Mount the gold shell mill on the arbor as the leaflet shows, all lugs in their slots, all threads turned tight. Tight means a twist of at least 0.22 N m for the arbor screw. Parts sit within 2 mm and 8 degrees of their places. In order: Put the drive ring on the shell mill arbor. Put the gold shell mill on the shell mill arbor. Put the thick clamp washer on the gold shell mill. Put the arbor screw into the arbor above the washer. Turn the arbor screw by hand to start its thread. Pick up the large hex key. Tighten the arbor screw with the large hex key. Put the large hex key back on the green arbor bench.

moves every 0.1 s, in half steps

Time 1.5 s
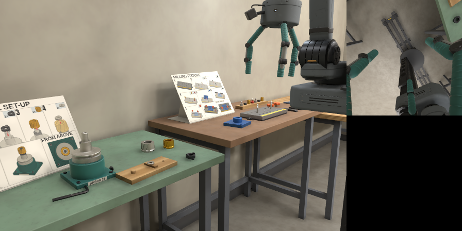C512 R572515450491600498418494558128e621431489

hold
B500502500
B500508500
B500517500
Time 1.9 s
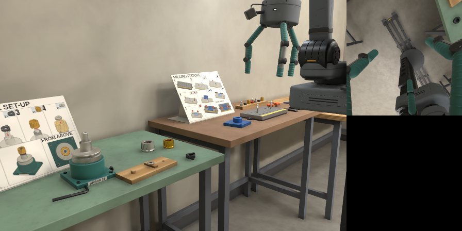C512 R570515448491600498418494558128e620431488

B500526499
B501534499
B501541499
B500547499
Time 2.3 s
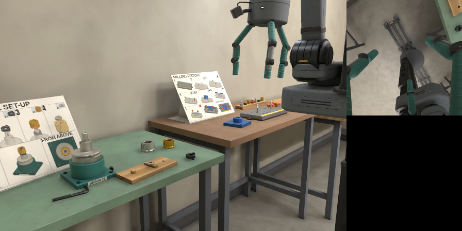C512 R558515438491600498419494558128e609431479

B500553499
B501558499
B501562499
B500565499
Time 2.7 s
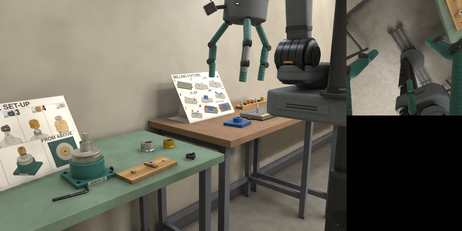C512 R538515420491600498419494558128e591431462

B500568498
B501569498
B501569499
B500568499
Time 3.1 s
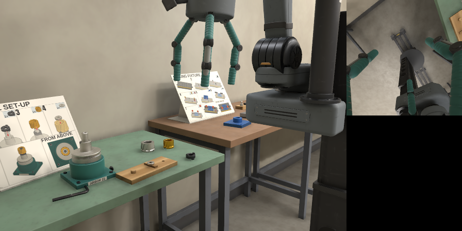C512 R515515400491600498419494558128e568431442

B500566498
B500562498
B500559499
B500554499
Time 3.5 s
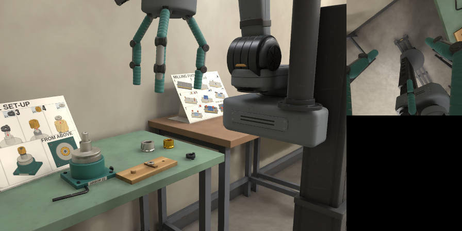C512 R495515382491600498419494559128e547431423

B500548499
B500542499
B500535499
B500527500
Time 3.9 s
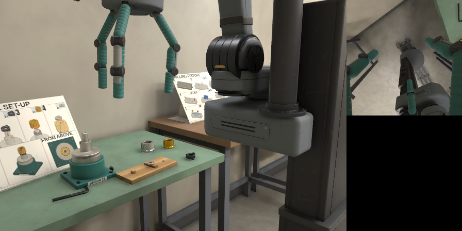C512 R481515370492600498419494559128e533431410

B499519500
B500511500
hold
hold
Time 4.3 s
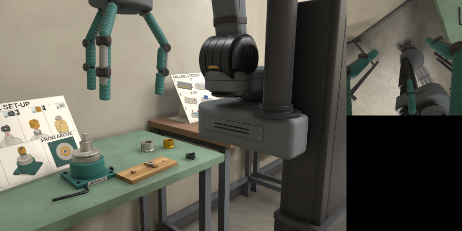C512 R478515368491600498419494559128e528431406

hold
hold
hold
hold
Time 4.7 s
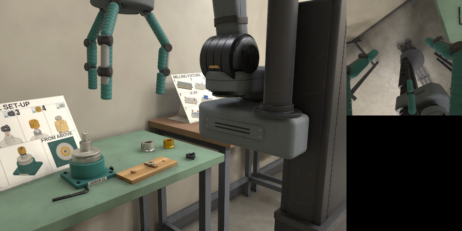C512 R479515368491600498419494559128e529431407

hold
hold
hold
hold
hold
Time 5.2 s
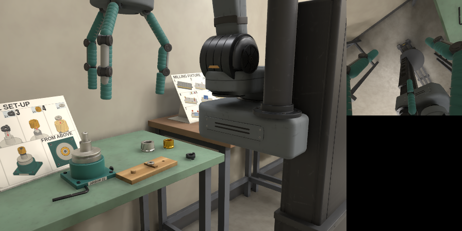C512 R479515368491600498419494559128e529431407

Re489500513
Re478500523
Re477500524
Re478500523
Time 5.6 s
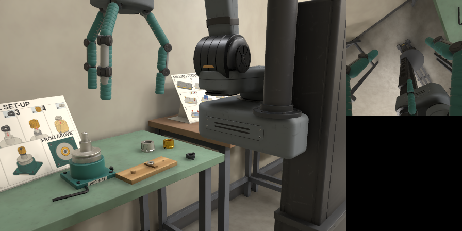C512 R479515368491600498419494559128e525431410

Re478502523
Re477502520
Re478502518
Re478502518
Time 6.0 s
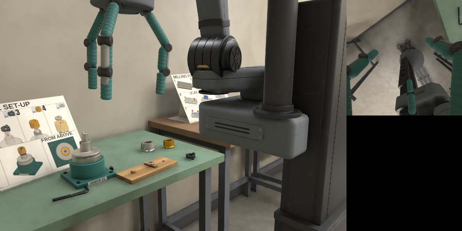C512 R479515368491600498420494559128e520431414

Re481504517
Re481504515
Re482504514
Re483504512
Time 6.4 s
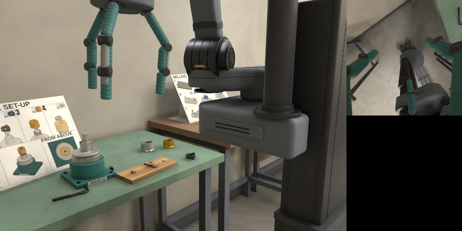C512 R479515368491600498419494559128e516432418

Re485506513
hold
Re489510510
R501500498
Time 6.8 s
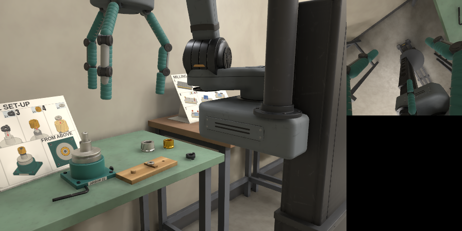C512 R479515368491600498420494559128e514434420

Re491512509
hold
Re493518505
hold
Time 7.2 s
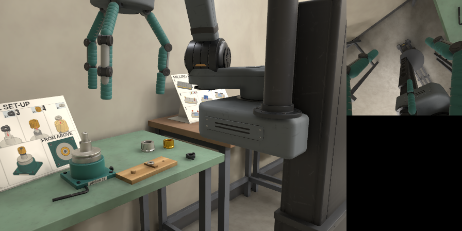C512 R479515368491600498420494559128e512436421

R501502503e496518503
Re497522505
hold
R502504510500500500460
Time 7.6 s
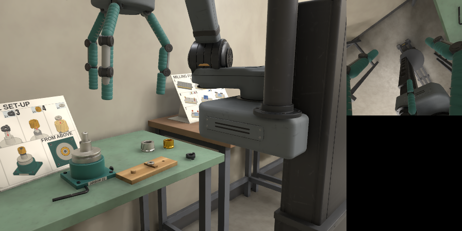C512 R479515368491600498419494559128e512440421

R508514526502498501460e514508522
R513524551502498501460
R517530575504496502460
R521536586504496502460
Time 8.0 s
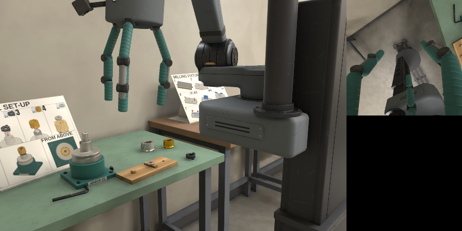C512 R482521381490599500418492557100e516440429

R522540588504496502460
R523540591506496501500
R524540594506496501500
R522540593506496501500
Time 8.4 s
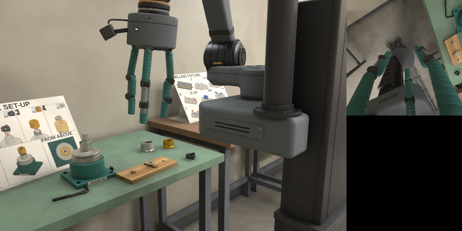C512 R487531401488599503417488554065e525437443

R522540593506496501500
R523540591506494501500
R523540591
R522540593504496500500
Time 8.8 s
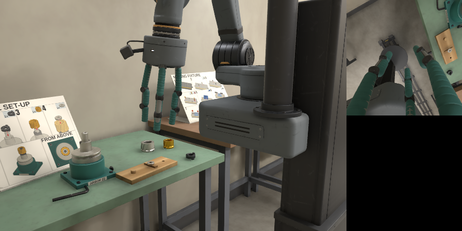C512 R492540421487599506415486551064e532434453

R522542593506496501500
R523542591505496503500
R523540591505496503500
R524540594506496501500
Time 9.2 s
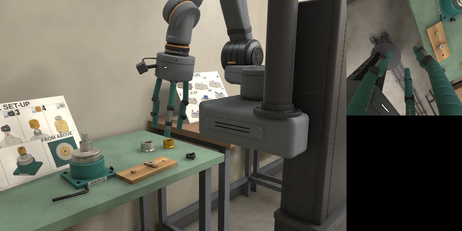C512 R497549442485598510413482547064e538434459

R522540593506496501500e523510518
R520540592506496501500e527516513
R523540591508496502500e527520509
R523540591507494503500e521522512
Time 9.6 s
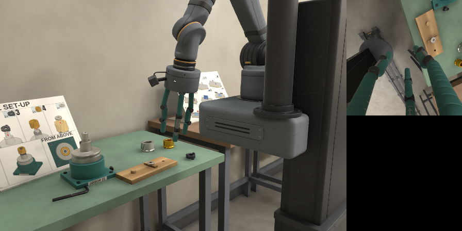C512 R501558462484598514412479543064e543437463

R523540591505496503500e516524517
R523540591506496501500e511528519
R523540591506496501500e506532525
R522540593507496499500e508536528
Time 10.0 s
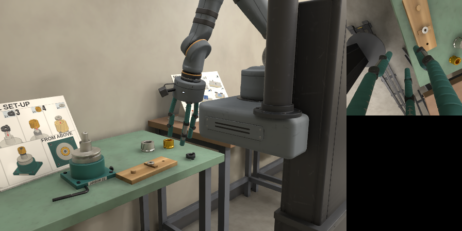C512 R507568483483597517410478539064e545443468

R519540594507494499500e508538535
R519540594507494499500e508540539
R521540595509496500500e510542540
R521540595509496500500e510546543
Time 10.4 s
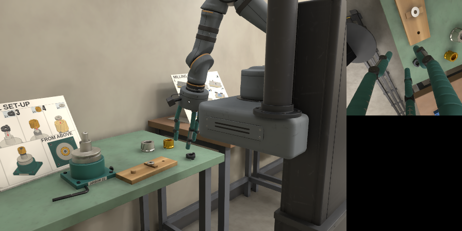C512 R512577503484597521408478533064e546452477

R519538594510494498500
R519536594508494497500
R517534588508494497500
R513530575508496497500
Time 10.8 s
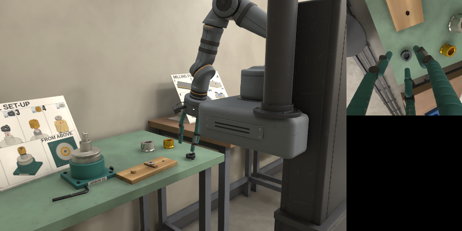C512 R517586522485596524406479528064e548461488

R509520555507498499500
R505510536505498498500
R501504516
R497500505502500501500
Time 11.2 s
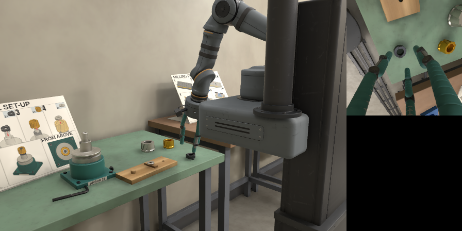C512 R518588528486596526406479526064e548465493

hold
hold
R499504502495500497497
R499510502490500493500
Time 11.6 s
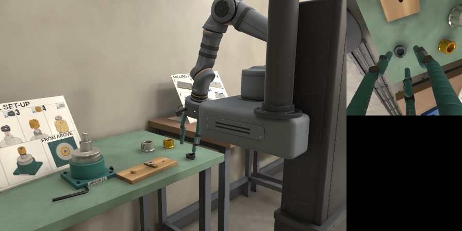C512 R518589528487596524406481526062e547465494

R498514504485498490500
R499514502481498489500
R497512501481498489500
R497512501485498490500
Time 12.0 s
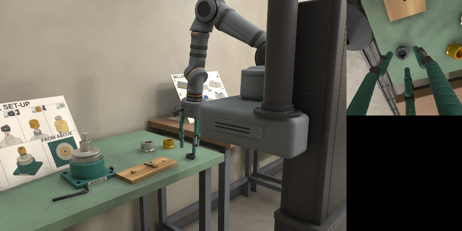C512 R517592529494599510404491527061e535462509

R497510501486498491500
R497512501486500491500
R497522501488500492500
R498528499492500494500
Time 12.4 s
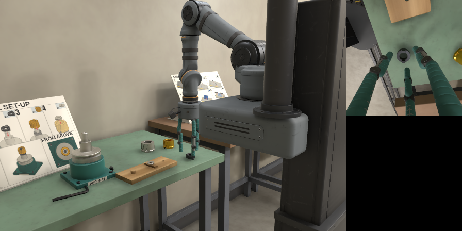C512 R517596528500600500404500526061e524463520

R502526501
R502518501500500500500
R502508501
R499502502
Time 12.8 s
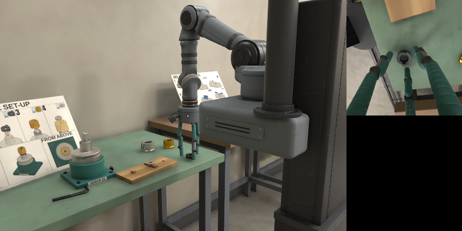C512 R517599528500600500403500526061e522467522

hold
hold
R500500500500500500460
R500500500500500500460
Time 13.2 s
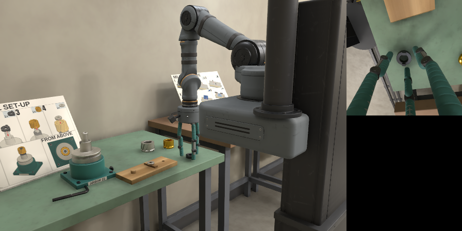C512 R517599528500600500404500526058e522467522

R500500500500500500460
R500500500500500500460
R500500500500500500460
R500500500500500500461
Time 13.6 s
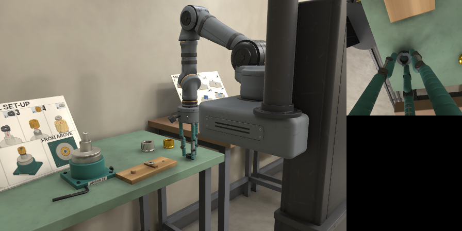C512 R517599528500600500403500526038e522467522

hold
hold
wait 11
R499494502
R499476502e499476497
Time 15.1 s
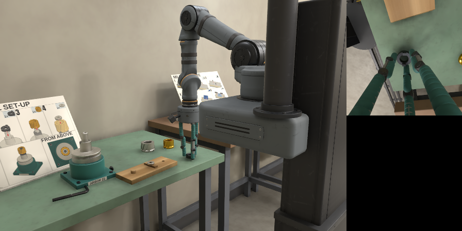C512 R517599528500600500404500526037e522467522

R493458497502496501500e494458488
R474450485503486504500e486450473
R452448475504478506500e511460436
R433450468505470507500e476456444
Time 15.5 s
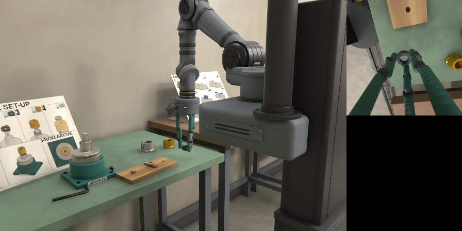C512 R512590527497600502402497519037e521458517

R414440458508458511500e468446429
R397436451510452511500e461444419
R408446451512458508500e463458429
R417450460511460510500e470462437
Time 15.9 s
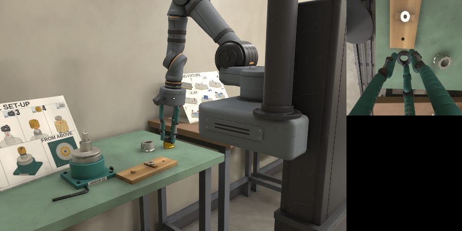C512 R493577517489599507401490488037e514447502

R421450466511460510500e473464436
R420452464512462508500e478470431
R417452460514462507500e539494448
R415450459514462507500e546500460
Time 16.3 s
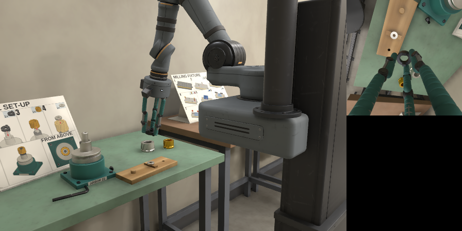C512 R476567510480597513409487461037e510441489

R408444456513456504500
R389434427512442499500
R370428388511428492500
R358436365505416485500
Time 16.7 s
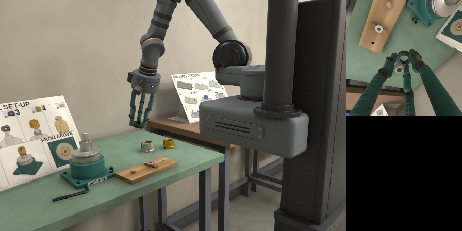C512 R463560511476595521418492443037e512441484

R362450371501414480500
R372472396497416474500
R394494434496428471500
R420508459492440474500
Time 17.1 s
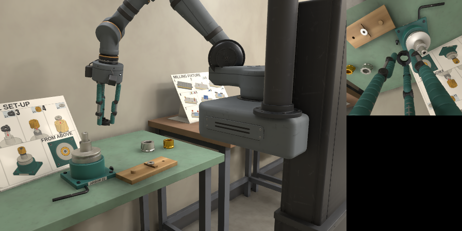C512 R437553490486599509462503407037e495447476

R437510470492450476500
R455510478493462483500
R469508485494474488500
R486502493498486495500
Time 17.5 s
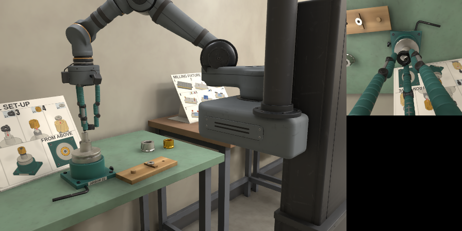C512 R426555484500600500492500400037e480458474

hold
hold
hold
hold
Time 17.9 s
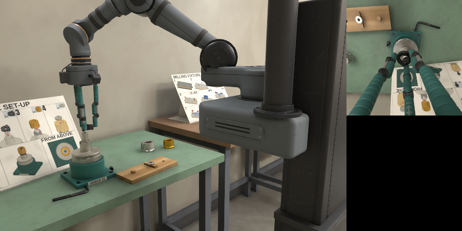C512 R426555484500600500494500400037e479459474

R497500501
R494502504500506500500
R490504506500512500500
R487506509500516500500
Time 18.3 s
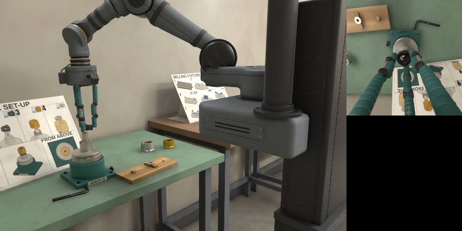C512 R425556485500600500489500401037e478460474

R485506508500518500500
R488508506500514500500
R494510504499508502500
R498514504
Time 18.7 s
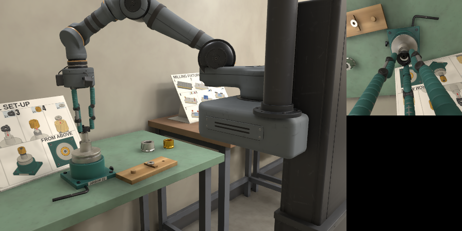C512 R422558486500600500479500402037e476462475

R499518502
R500520500
R499520502
R499518502
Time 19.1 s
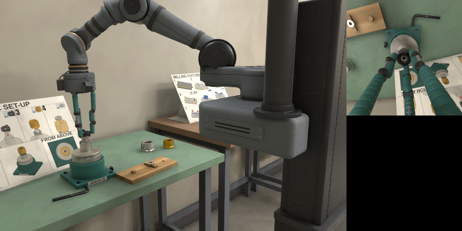C512 R422562486500600499479499402037e475464476

R499516502
R499514502502496501500
R499510502502490501500
R499506502500488500500
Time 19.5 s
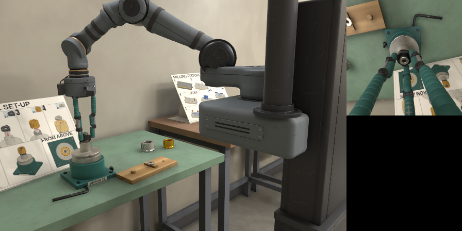C512 R422565486499600500482500402037e474465476

R499504502500488500500
R499504502500488500500
R499506502500488500500
R499506502500490500500
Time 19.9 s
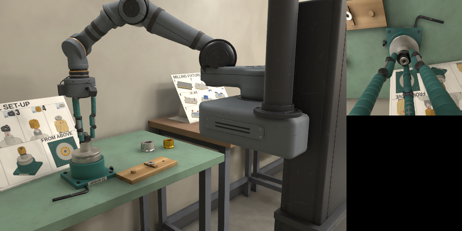C512 R422565486500600499491499400037e474466476

R499506502500490500500
R499508502503490499500
hold
R499504502500500500500
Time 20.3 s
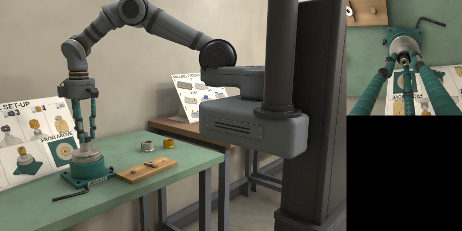C512 R422566486500600500497500400037e474467476

R499506502499506502500
hold
hold
R499508502499502497516
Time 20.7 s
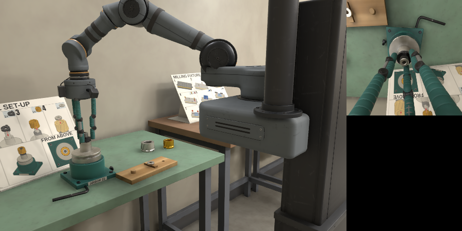C512 R422566486499600500495500400037e474466476

hold
hold
hold
hold
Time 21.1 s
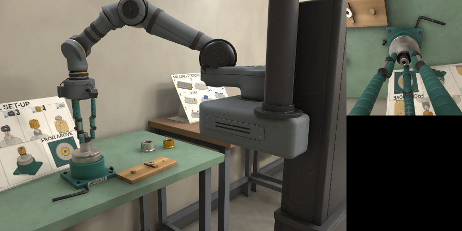C512 R422567486500600500494500400041e473467476

hold
hold
hold
R501496498500500500522
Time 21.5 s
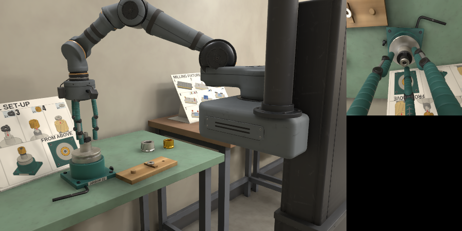C512 R422567486500600500494500400054e473467476

R500478500
R502458501
R506446505503500504500
R510446516505498509500
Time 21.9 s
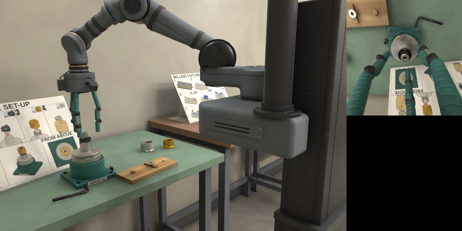C512 R423560487499600501494501400076e476462475

R525466536510498516500
R540490555516498523500
R549500564519496529500
R554502568519496529500
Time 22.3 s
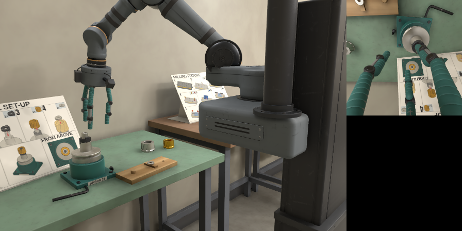C512 R430555498482598512495511401076e492451479

R558508572518498522500
R561518576515498516500
R561524576513496511500e550502540
R562528574511498505500e544514541
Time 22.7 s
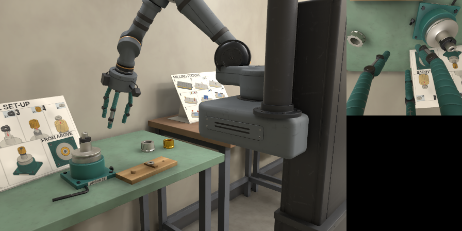C512 R444559514468592523495523403076e505448486

R565532573509500500500e537524542
R565536573508500497500
R563538572506500496500
R563538572507500495500
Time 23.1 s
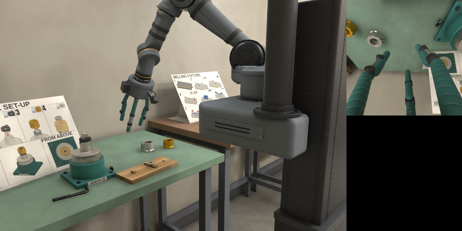C512 R458566531469591528496529404076e514453495

R562536574507498495500
R562536574505500494500
R562536574505500494500
R562538574507500495500
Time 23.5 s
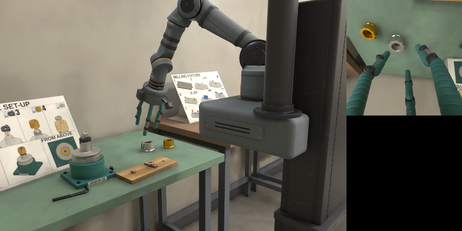C512 R472575547473591532498533406076e521460505

R563536572507500495500
R563534572507500495500
R558534568506500496500
R553532561506500496500
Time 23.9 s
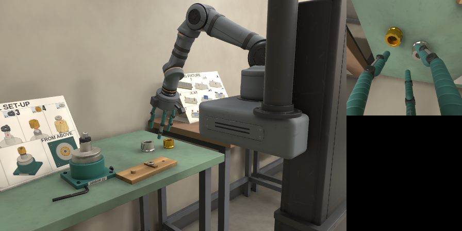C512 R485583563477590536500537407076e529469514

R541524549506500496500
R528516534
R514506518503500499500
hold
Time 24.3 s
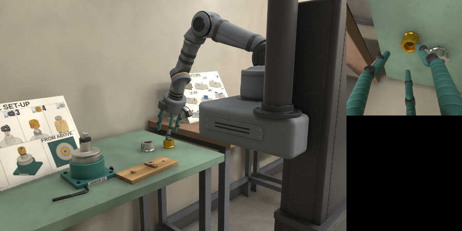C512 R492587571478590539500540408076e533473518

hold
hold
hold
hold
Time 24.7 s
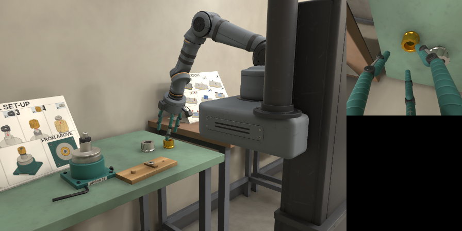C512 R492587571478589539500540408076e533474517

Re507504495
hold
Re510514494
hold
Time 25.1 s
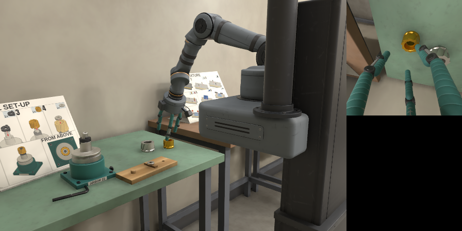C512 R492587571479589539500540408076e534475516

hold
R501504498493500497500e500502504
R504504497486500491500e477490524
R503504495479498488500e456470541
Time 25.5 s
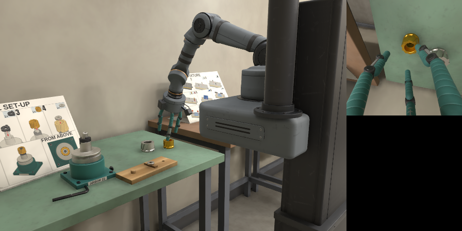C512 R493587570482593533502534406076e533475518

R499506493476500486500
R499506488472500484500
R502504487470500483500
R504506487470500483500
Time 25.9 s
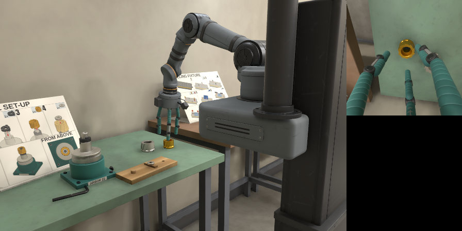C512 R493588568493599512504512401076e524473526

R503508490474498485500
R501518494483500490500
R503534495492500494500
R504540497496500498500
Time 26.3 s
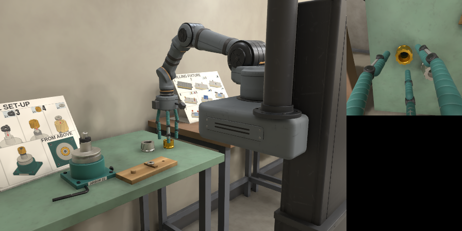C512 R493594566500600500505500400076e520481530

R500538500
R500526500
R500510500
hold
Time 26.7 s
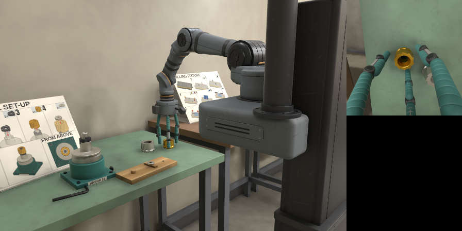C512 R493598566500600500505500400076e519486531

hold
R500500500500500500460
R500500500500500500460
R500500500500500500460
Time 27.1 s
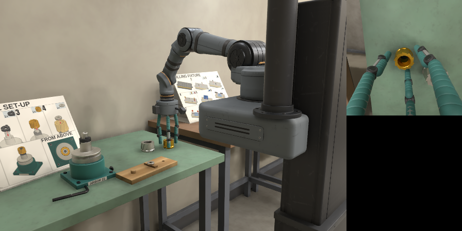C512 R493598566500600500505500400065e519486531

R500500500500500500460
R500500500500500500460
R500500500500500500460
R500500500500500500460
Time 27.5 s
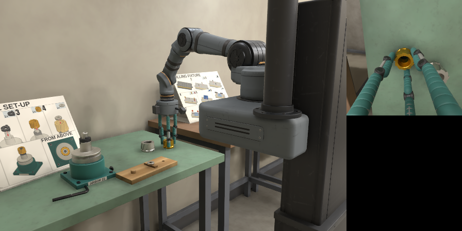C512 R493598566500600500505500400048e519486531

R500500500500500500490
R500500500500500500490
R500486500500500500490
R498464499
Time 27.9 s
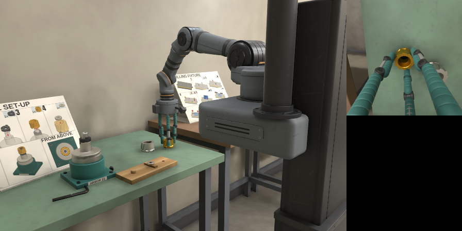C512 R493596566500600500505500400047e519485531

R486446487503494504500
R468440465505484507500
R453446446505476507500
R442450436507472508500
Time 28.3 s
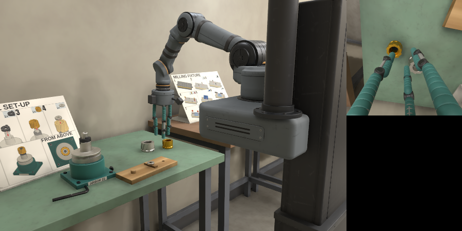C512 R485584558495600504518505402046e519473524

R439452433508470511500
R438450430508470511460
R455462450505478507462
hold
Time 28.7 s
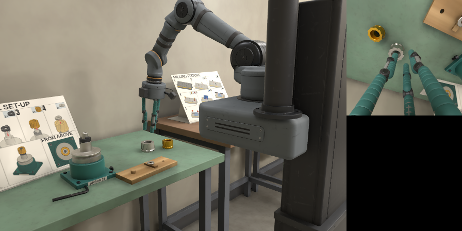C512 R474575546487599509536513408029e517462513

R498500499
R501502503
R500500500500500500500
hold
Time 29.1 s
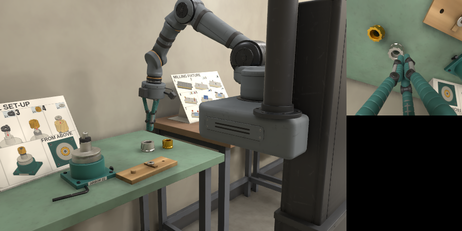C512 R474575546487599508536512407002e517462512

hold
hold
R510506511500514500540
R520512523502528501540
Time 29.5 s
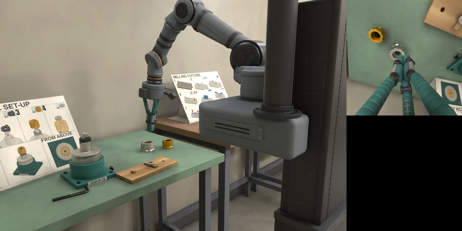C512 R476576547488599509529513405002e517462513

R532518535505542504540
R538522545507552508540
R541524549511554514540
R539524548514554518540
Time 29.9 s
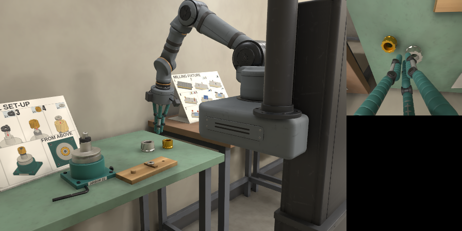C512 R484581557486597521490519402015e521464516

R536520546515550520540e543522503
R531518542514546522540
R528514534512538521540
R520510523509528518539
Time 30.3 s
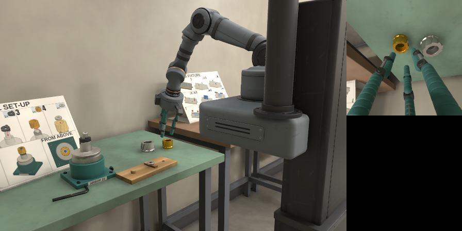C512 R491585566480592535458524413051e531471515

R509506513507518512500
hold
hold
hold
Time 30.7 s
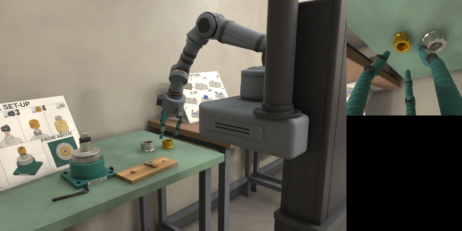C512 R491585567478590538452524416076e536475512

hold
R502504501493500497500
R502506501486500491500
R501508503483500490500
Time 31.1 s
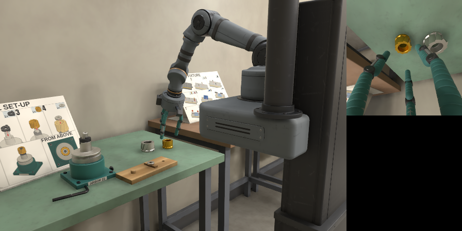C512 R492586567482593532453520414076e532472517

R502508501481500489497
R504504497482500487500
R502506496478500485500
R503510499472502484500
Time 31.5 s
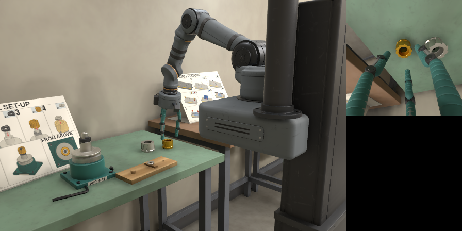C512 R492588566491598516454510412073e523470524

R501512498472500484500
R501512498476500486500
R502522496485500490500
R503536499494500495500
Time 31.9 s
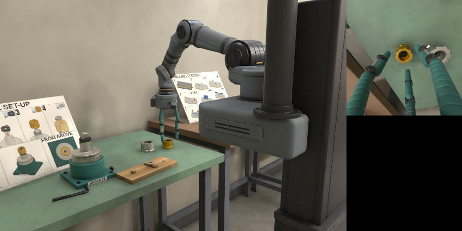C512 R492592566500600500455500411073e519479529

R502540501
R502536501500500500500
R500522500
R500508500
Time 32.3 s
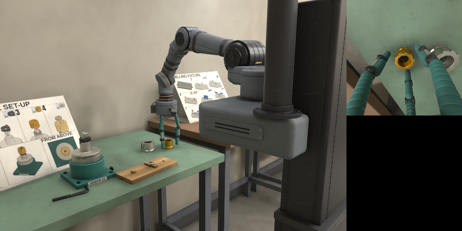C512 R492598566500600500455500411073e517485531

hold
hold
R500500500500500500460
R500500500500500500460
R500500500500500500460
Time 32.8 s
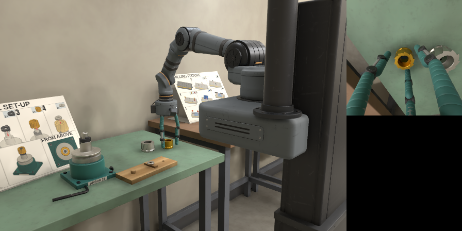C512 R492598566500600500455500411068e517485531

R500500500500500500460
R500500500500500500460
R500500500500500500460
R500498500500500500490
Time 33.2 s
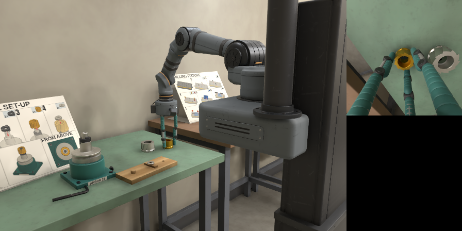C512 R492598566500600500455500411048e517485531

R500498500500500500490
R500498500500500500490
R500482500
R496458498502498501500
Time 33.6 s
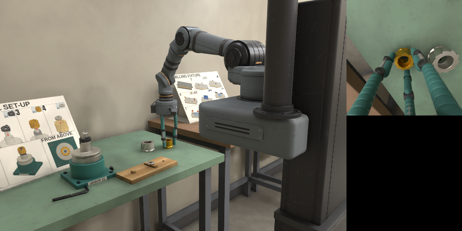C512 R492597566500600500455500411047e517484531

R484444483503492504500
R467442462504482506500
R452444443506474510500
R443446435508470511500
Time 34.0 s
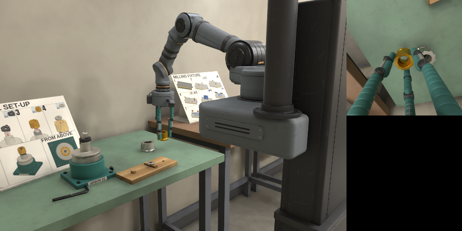C512 R485585559495600504466502406047e517471524

R441446429509468509500
R441446429509468509500
R438446430509468509500
R440448431509468509500
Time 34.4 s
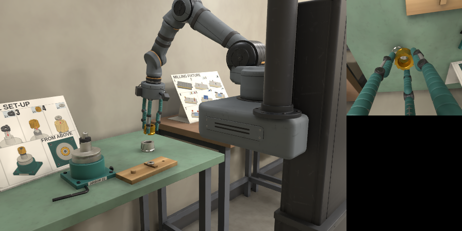C512 R472574543486599510490508401047e515459510

R440448431511468510500
R440446431514470509500
R440446431514470507500
R438448430513468506500
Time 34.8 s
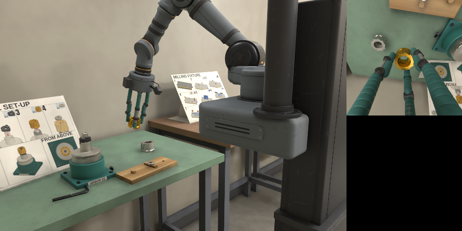C512 R459562528477596515513519403047e513451497

R436452429512466503500
R437458428512464499500
R436464425510462494500
R435472422507460486500
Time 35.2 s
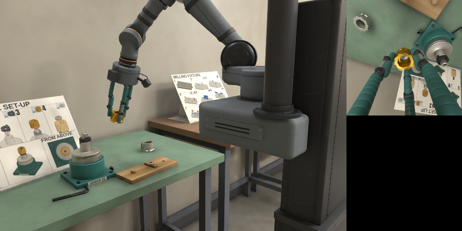C512 R445553512474595517539526412047e509447486

R434484421503456479500
R435496422497452474500
R443504428492454472500
R453510440491458473500
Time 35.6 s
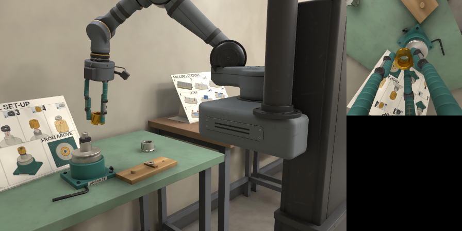C512 R431551495489599507571513431047e491453479

R466510455490468480500
R478506467491478487500
R488502483495488493500
hold
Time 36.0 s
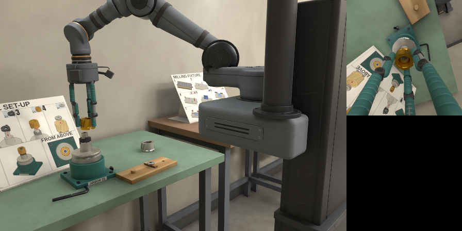C512 R425554487501600500583500445047e480461476

hold
hold
R495504497499498502500
R487510496
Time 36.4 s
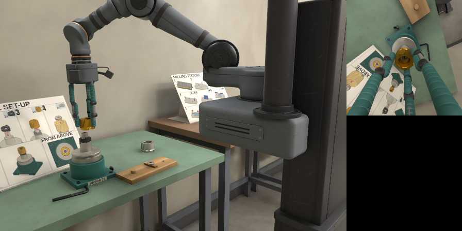C512 R425554487500600500584500445047e479461476

R486514498
R490514497
R495512497
R498512499
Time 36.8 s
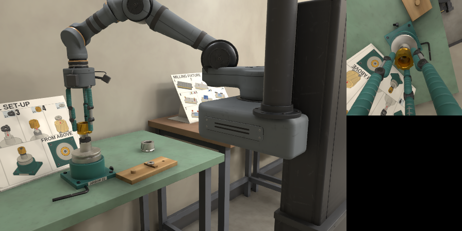C512 R422557486500600500584500446047e477464476

R502514501
R501514498
R500514500
R500512500
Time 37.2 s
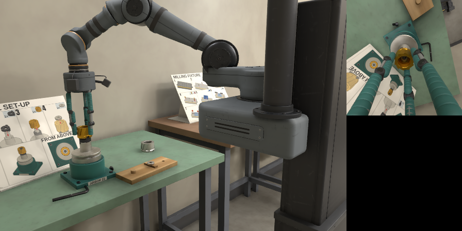C512 R422561486500600500584500446047e476465476

R502506501
hold
hold
R500504500500500500514
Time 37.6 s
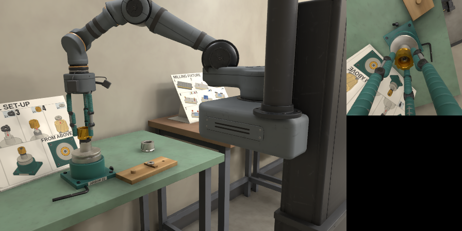C512 R422562486500600500584500446047e476466476

hold
hold
hold
hold
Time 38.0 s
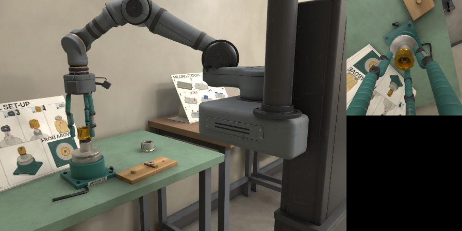C512 R422562486500600500584500446061e476466476

hold
R500488500
R500468500
R508454502501500503482
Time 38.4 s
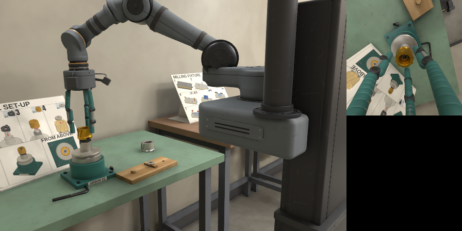C512 R422558486499600500584501446062e477464476

R522452506505502507500
R542462514508504515500
R564482520513506524500
R582500524514508527500e614444508
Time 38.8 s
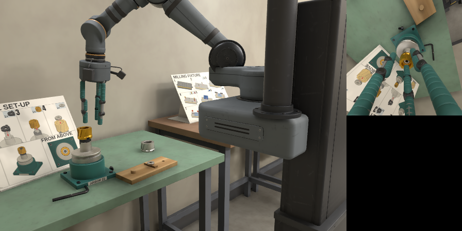C512 R433552490485598509581517443043e492452476

R591514524511508523500
R589530523506508516500
R584548518499506506500
R578562518495506496500
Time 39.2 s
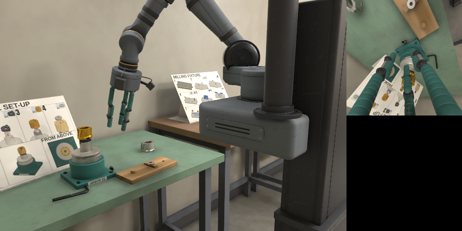C512 R453559495475596513575527440043e510446479

R574572518493508488500
R570578516490506484500
R565580513487506481500
R560578513487506481500
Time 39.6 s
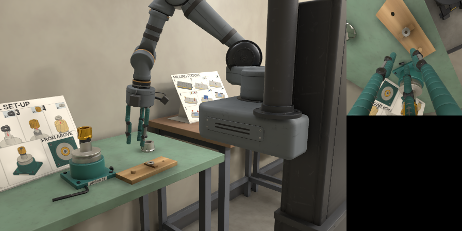C512 R467577498488599506574513434043e507452485

R557574512489504481500
R547560509492504485500
R534544508494504488500
R522526504495502491500
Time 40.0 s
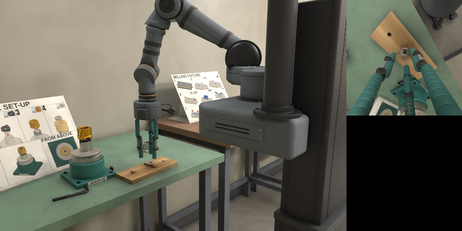C512 R477589500499600501573501432043e501461492

R510510503
hold
hold
R501508498
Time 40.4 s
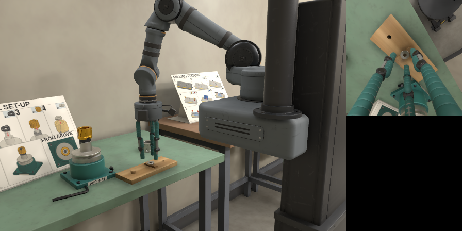C512 R477590500500600500573500432043e500462493

R502518496
R501520498
R500518500
R500516500
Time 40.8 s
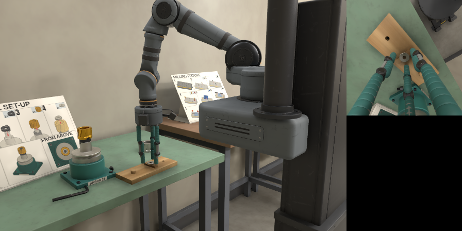C512 R478594500500600500573500432043e498465493

R500514500
R500508500
hold
hold
R501502498
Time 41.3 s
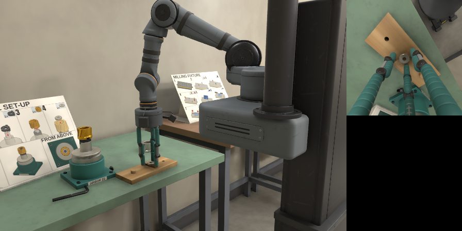C512 R478595500500600500573500432043e497467493

R500504500
hold
hold
R500500500
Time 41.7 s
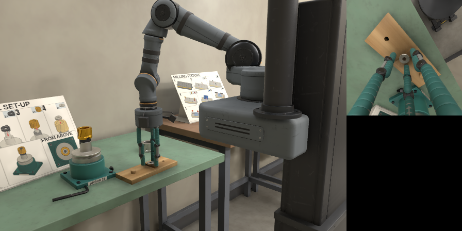C512 R478596500500600500573500432043e497467494

R500498500502500501460
R500498500502500501460
R500498500500500500460
R500498500500500500464
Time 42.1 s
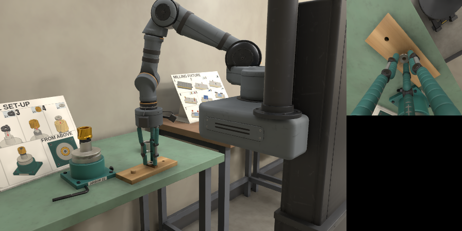C512 R478595500500600500573500432026e497466493

hold
R500500500
R500496500
R498478499
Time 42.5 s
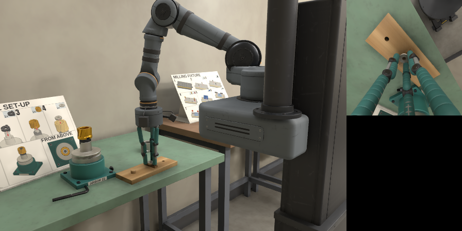C512 R478594500500600500573501432025e498466493

R494456499499504502500
R476440495502516505500
R456434490504530511500
R436430485506542516500
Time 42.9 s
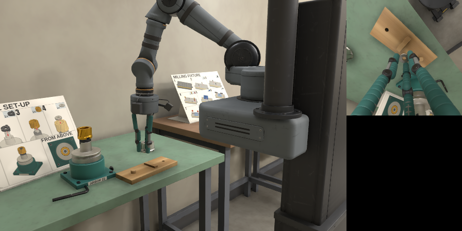C512 R471581498493600503561506421025e502457489

R426428484506550520500
R424426483503552521500
R424426483500552522500
R422428482498554523500e520478472
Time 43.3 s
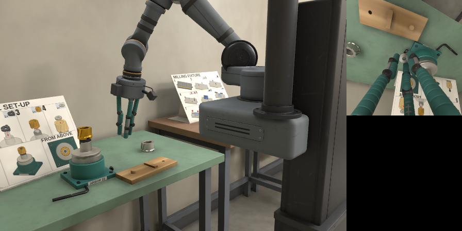C512 R454564494480597510524515404025e506448482

R420430482496556522500
R417436482490560515500
R414446481485566508500
R418466481481568498500
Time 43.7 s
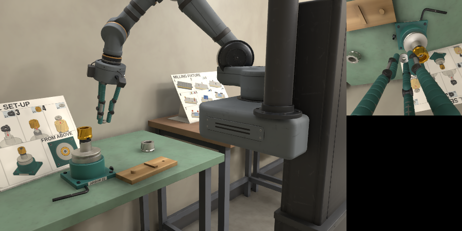C512 R436551490477597512475506403025e504447477

R427484481478568490500
R442500483478560481500
R455508487482548478500
R471512491487534481500
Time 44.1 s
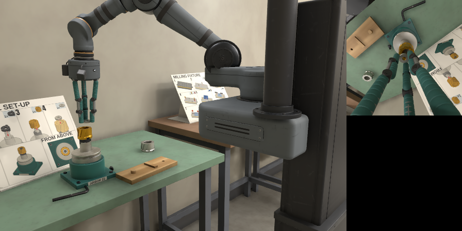C512 R424551487495600503438499422025e484457475

R483508494493524488500
R493504497496512494500
R498500499
hold
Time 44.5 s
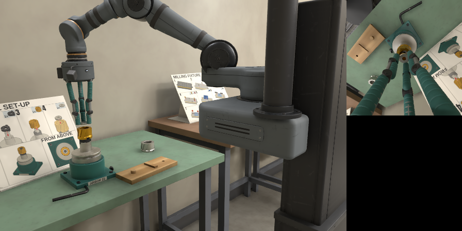C512 R422552486500600500432500427025e478462475

hold
R500508500
R500514500
R500514500
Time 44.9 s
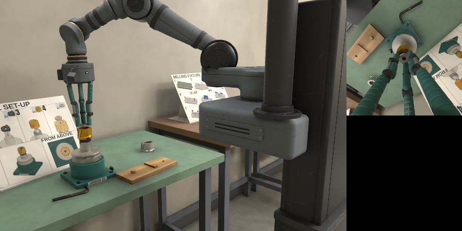C512 R422554486500600500432500427025e477462475

R500510500
R500510500
R500508500
hold
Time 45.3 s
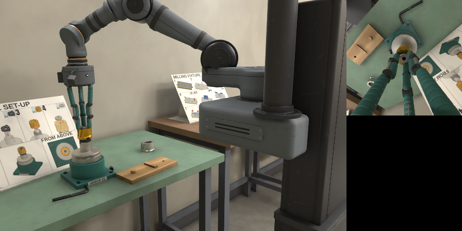C512 R422556486500600500432500427025e477463476

R499502502500500500510
hold
hold
hold
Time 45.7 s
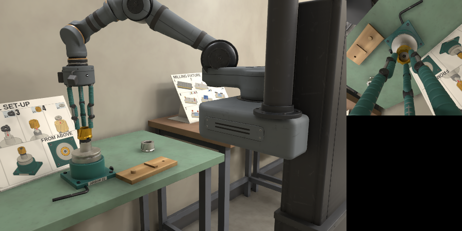C512 R422555486500600500432500427035e477463476

hold
hold
R502482501502498501516
R508462506502492501500
R528458520505472504500
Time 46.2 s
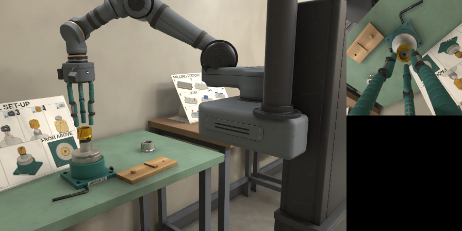C512 R423551487499600501434500425042e479461475

R547468536507452508500
R558484546506440510500
R558504546507436508500
R549540537507444503500
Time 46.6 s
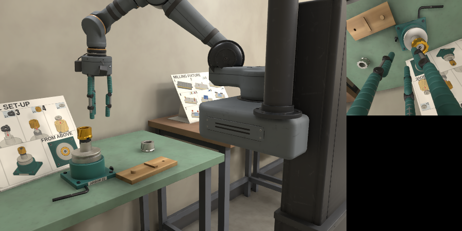C512 R434548496491599505471502404051e493452480

R537572524504454497500
R525592517501466494500
R514598511499476493500
R509598504497484492500
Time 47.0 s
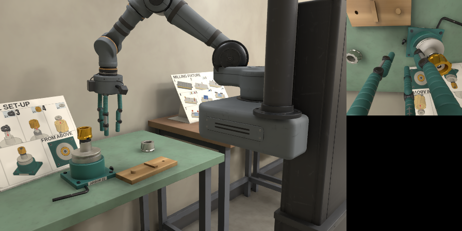C512 R441567500493600504499504400051e491458485

R505596503497488492500
R505590503496488494500
R505582503495490496500
R504562502497492496500
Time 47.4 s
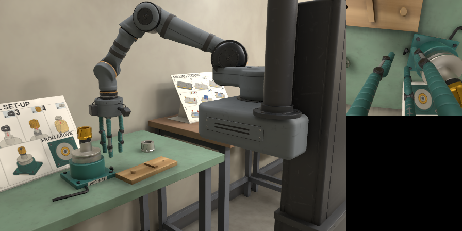C512 R442587501499600501508501400051e483472489

R502542501499494497500e493536505
R501522498
hold
hold
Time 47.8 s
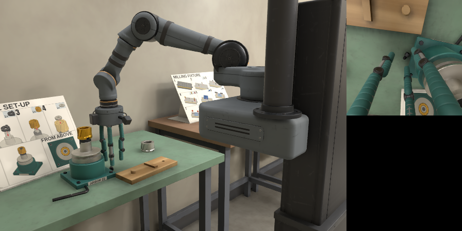C512 R442593501500600500511501401051e481477489

R501502503500506500484
R503506504500514500500
R505508504500518500500
R505510504500520500500
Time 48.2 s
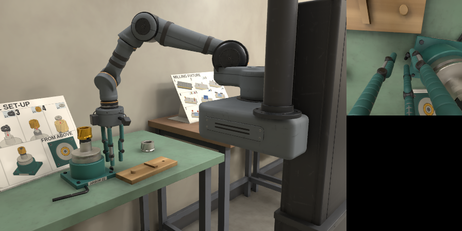C512 R443594501500600500502500400037e481478490

R502510505500516500500
R502508505500512500500
R502510501
R502514501
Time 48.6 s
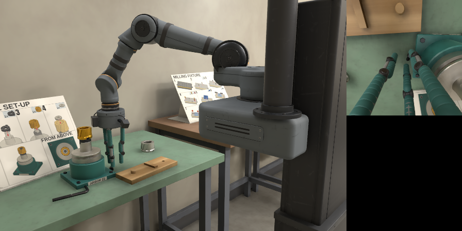C512 R443596502500600500493500400035e481479491

R500516500
R500516500
R498514499
R500514500
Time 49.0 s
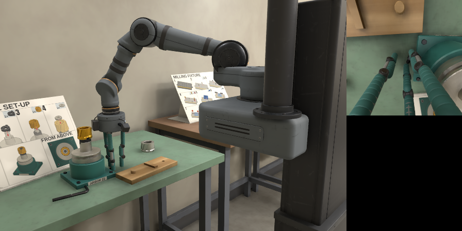C512 R443600502500600500493500400035e480482491

hold
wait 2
R500500500
hold
R498500499
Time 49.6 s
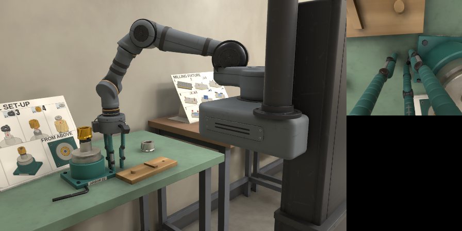C512 R443601502500600500493500400036e480482491

R498500499500500500492
hold
hold
hold
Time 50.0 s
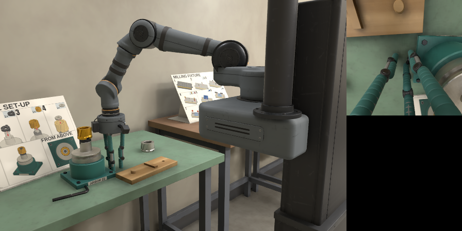C512 R443601502500600500493500400031e480483491

hold
R506496505500500500496
R512492512
R519494520
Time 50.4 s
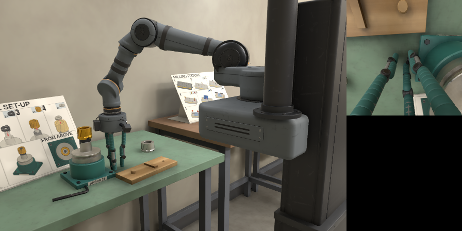C512 R444600504500600500493500400030e481482492

R523500522
R518504518
R511506510
R506506505
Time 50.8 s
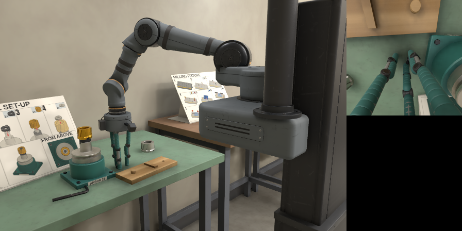C512 R448601507500600500493500400030e483481495

R502502501500500500515
R500500500
hold
hold
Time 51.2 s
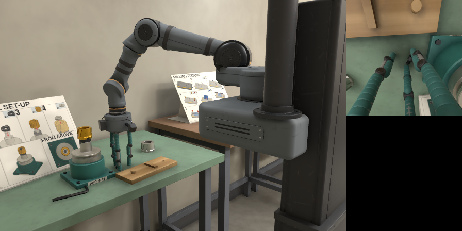C512 R448601507500600500493500400045e483481495

hold
hold
hold
hold
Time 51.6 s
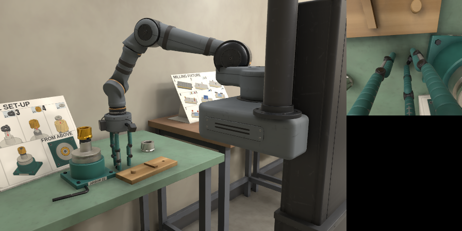C512 R448601507500600500493500400045e483481495

hold
hold
R490498493500492500500
R482496487500484500500
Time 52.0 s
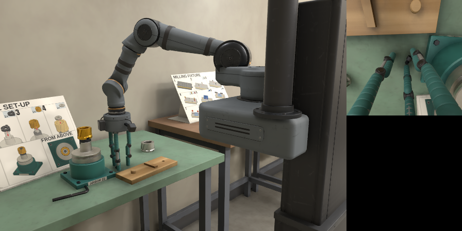C512 R447600506500600500497500400045e483481494

R484496483500478500500
R492498485500474500500
R498500486500470500500
R502500486500470500494
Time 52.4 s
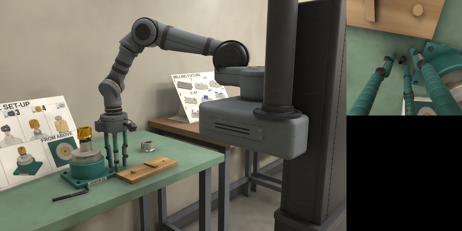C512 R445600503500600500518500402045e481481492

R503500488500478500500
R503502493500486500500
R504508497498492499500
R500510500
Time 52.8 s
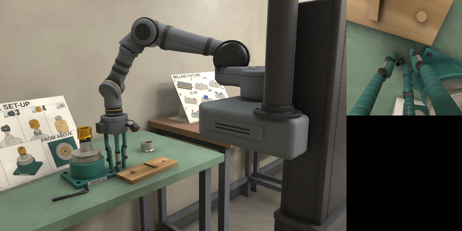C512 R446601502500600500528500404039e481481491

R500508500
hold
R500504500500500500500
hold
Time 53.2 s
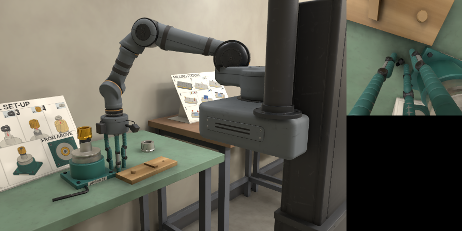C512 R446601502499600500528500404039e481482491

hold
R501504498
R502502496500500500475
hold
hold
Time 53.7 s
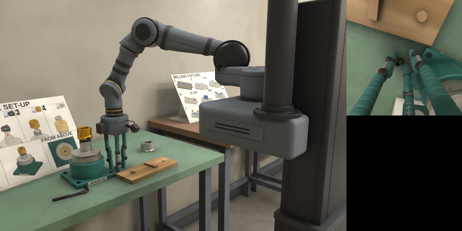C512 R446601501499600500528500404035e481481491

hold
hold
hold
hold
hold
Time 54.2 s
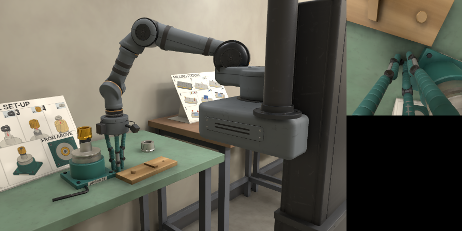C512 R446601501499600500528500404019e481482491

R500500500500500500505
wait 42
Re491498500
Re480490499
Re477486498
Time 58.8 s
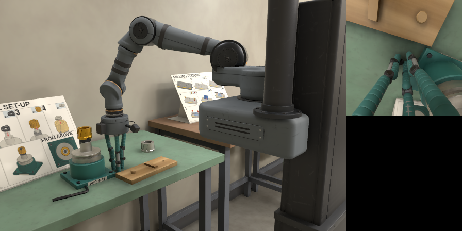C512 R446602501499600500528500404019e479480491

Re479488497
Re478490496
R499500502e478490496
Re480492495
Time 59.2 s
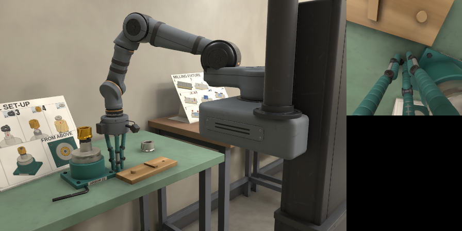C512 R446602501499600500528500404019e475478490

hold
Re484494492
hold
R499500497e487496489
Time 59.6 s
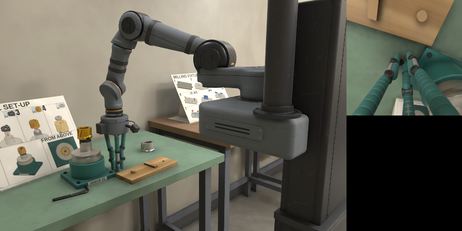C512 R446602501499600500528500404019e472476489

Re487500489
hold
Re494502488
hold
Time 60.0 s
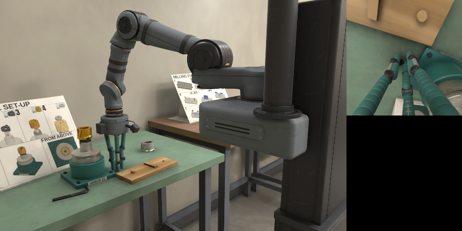C512 R446602501499600500528500404019e470476487

Re498502486
Re499508479
R500500500
R500488500500502500500e507494486
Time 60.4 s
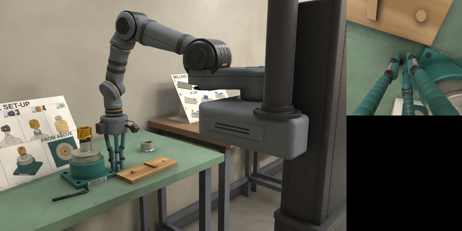C512 R446601501499600500528500404019e470477484

R500468500
R495446497498510508500
R488432492496522518500
R486426489491532527500
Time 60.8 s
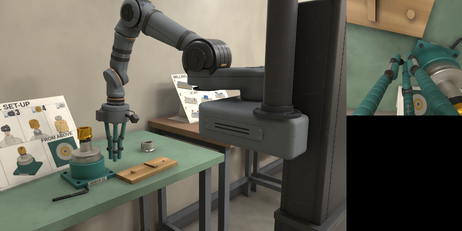C512 R444589500489599499516500401019e475468481

R484424488489536532500
R481422489485538535500
R478420490484538534500
R478422490479538534500
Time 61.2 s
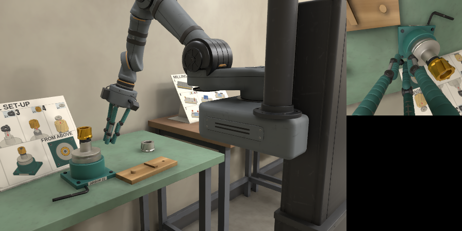C512 R440571497463593495488491401019e487455478

R479424488477538533500
R479428488475536534500
R477434487473534534500
R477444487470532534500
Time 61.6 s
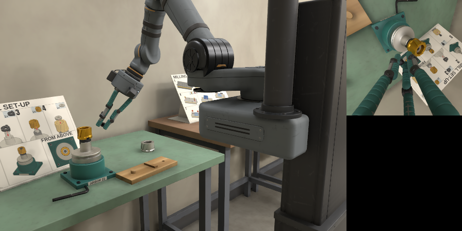C512 R436556495439579492468466411019e497449474

R479454488468530534500
R481462489466528533500
R482472487465526532500
R482482487462524533500
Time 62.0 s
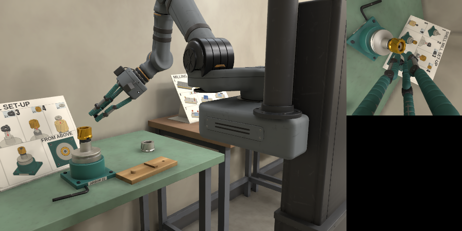C512 R432548492420559490463437432019e501451476

R481488489462520533500
R483496490460518532500
R483502490458518531500
R484504488458514531500
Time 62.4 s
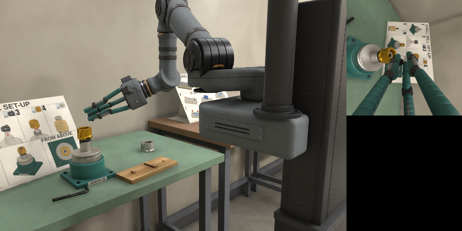C512 R428547489407534488473412460019e501463487

R483504485458512533500
R486506489458510531500
R487506489460506527500
R488502492466504524500
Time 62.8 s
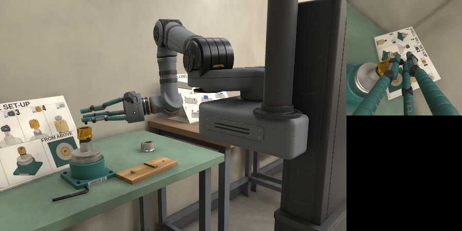C512 R425549487401509487493401490019e498482496

R490502493473502518500
R495502493483500512500
hold
hold
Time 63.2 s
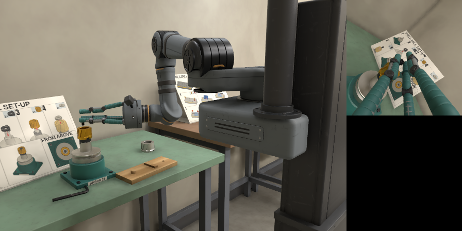C512 R424549486401500487500400500019e496491497

hold
hold
R501506503
R502510505
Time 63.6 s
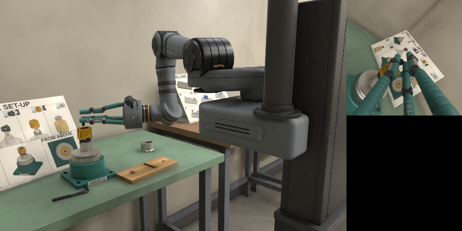C512 R424550486401500487500400500019e496491497

R500512504
R501512503
R502510501
R502510501
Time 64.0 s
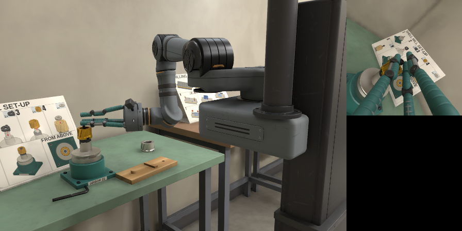C512 R424552487401500487500400500019e497494498

R500510500
R500510500
R500508500
R500508500
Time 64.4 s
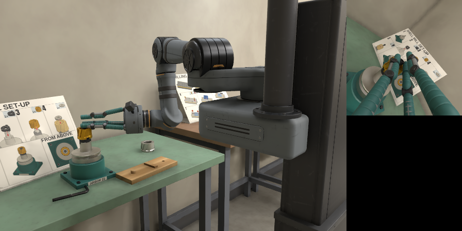C512 R424554487401500487500400500019e497496499

hold
hold
hold
R500500500500500500510
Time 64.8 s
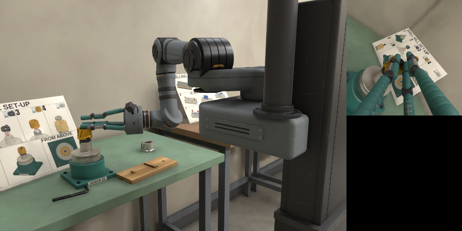C512 R424555487401500487500400500019e496496499

R500500500500500500504
hold
hold
hold
R500498500
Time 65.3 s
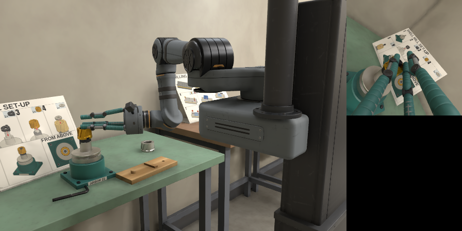C512 R424555487401500487500400500023e496496499

R506496501
R521494503
R527492504507500499505
R522492504518498495500
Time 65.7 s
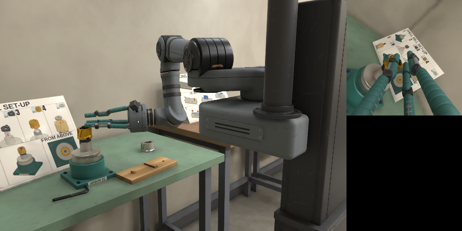C512 R428553488401502487499400496027e500494500

R511490501532498489500
R501486498547496485500
R495484496558492481500
R494482499566488478500
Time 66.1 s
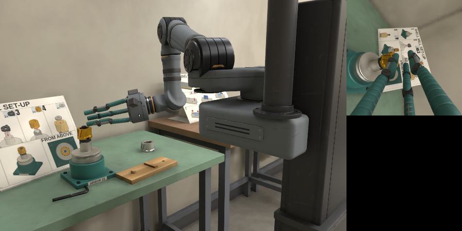C512 R428550487403519487488410459028e502480495

R496482500571484477500
R494482499569480476500
R495480497567476477500
R495480497565472476500
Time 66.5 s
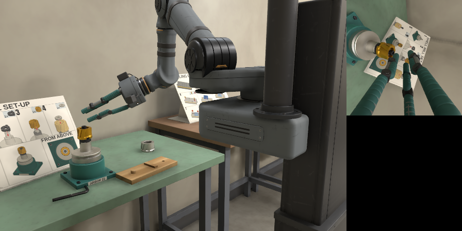C512 R427546487410543488485446417028e501461481

R496482500563468475500
R496486500563464475500
R496492498560460476500
R496496500556458476500
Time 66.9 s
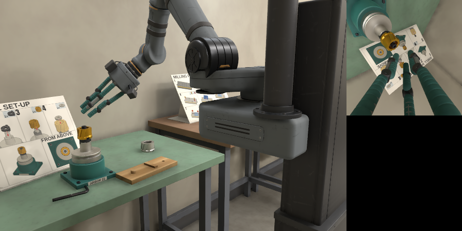C512 R426543487424564489506491401028e500449467

R496500500552454474500
R494506499551452473500
R494510499548450474500
R494514499545446475500
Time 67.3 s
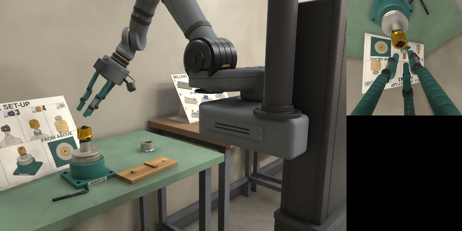C512 R425544487442581492544523413028e497445461

R496514500542442473500
R496514500538440472500
R496516500534440472500
R496516498529438472500
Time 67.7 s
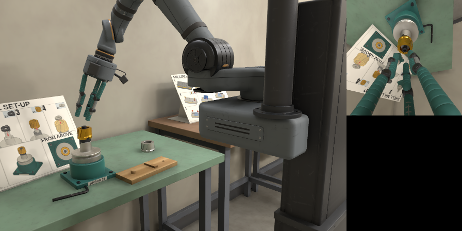C512 R424547486464593495582529451028e490446460

R496514498525436470500
R496514498523434471500
R496514500518434471500
R497512501513440473500
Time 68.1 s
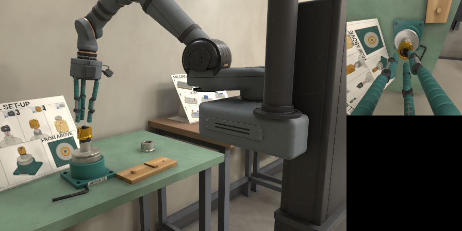C512 R423550486488599498599512501028e479452462

R497510501509450478500
R498508499504462482500
R498504499503478490500
R500502500502492496500
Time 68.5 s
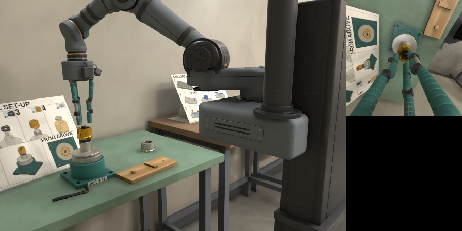C512 R422552486500600500597500525028e473458463

R501500498500498500500
hold
hold
R502510501
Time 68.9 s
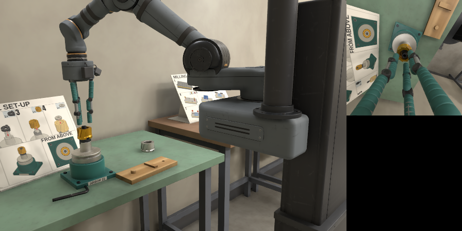C512 R422552486500600500597500526028e473458463

R502518501e495510496
R500518500
R498514499
R502508501
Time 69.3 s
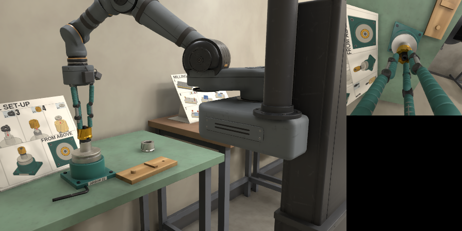C512 R422555486500600500597500525028e472460463

hold
R500500500
R498500499500500500472
hold
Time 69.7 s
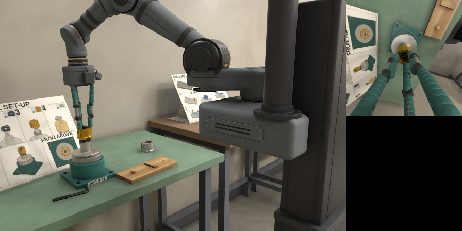C512 R422555486500600500597500525027e472460463

hold
R502500501
hold
hold
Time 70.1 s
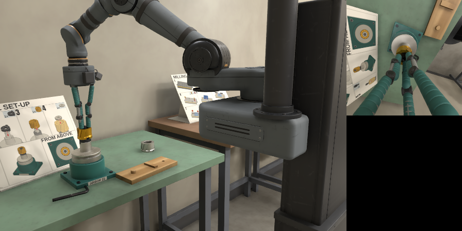C512 R423555486500600500597500525014e472460463

R500500500500506500500
R500500500500544500500
R500500500500584500500
R500500500500602500500
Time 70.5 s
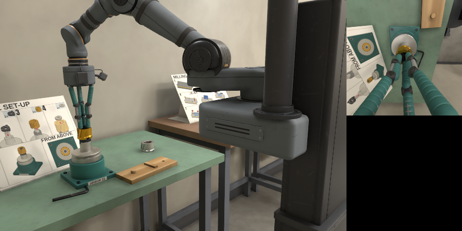C512 R423556486500600500599500483013e472460462

R500500500501604498500
R500500500501604498500
R500500500500606500500
R500500500502606501500e497512488
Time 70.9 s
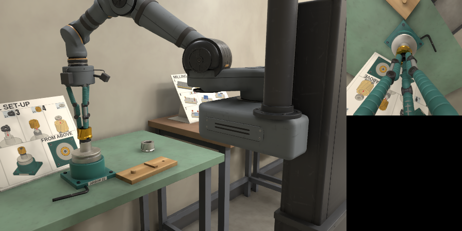C512 R423556486500600500556500417013e471461461

R500498500502604501500
R500498500502604501500
R500498500500606500500
R500498500500606500500
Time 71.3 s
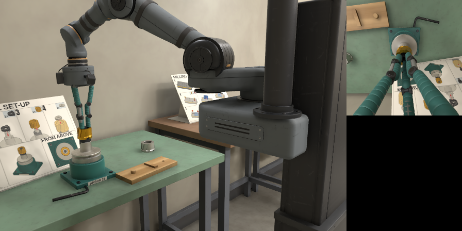C512 R423556486500600500479500402013e471464459

R500498500500604500500
R500498500502604501500e501514489
R498498499503604499500
R498498499503604499500
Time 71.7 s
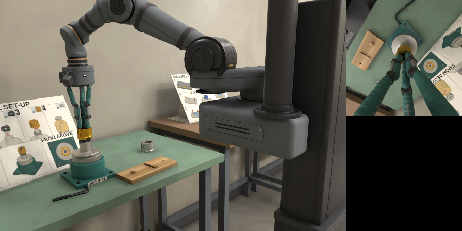C512 R423556486501600500415501447013e471467457

R500498500500598500500
R500498500499562502500
R500498500502520501527
R498498499502502501500
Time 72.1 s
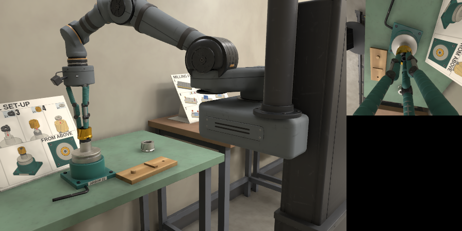C512 R422555486500600500402500481017e471468457

hold
hold
hold
hold
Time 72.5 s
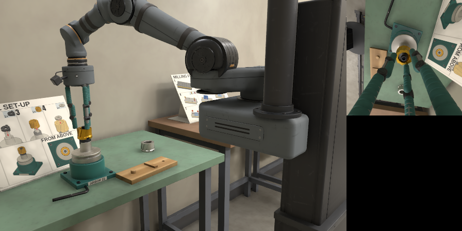C512 R422555486500600500402500481040e471468457

hold
hold
R501480498500496500494
R501462494501488503500
R499468479504468511500
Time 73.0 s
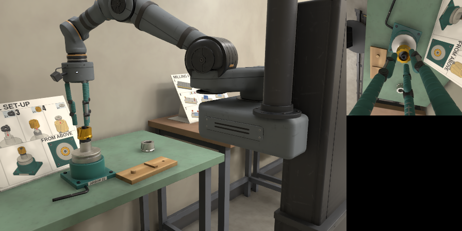C512 R422551486499600501403499477035e472465456

R497486465506446516500
R496496458510436516500e536472448
R496502458515432516500
R496512458515430514500
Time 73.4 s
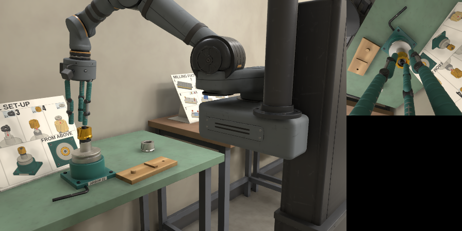C512 R421550477485599505424492436034e480458445

R498524459514432507500
R498540459513432500500
R498554457513432495500
R499568455511432492500
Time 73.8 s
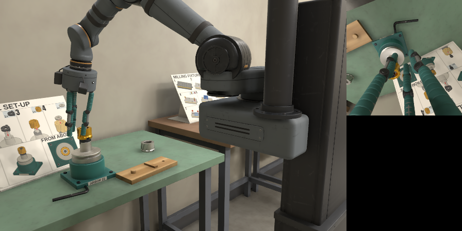C512 R421558468480598506467499406034e481458439

R501580456509432486500
R500590458506434483500
R501594461502438481500e453562497
R502588463500442482500e454566498
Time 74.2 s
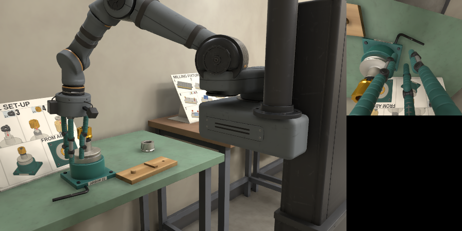C512 R421577459490599503517505402034e471468438

R503580466498448486500
R502562477498460490500
R501542485497472492500
R500520491
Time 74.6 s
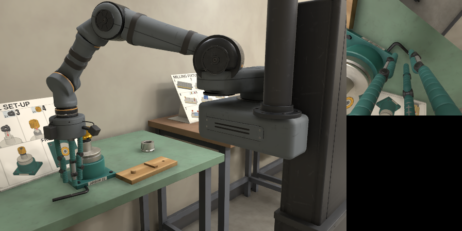C512 R421592453500600500548500412034e463479439

R500506496500496500500
hold
hold
R502514501500500500494
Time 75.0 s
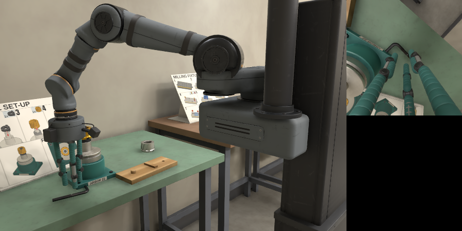C512 R421592452500600500549500413034e463480438

R502526501
R500526500
R501520498
R503516499
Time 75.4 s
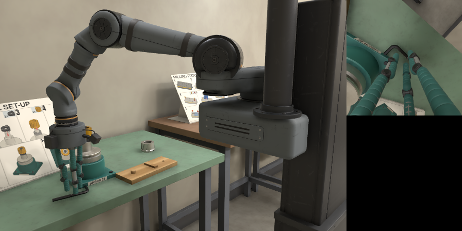C512 R422598452500600500550500413028e462483439

R502518501
R500518500
R497514501
R500508500
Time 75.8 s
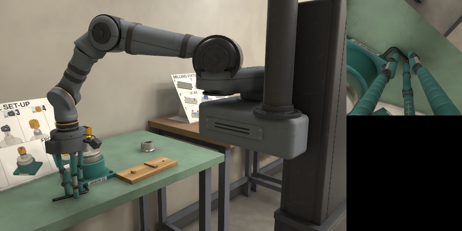C512 R422601452500600500550500413028e461486439

hold
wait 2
R501504498500500500490
R501504498500500500490
R501504498498500499490
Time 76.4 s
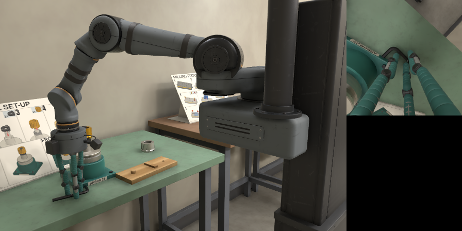C512 R422601452499600500550501413028e461486439

hold
R500504500501500498500
hold
R503502499500500500474
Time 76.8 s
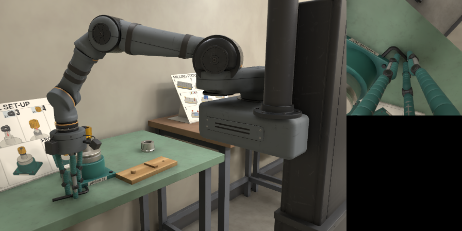C512 R421601452500600500550501413020e461486439

hold
R504502500
hold
R500498500
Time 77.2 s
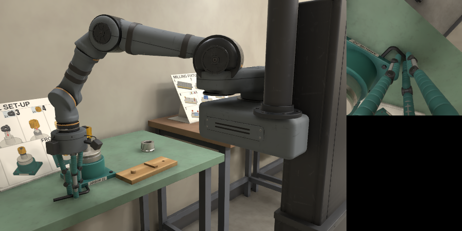C512 R422602452499600500550501413016e461486439

R503480499
R505456498499502502500
R510436507497514507500
R515422520492526516500
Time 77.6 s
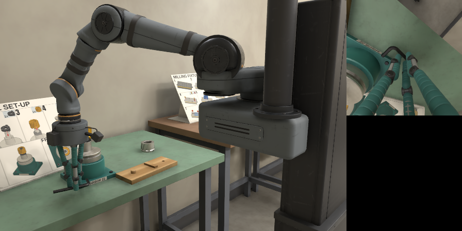C512 R423593453496600500546501411016e465478439

R518414531489534523500e566424519
R524410538485540526500e579428520
R526408537480542528500
R524406538478542527500
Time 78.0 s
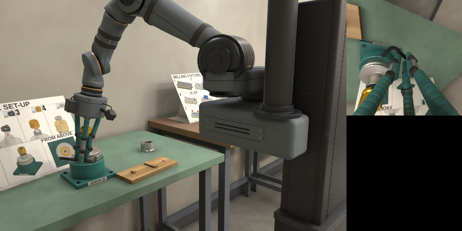C512 R428573460475596493518497402015e482461443

R523408540474544525500
R522412537470544525500
R515420538466542528500
R510430540465540527500
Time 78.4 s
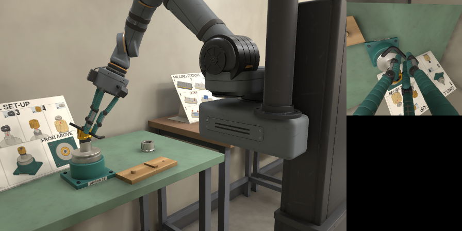C512 R433554469452586485488477403015e498452447

R502444541463538526500
R495456542461536526500
R487468540457536524500
R482478542455534525500
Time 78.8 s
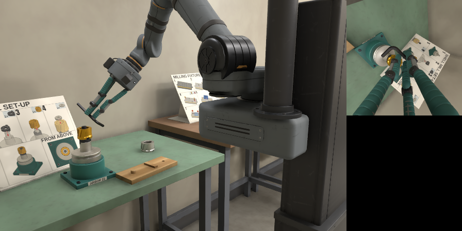C512 R433543478431569479470446421015e505452457

R476490542455530525500
R471498542453528524500e497558565
R468504543449524522500e494568568
R468506543449522522500
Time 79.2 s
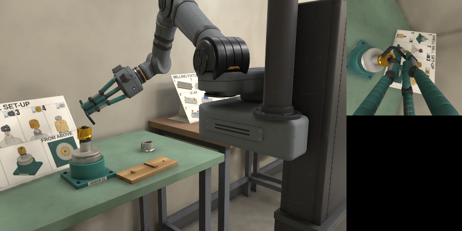C512 R426542487416546473469417454015e504464471

R470508539452520521500
R473508534456516519500
R478504527464510514500
R485502517475506510500
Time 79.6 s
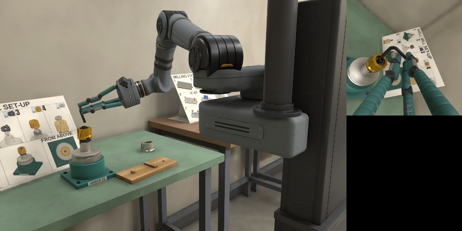C512 R420543495407525471478403488015e502478484

R494502508487504505500
hold
hold
R500500500
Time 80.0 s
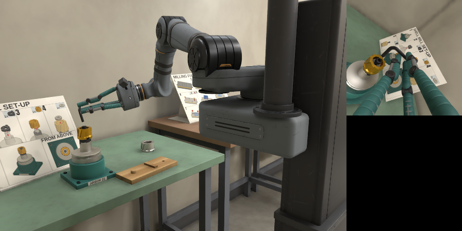C512 R420544496406521472480402494015e501481486

hold
R502504501
R504512502
R503516504
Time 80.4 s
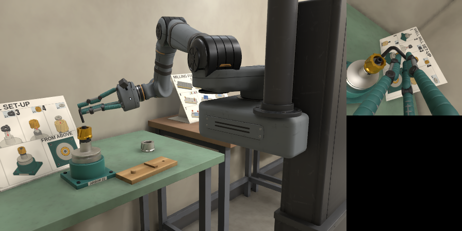C512 R420545496407521471480402494015e501482486

R503516504
R501514503
R500508500
R498504499
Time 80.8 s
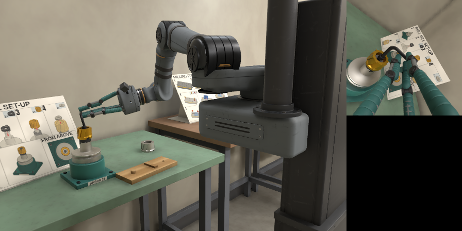C512 R420548497407521471480402494015e501484487

R496502498
R496502500
R496504500
R498504499498498504500
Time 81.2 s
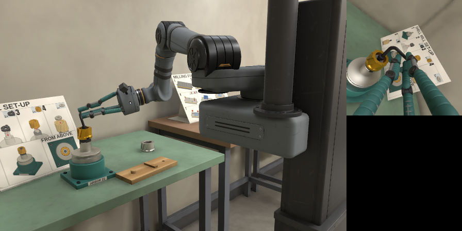C512 R419548497407521471480402494015e500485488

R500502500497496512500
R504504502497500516500
R508504502496508518500
R510504503496506518500
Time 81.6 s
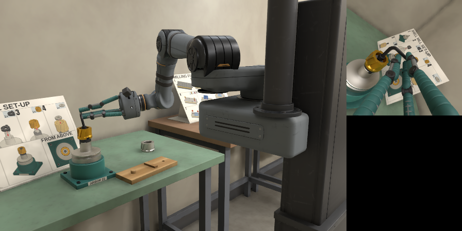C512 R420549497405510472491400497015e501491490

R508504502496498518500
R505504503496496513500
hold
R502498501499500502500
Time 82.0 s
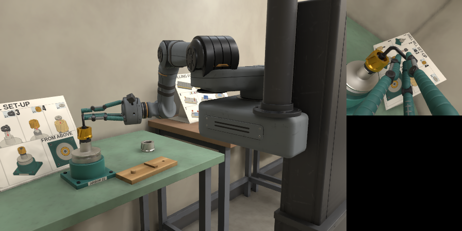C512 R421550497404500471500400500015e501499492

hold
hold
R500502500
R500502500500500500514
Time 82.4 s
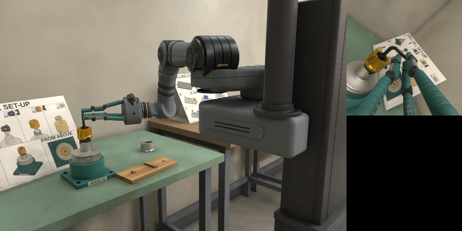C512 R421550497404500471500400500015e501499492

R500502500
hold
hold
R503500499
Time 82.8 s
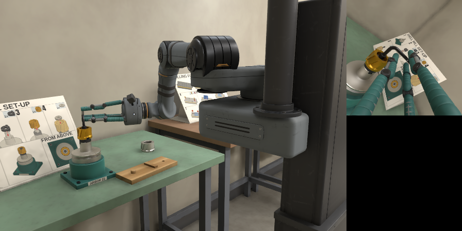C512 R421550498404500471500400500030e501499492

R513500504
R523498507501500498470
R517490506503500493500
R504482500505500485500
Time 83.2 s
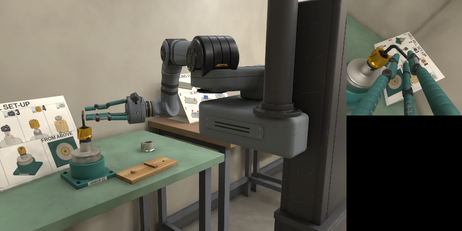C512 R425549499404502471498400499022e504497493

R492472494509500478500
R486468493511502472500
R485468490513502469500
R485470490514502467500
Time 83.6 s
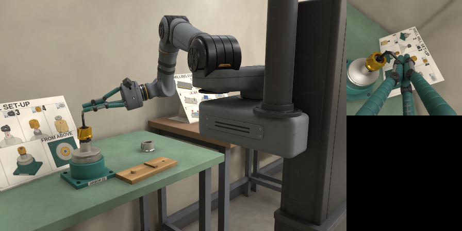C512 R422543497407524473478403491002e503478485

R482478491512502466500
R484488492511502468500
R484496492513502469500
R484500492514502467500
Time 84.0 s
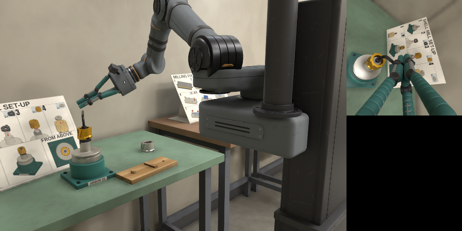C512 R419539495415548478454413483002e500462474

R485502490514502467500
R486504493514504467500
R486504493514504467500
R486502493514502467500
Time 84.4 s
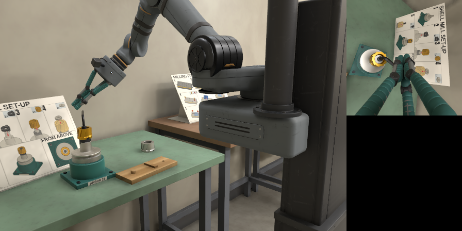C512 R415540493430570486434429476002e495454465

R486502493514502467500
R487504494513504469500
R486504493513504469500
R486502493514504467500
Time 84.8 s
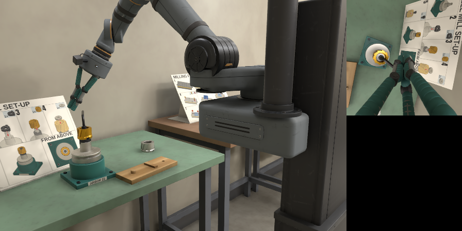C512 R412541492450586495418450471002e488451460

R486502493514504467500
R487504494513504469500
R491508496511504468500
R494514499510502469500
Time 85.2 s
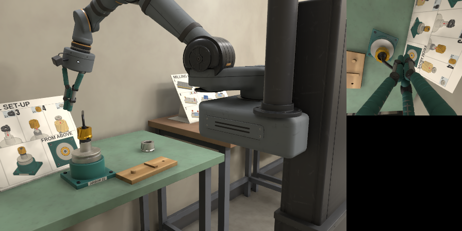C512 R409541490473596504408475470002e478455458

R497526505505502476500
R502536510498500481500
R505538509494500484500
R505532509495500487500
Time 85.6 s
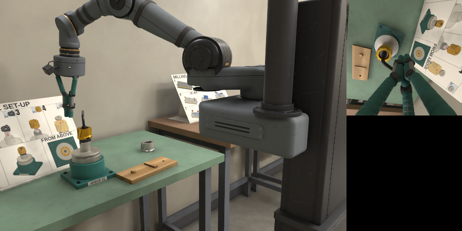C512 R409548491489599505405491471002e469464462

R503518504496500494500
hold
hold
hold
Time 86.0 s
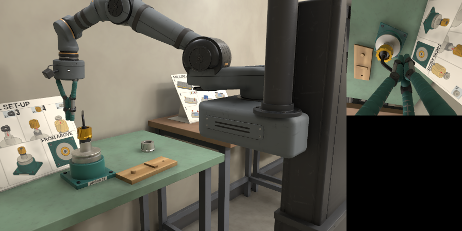C512 R410550492492600503405493471002e467467464

R504502511
R512502521
R519500525
R524498525
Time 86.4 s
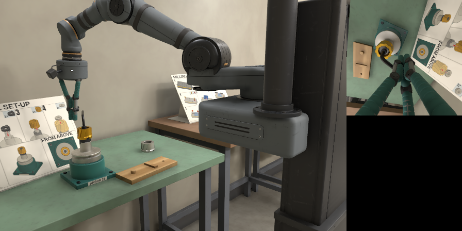C512 R412550495492600503405493471002e469466466

R532500522
R535500519e521488501
R542500514
R548498506
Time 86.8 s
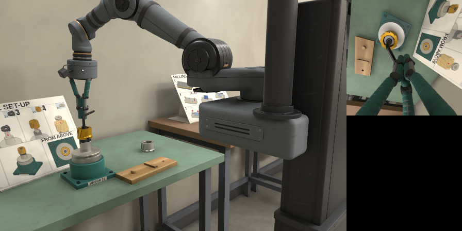C512 R420551500491600503405492471002e474462467

R551498496
R553500483
R552500470
R545500457
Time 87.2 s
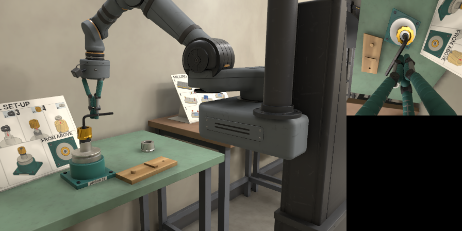C512 R431550496491600503405492471002e481454462

R534500443
R519500434
R498500430
R478500430
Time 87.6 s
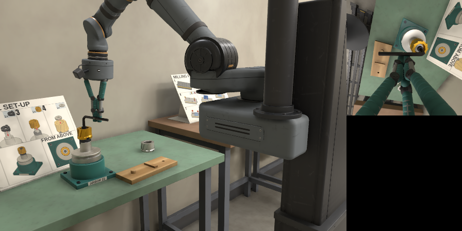C512 R435550483491600503405493471002e485450452

R458502440
R442502454
R432502476
R426502498
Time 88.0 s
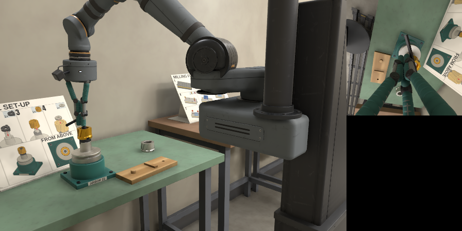C512 R424551472493600503405494471002e477454447

R430500522
R438500541
R453500557
R470502568
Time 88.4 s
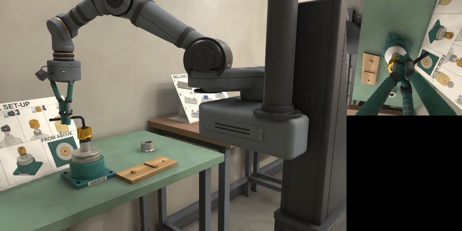C512 R410551480493600503405494471002e468464456

R493500574
R515500574
R536500564
R554500550
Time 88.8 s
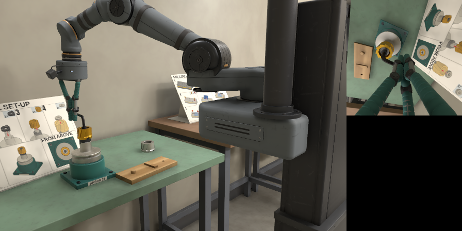C512 R413551496492600503405493471002e469466466

R566498529
R572498508e540464486
R573500486
R567500466
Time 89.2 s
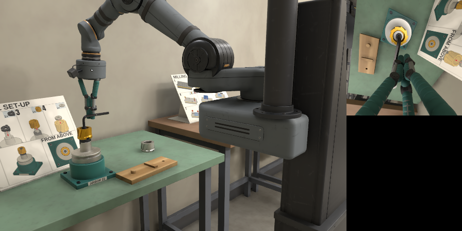C512 R428551498491600503405492471002e479457464

R552500447
R536500435
R512500428
R491500427
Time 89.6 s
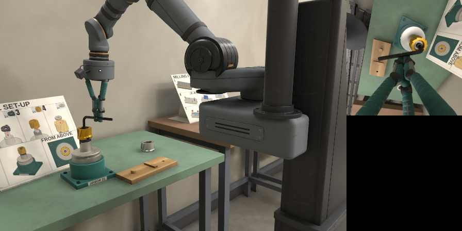C512 R436551485491600503405492471002e485450453

R468502433
R451500445
R437500465
R428502483
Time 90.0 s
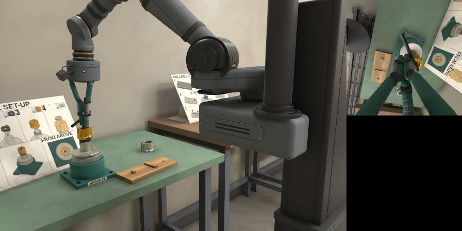C512 R426551473492600503405494471002e479453447

R428502507
R432502527
R443500548
R459500562
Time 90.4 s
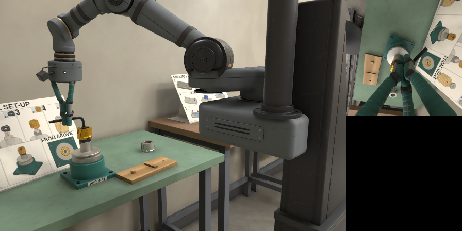C512 R412551478493600503405494471002e469463454

R479500572
R500500573
R524500569
R545500559
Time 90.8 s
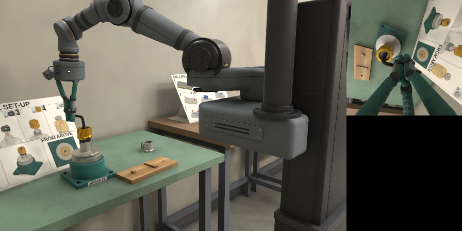C512 R411551494492600503405493471002e468467465

R560500542
R569498522
R573498500e541462480
R570500478
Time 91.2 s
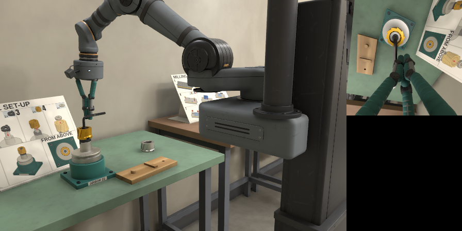C512 R425551499491600503405492471002e477459465

R561500456
R547500440
R524500432
R506500427
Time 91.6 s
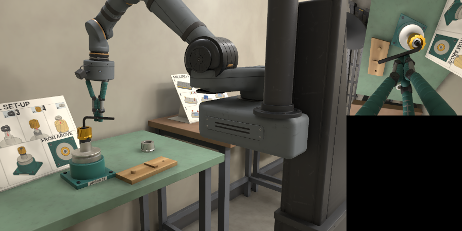C512 R435551488491600503405492471002e484451455

R483500430
R461502437
R443502453
R438502468
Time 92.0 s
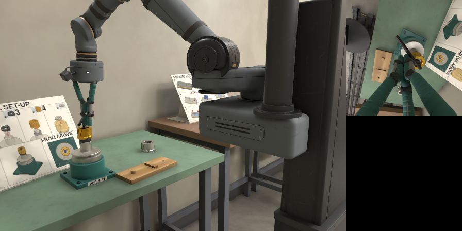C512 R428551474492600503405494471002e480452447

R459500485
hold
hold
hold
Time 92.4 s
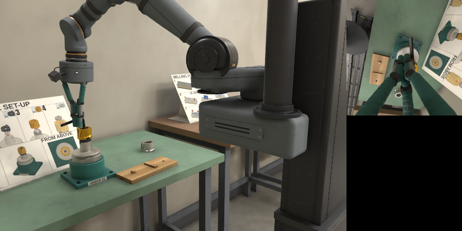C512 R423551472492600503405493471002e477454447

R495500502
R467502509
R441502521
R437502539
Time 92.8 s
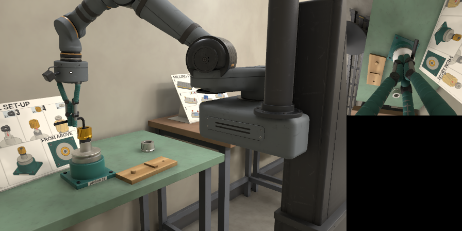C512 R417551474492600503405494471002e472459449

R447502554
R468500567
R489500573
R510500571
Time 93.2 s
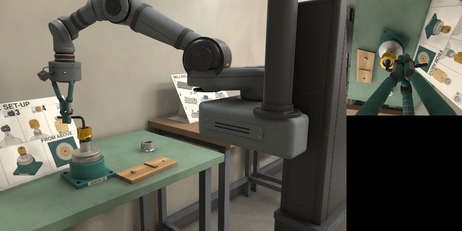C512 R409551488492600503405493471002e467467461

R530500566
R551500551
R565500536
R572498512e541466489
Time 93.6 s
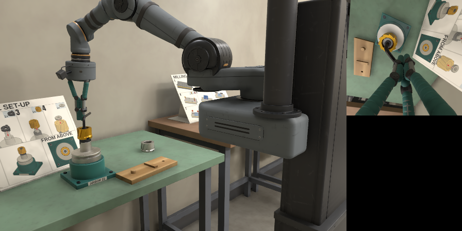C512 R419552499491600503405492471002e473462467

R573498491
R567500468
R555500451
R537500438
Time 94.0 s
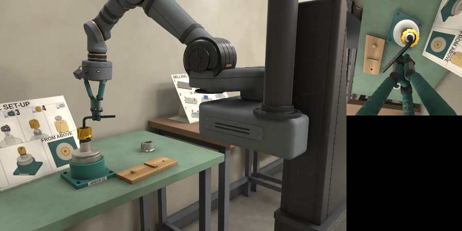C512 R433552494491599503405492471002e482454459

R519500429
R495500427
R476500431
R454502443
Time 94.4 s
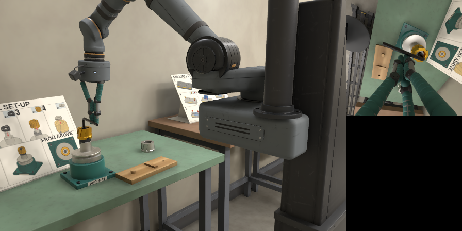C512 R433552478492600504405493471002e483451448

R438502459
R429502481
R428502503
R431500522
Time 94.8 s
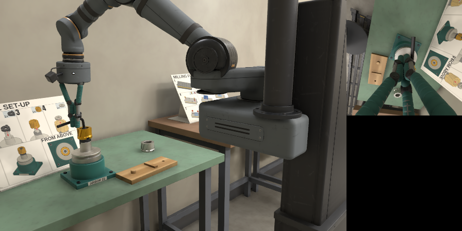C512 R419552473493600503405494471002e474458448

R442500538
R459500549
R472500553
R487500554
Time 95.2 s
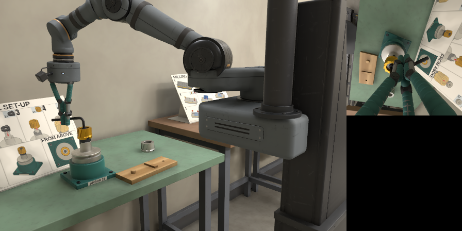C512 R409552483492600503405494471002e467466457

R498500550
R508500544
R513502542
R516500532
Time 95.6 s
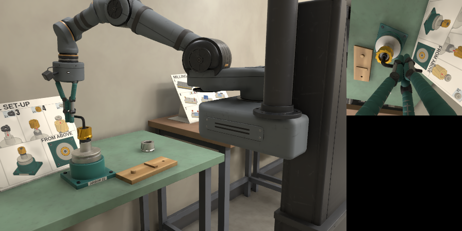C512 R410552492492600503405493471002e467468464

R517500528
R519500525
R519500520
hold
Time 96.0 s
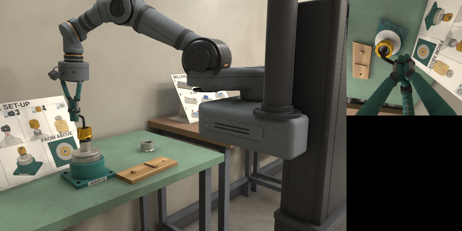C512 R412552496491600503405492470002e469467466

hold
R507500508
hold
R505498507
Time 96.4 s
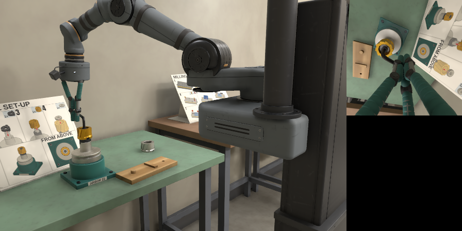C512 R413552496491600503405493470002e469466466

R495490502499500502500
R486478498497500505500
R487462494491498514500
R495452493488496521532
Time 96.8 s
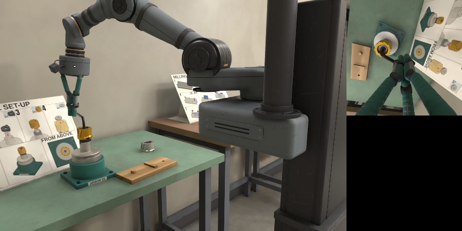C512 R411546496484599499406485470002e471464467

R511460501484494528500e550460506
R522478506483494530500
R528490511483496532500
R530494512483496532500
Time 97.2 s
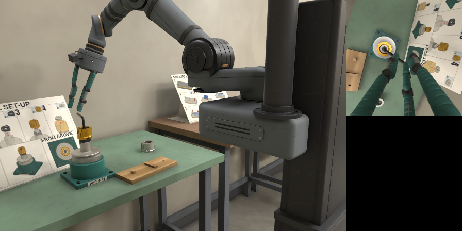C512 R415541497462592486414460470032e482456469

R533496514483496530500
R532496511483494530500
R529496509483494532500
R526500510484496532500
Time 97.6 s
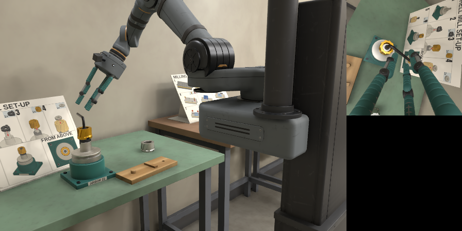C512 R422540500443578474427437473034e492454476

R521502508485496531500
R516504503485494531500
R511510501484496532500
R506514501484496532500
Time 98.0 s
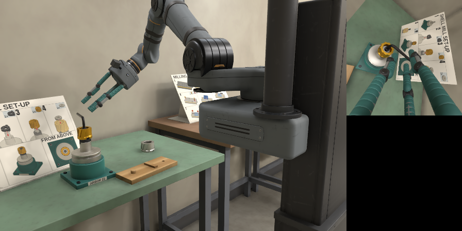C512 R425542501427558465445419479034e498460485

R501516498487496531500
R499518497487496531500
R498518495486496533500
R497518496486498533500
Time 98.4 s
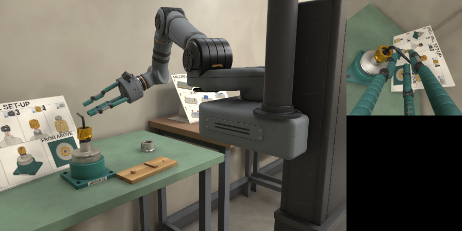C512 R425546500416535458468406487034e500473496

R497518496487498531500
R500518496487498531500
R500518496488500530500
R500516496489500528500
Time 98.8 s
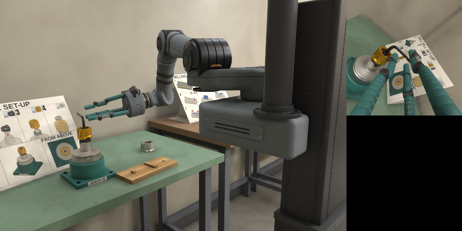C512 R425550499411510455491401496034e500490505

R500512496492500521500
R501510498493500514500
hold
hold
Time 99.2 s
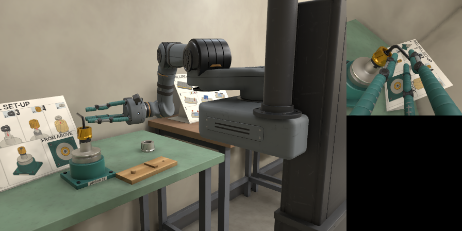C512 R425551499411500454500400500034e500500507

hold
hold
R490500497
R481500493
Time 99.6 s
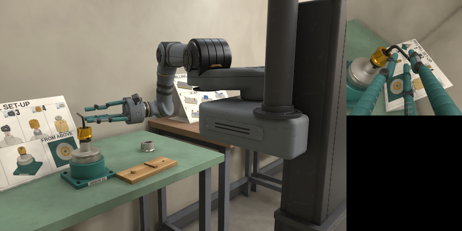C512 R424551499411500454500400500034e499499507

R480502490500498500500
R484502492
R487500496
R487500494
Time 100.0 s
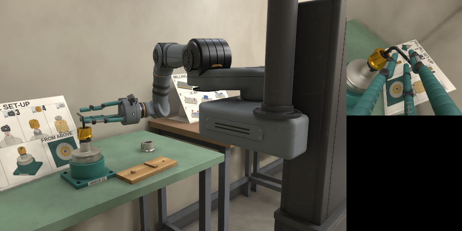C512 R420551497411500454500400500034e497500506

hold
hold
hold
R499500502500500500466
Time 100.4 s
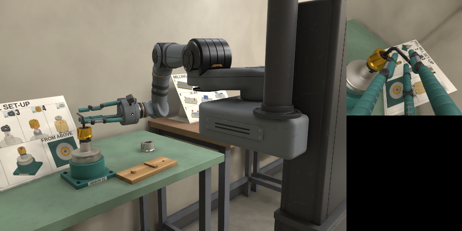C512 R420551497411500454500400500034e496500505

R500500500
hold
hold
hold
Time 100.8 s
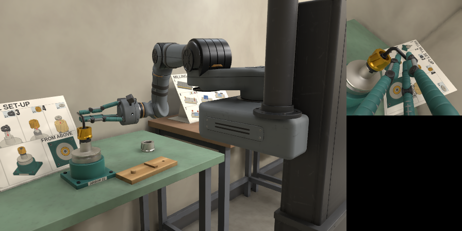C512 R420551497411500454500400500016e496500505

hold
hold
hold
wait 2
R500488500
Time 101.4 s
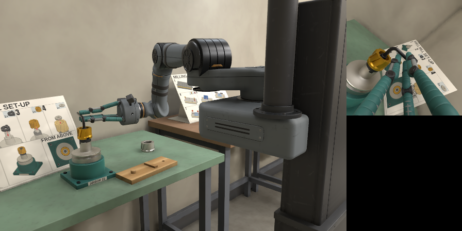C512 R420551497411500454500400500015e496500505

R500478500
R500472500502500501500
R501474498504500500500
R499480493511500496500
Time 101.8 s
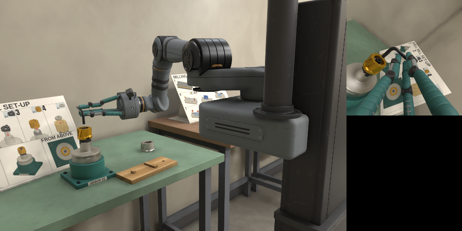C512 R420546496411502454499400497015e496495504

R499484484518498495500
R501488476530498492500
R501492470539496488500
R501494465545492486500e502430436
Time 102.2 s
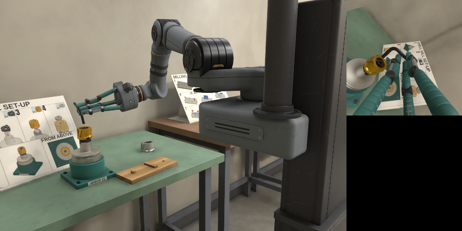C512 R420543491413520455492404473015e497482496

R500496462547490485500e499426433
R501496461547488485500e499424428
R502496463547486485500
R503500461546482482500
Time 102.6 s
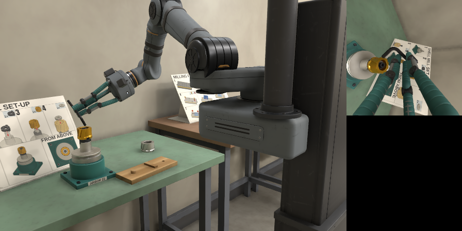C512 R420543482421546459486422439015e496466481

R503506461544480481500
R502514463544478481500
R502524463542476482500
R502534463540476482500
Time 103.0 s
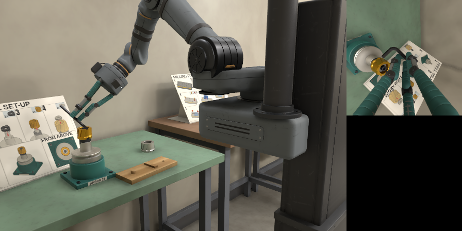C512 R421547474436568466490448415015e494457466

R504544464539474479500
R505554462537470478500
R505564462537470478500
R504574464535470477500
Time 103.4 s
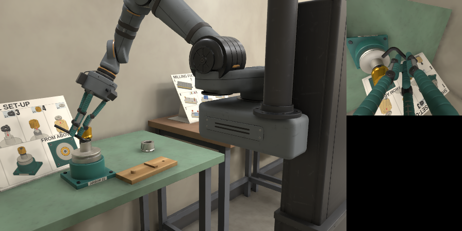C512 R422560466455586476504475403015e488456456

R505580462534468476500
R504584464529466476500
R506586465527464475500
R508586466526464473500
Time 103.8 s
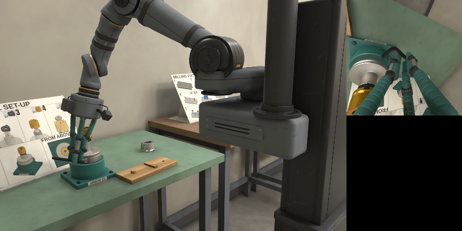C512 R423579458478597487527494404015e475463449

R506584465524466474500
R504574469520470476500
R503562475517474479500
R505546485510482485500
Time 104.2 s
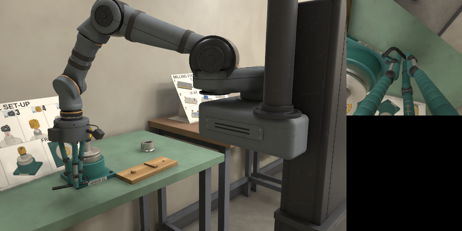C512 R423594451498600498547500412015e463475441

R504532491504490491500
R502522496502494496500
R501518498
R501518498
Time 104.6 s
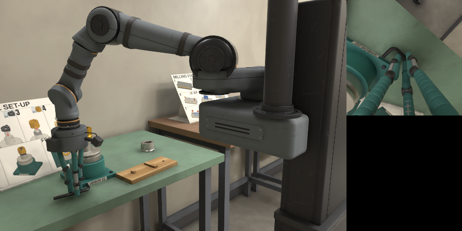C512 R423600451500600500550500413015e460481440

R500516500
R500510500
hold
hold
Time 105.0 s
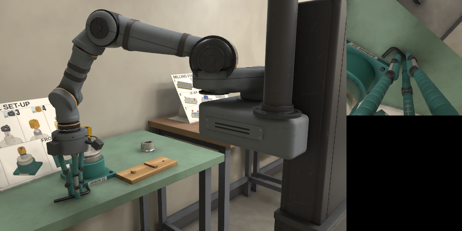C512 R424602450500600500550500413015e459483440

R500500500500500500513
hold
hold
hold
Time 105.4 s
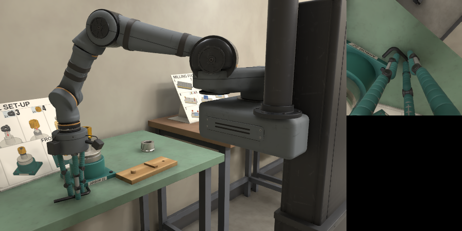C512 R424601450500600500550500413028e459483440

hold
hold
R500498500
R498478499
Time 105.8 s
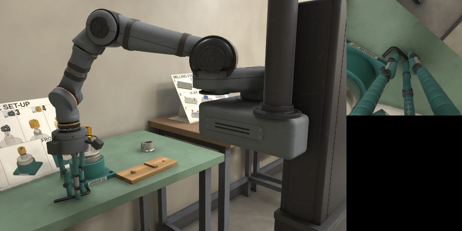C512 R424601450500600500550500413028e460482440

R496458498501500503500
R489444490502500514500e530452479
R481440484503500526531
R476440477505500531500
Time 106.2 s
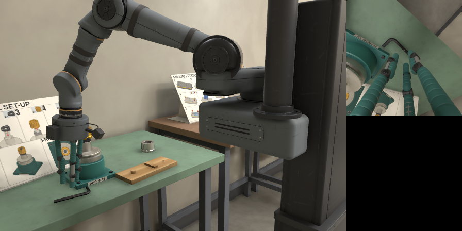C512 R420588448486599502549508414033e466472436

R471440477504500533500
R472444480504500533500
R477450484503500530500
R482460487502500523500
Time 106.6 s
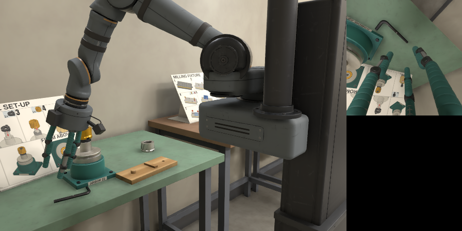C512 R415576444463593504546523414060e475462430

R486472491501500516500
R493486497
R498496499501500503500
hold
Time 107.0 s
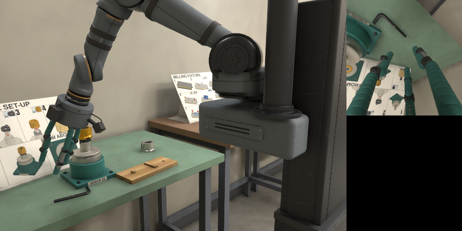C512 R414573443458590505544526414060e480462427

hold
hold
hold
hold
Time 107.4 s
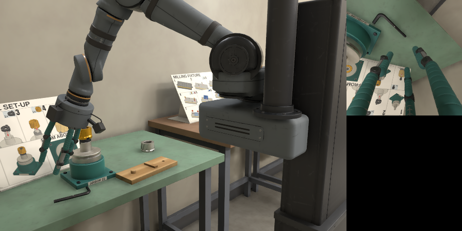C512 R414573443458590505544526414060e480462426

hold
hold
hold
hold
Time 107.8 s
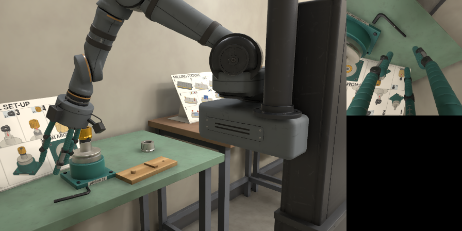C512 R414573443458590505544526414060e480462426

hold
hold
hold
hold
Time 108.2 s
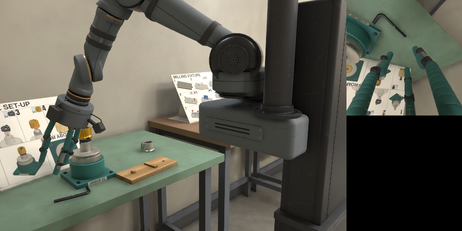C512 R414573443458590505544526414060e480462426

done
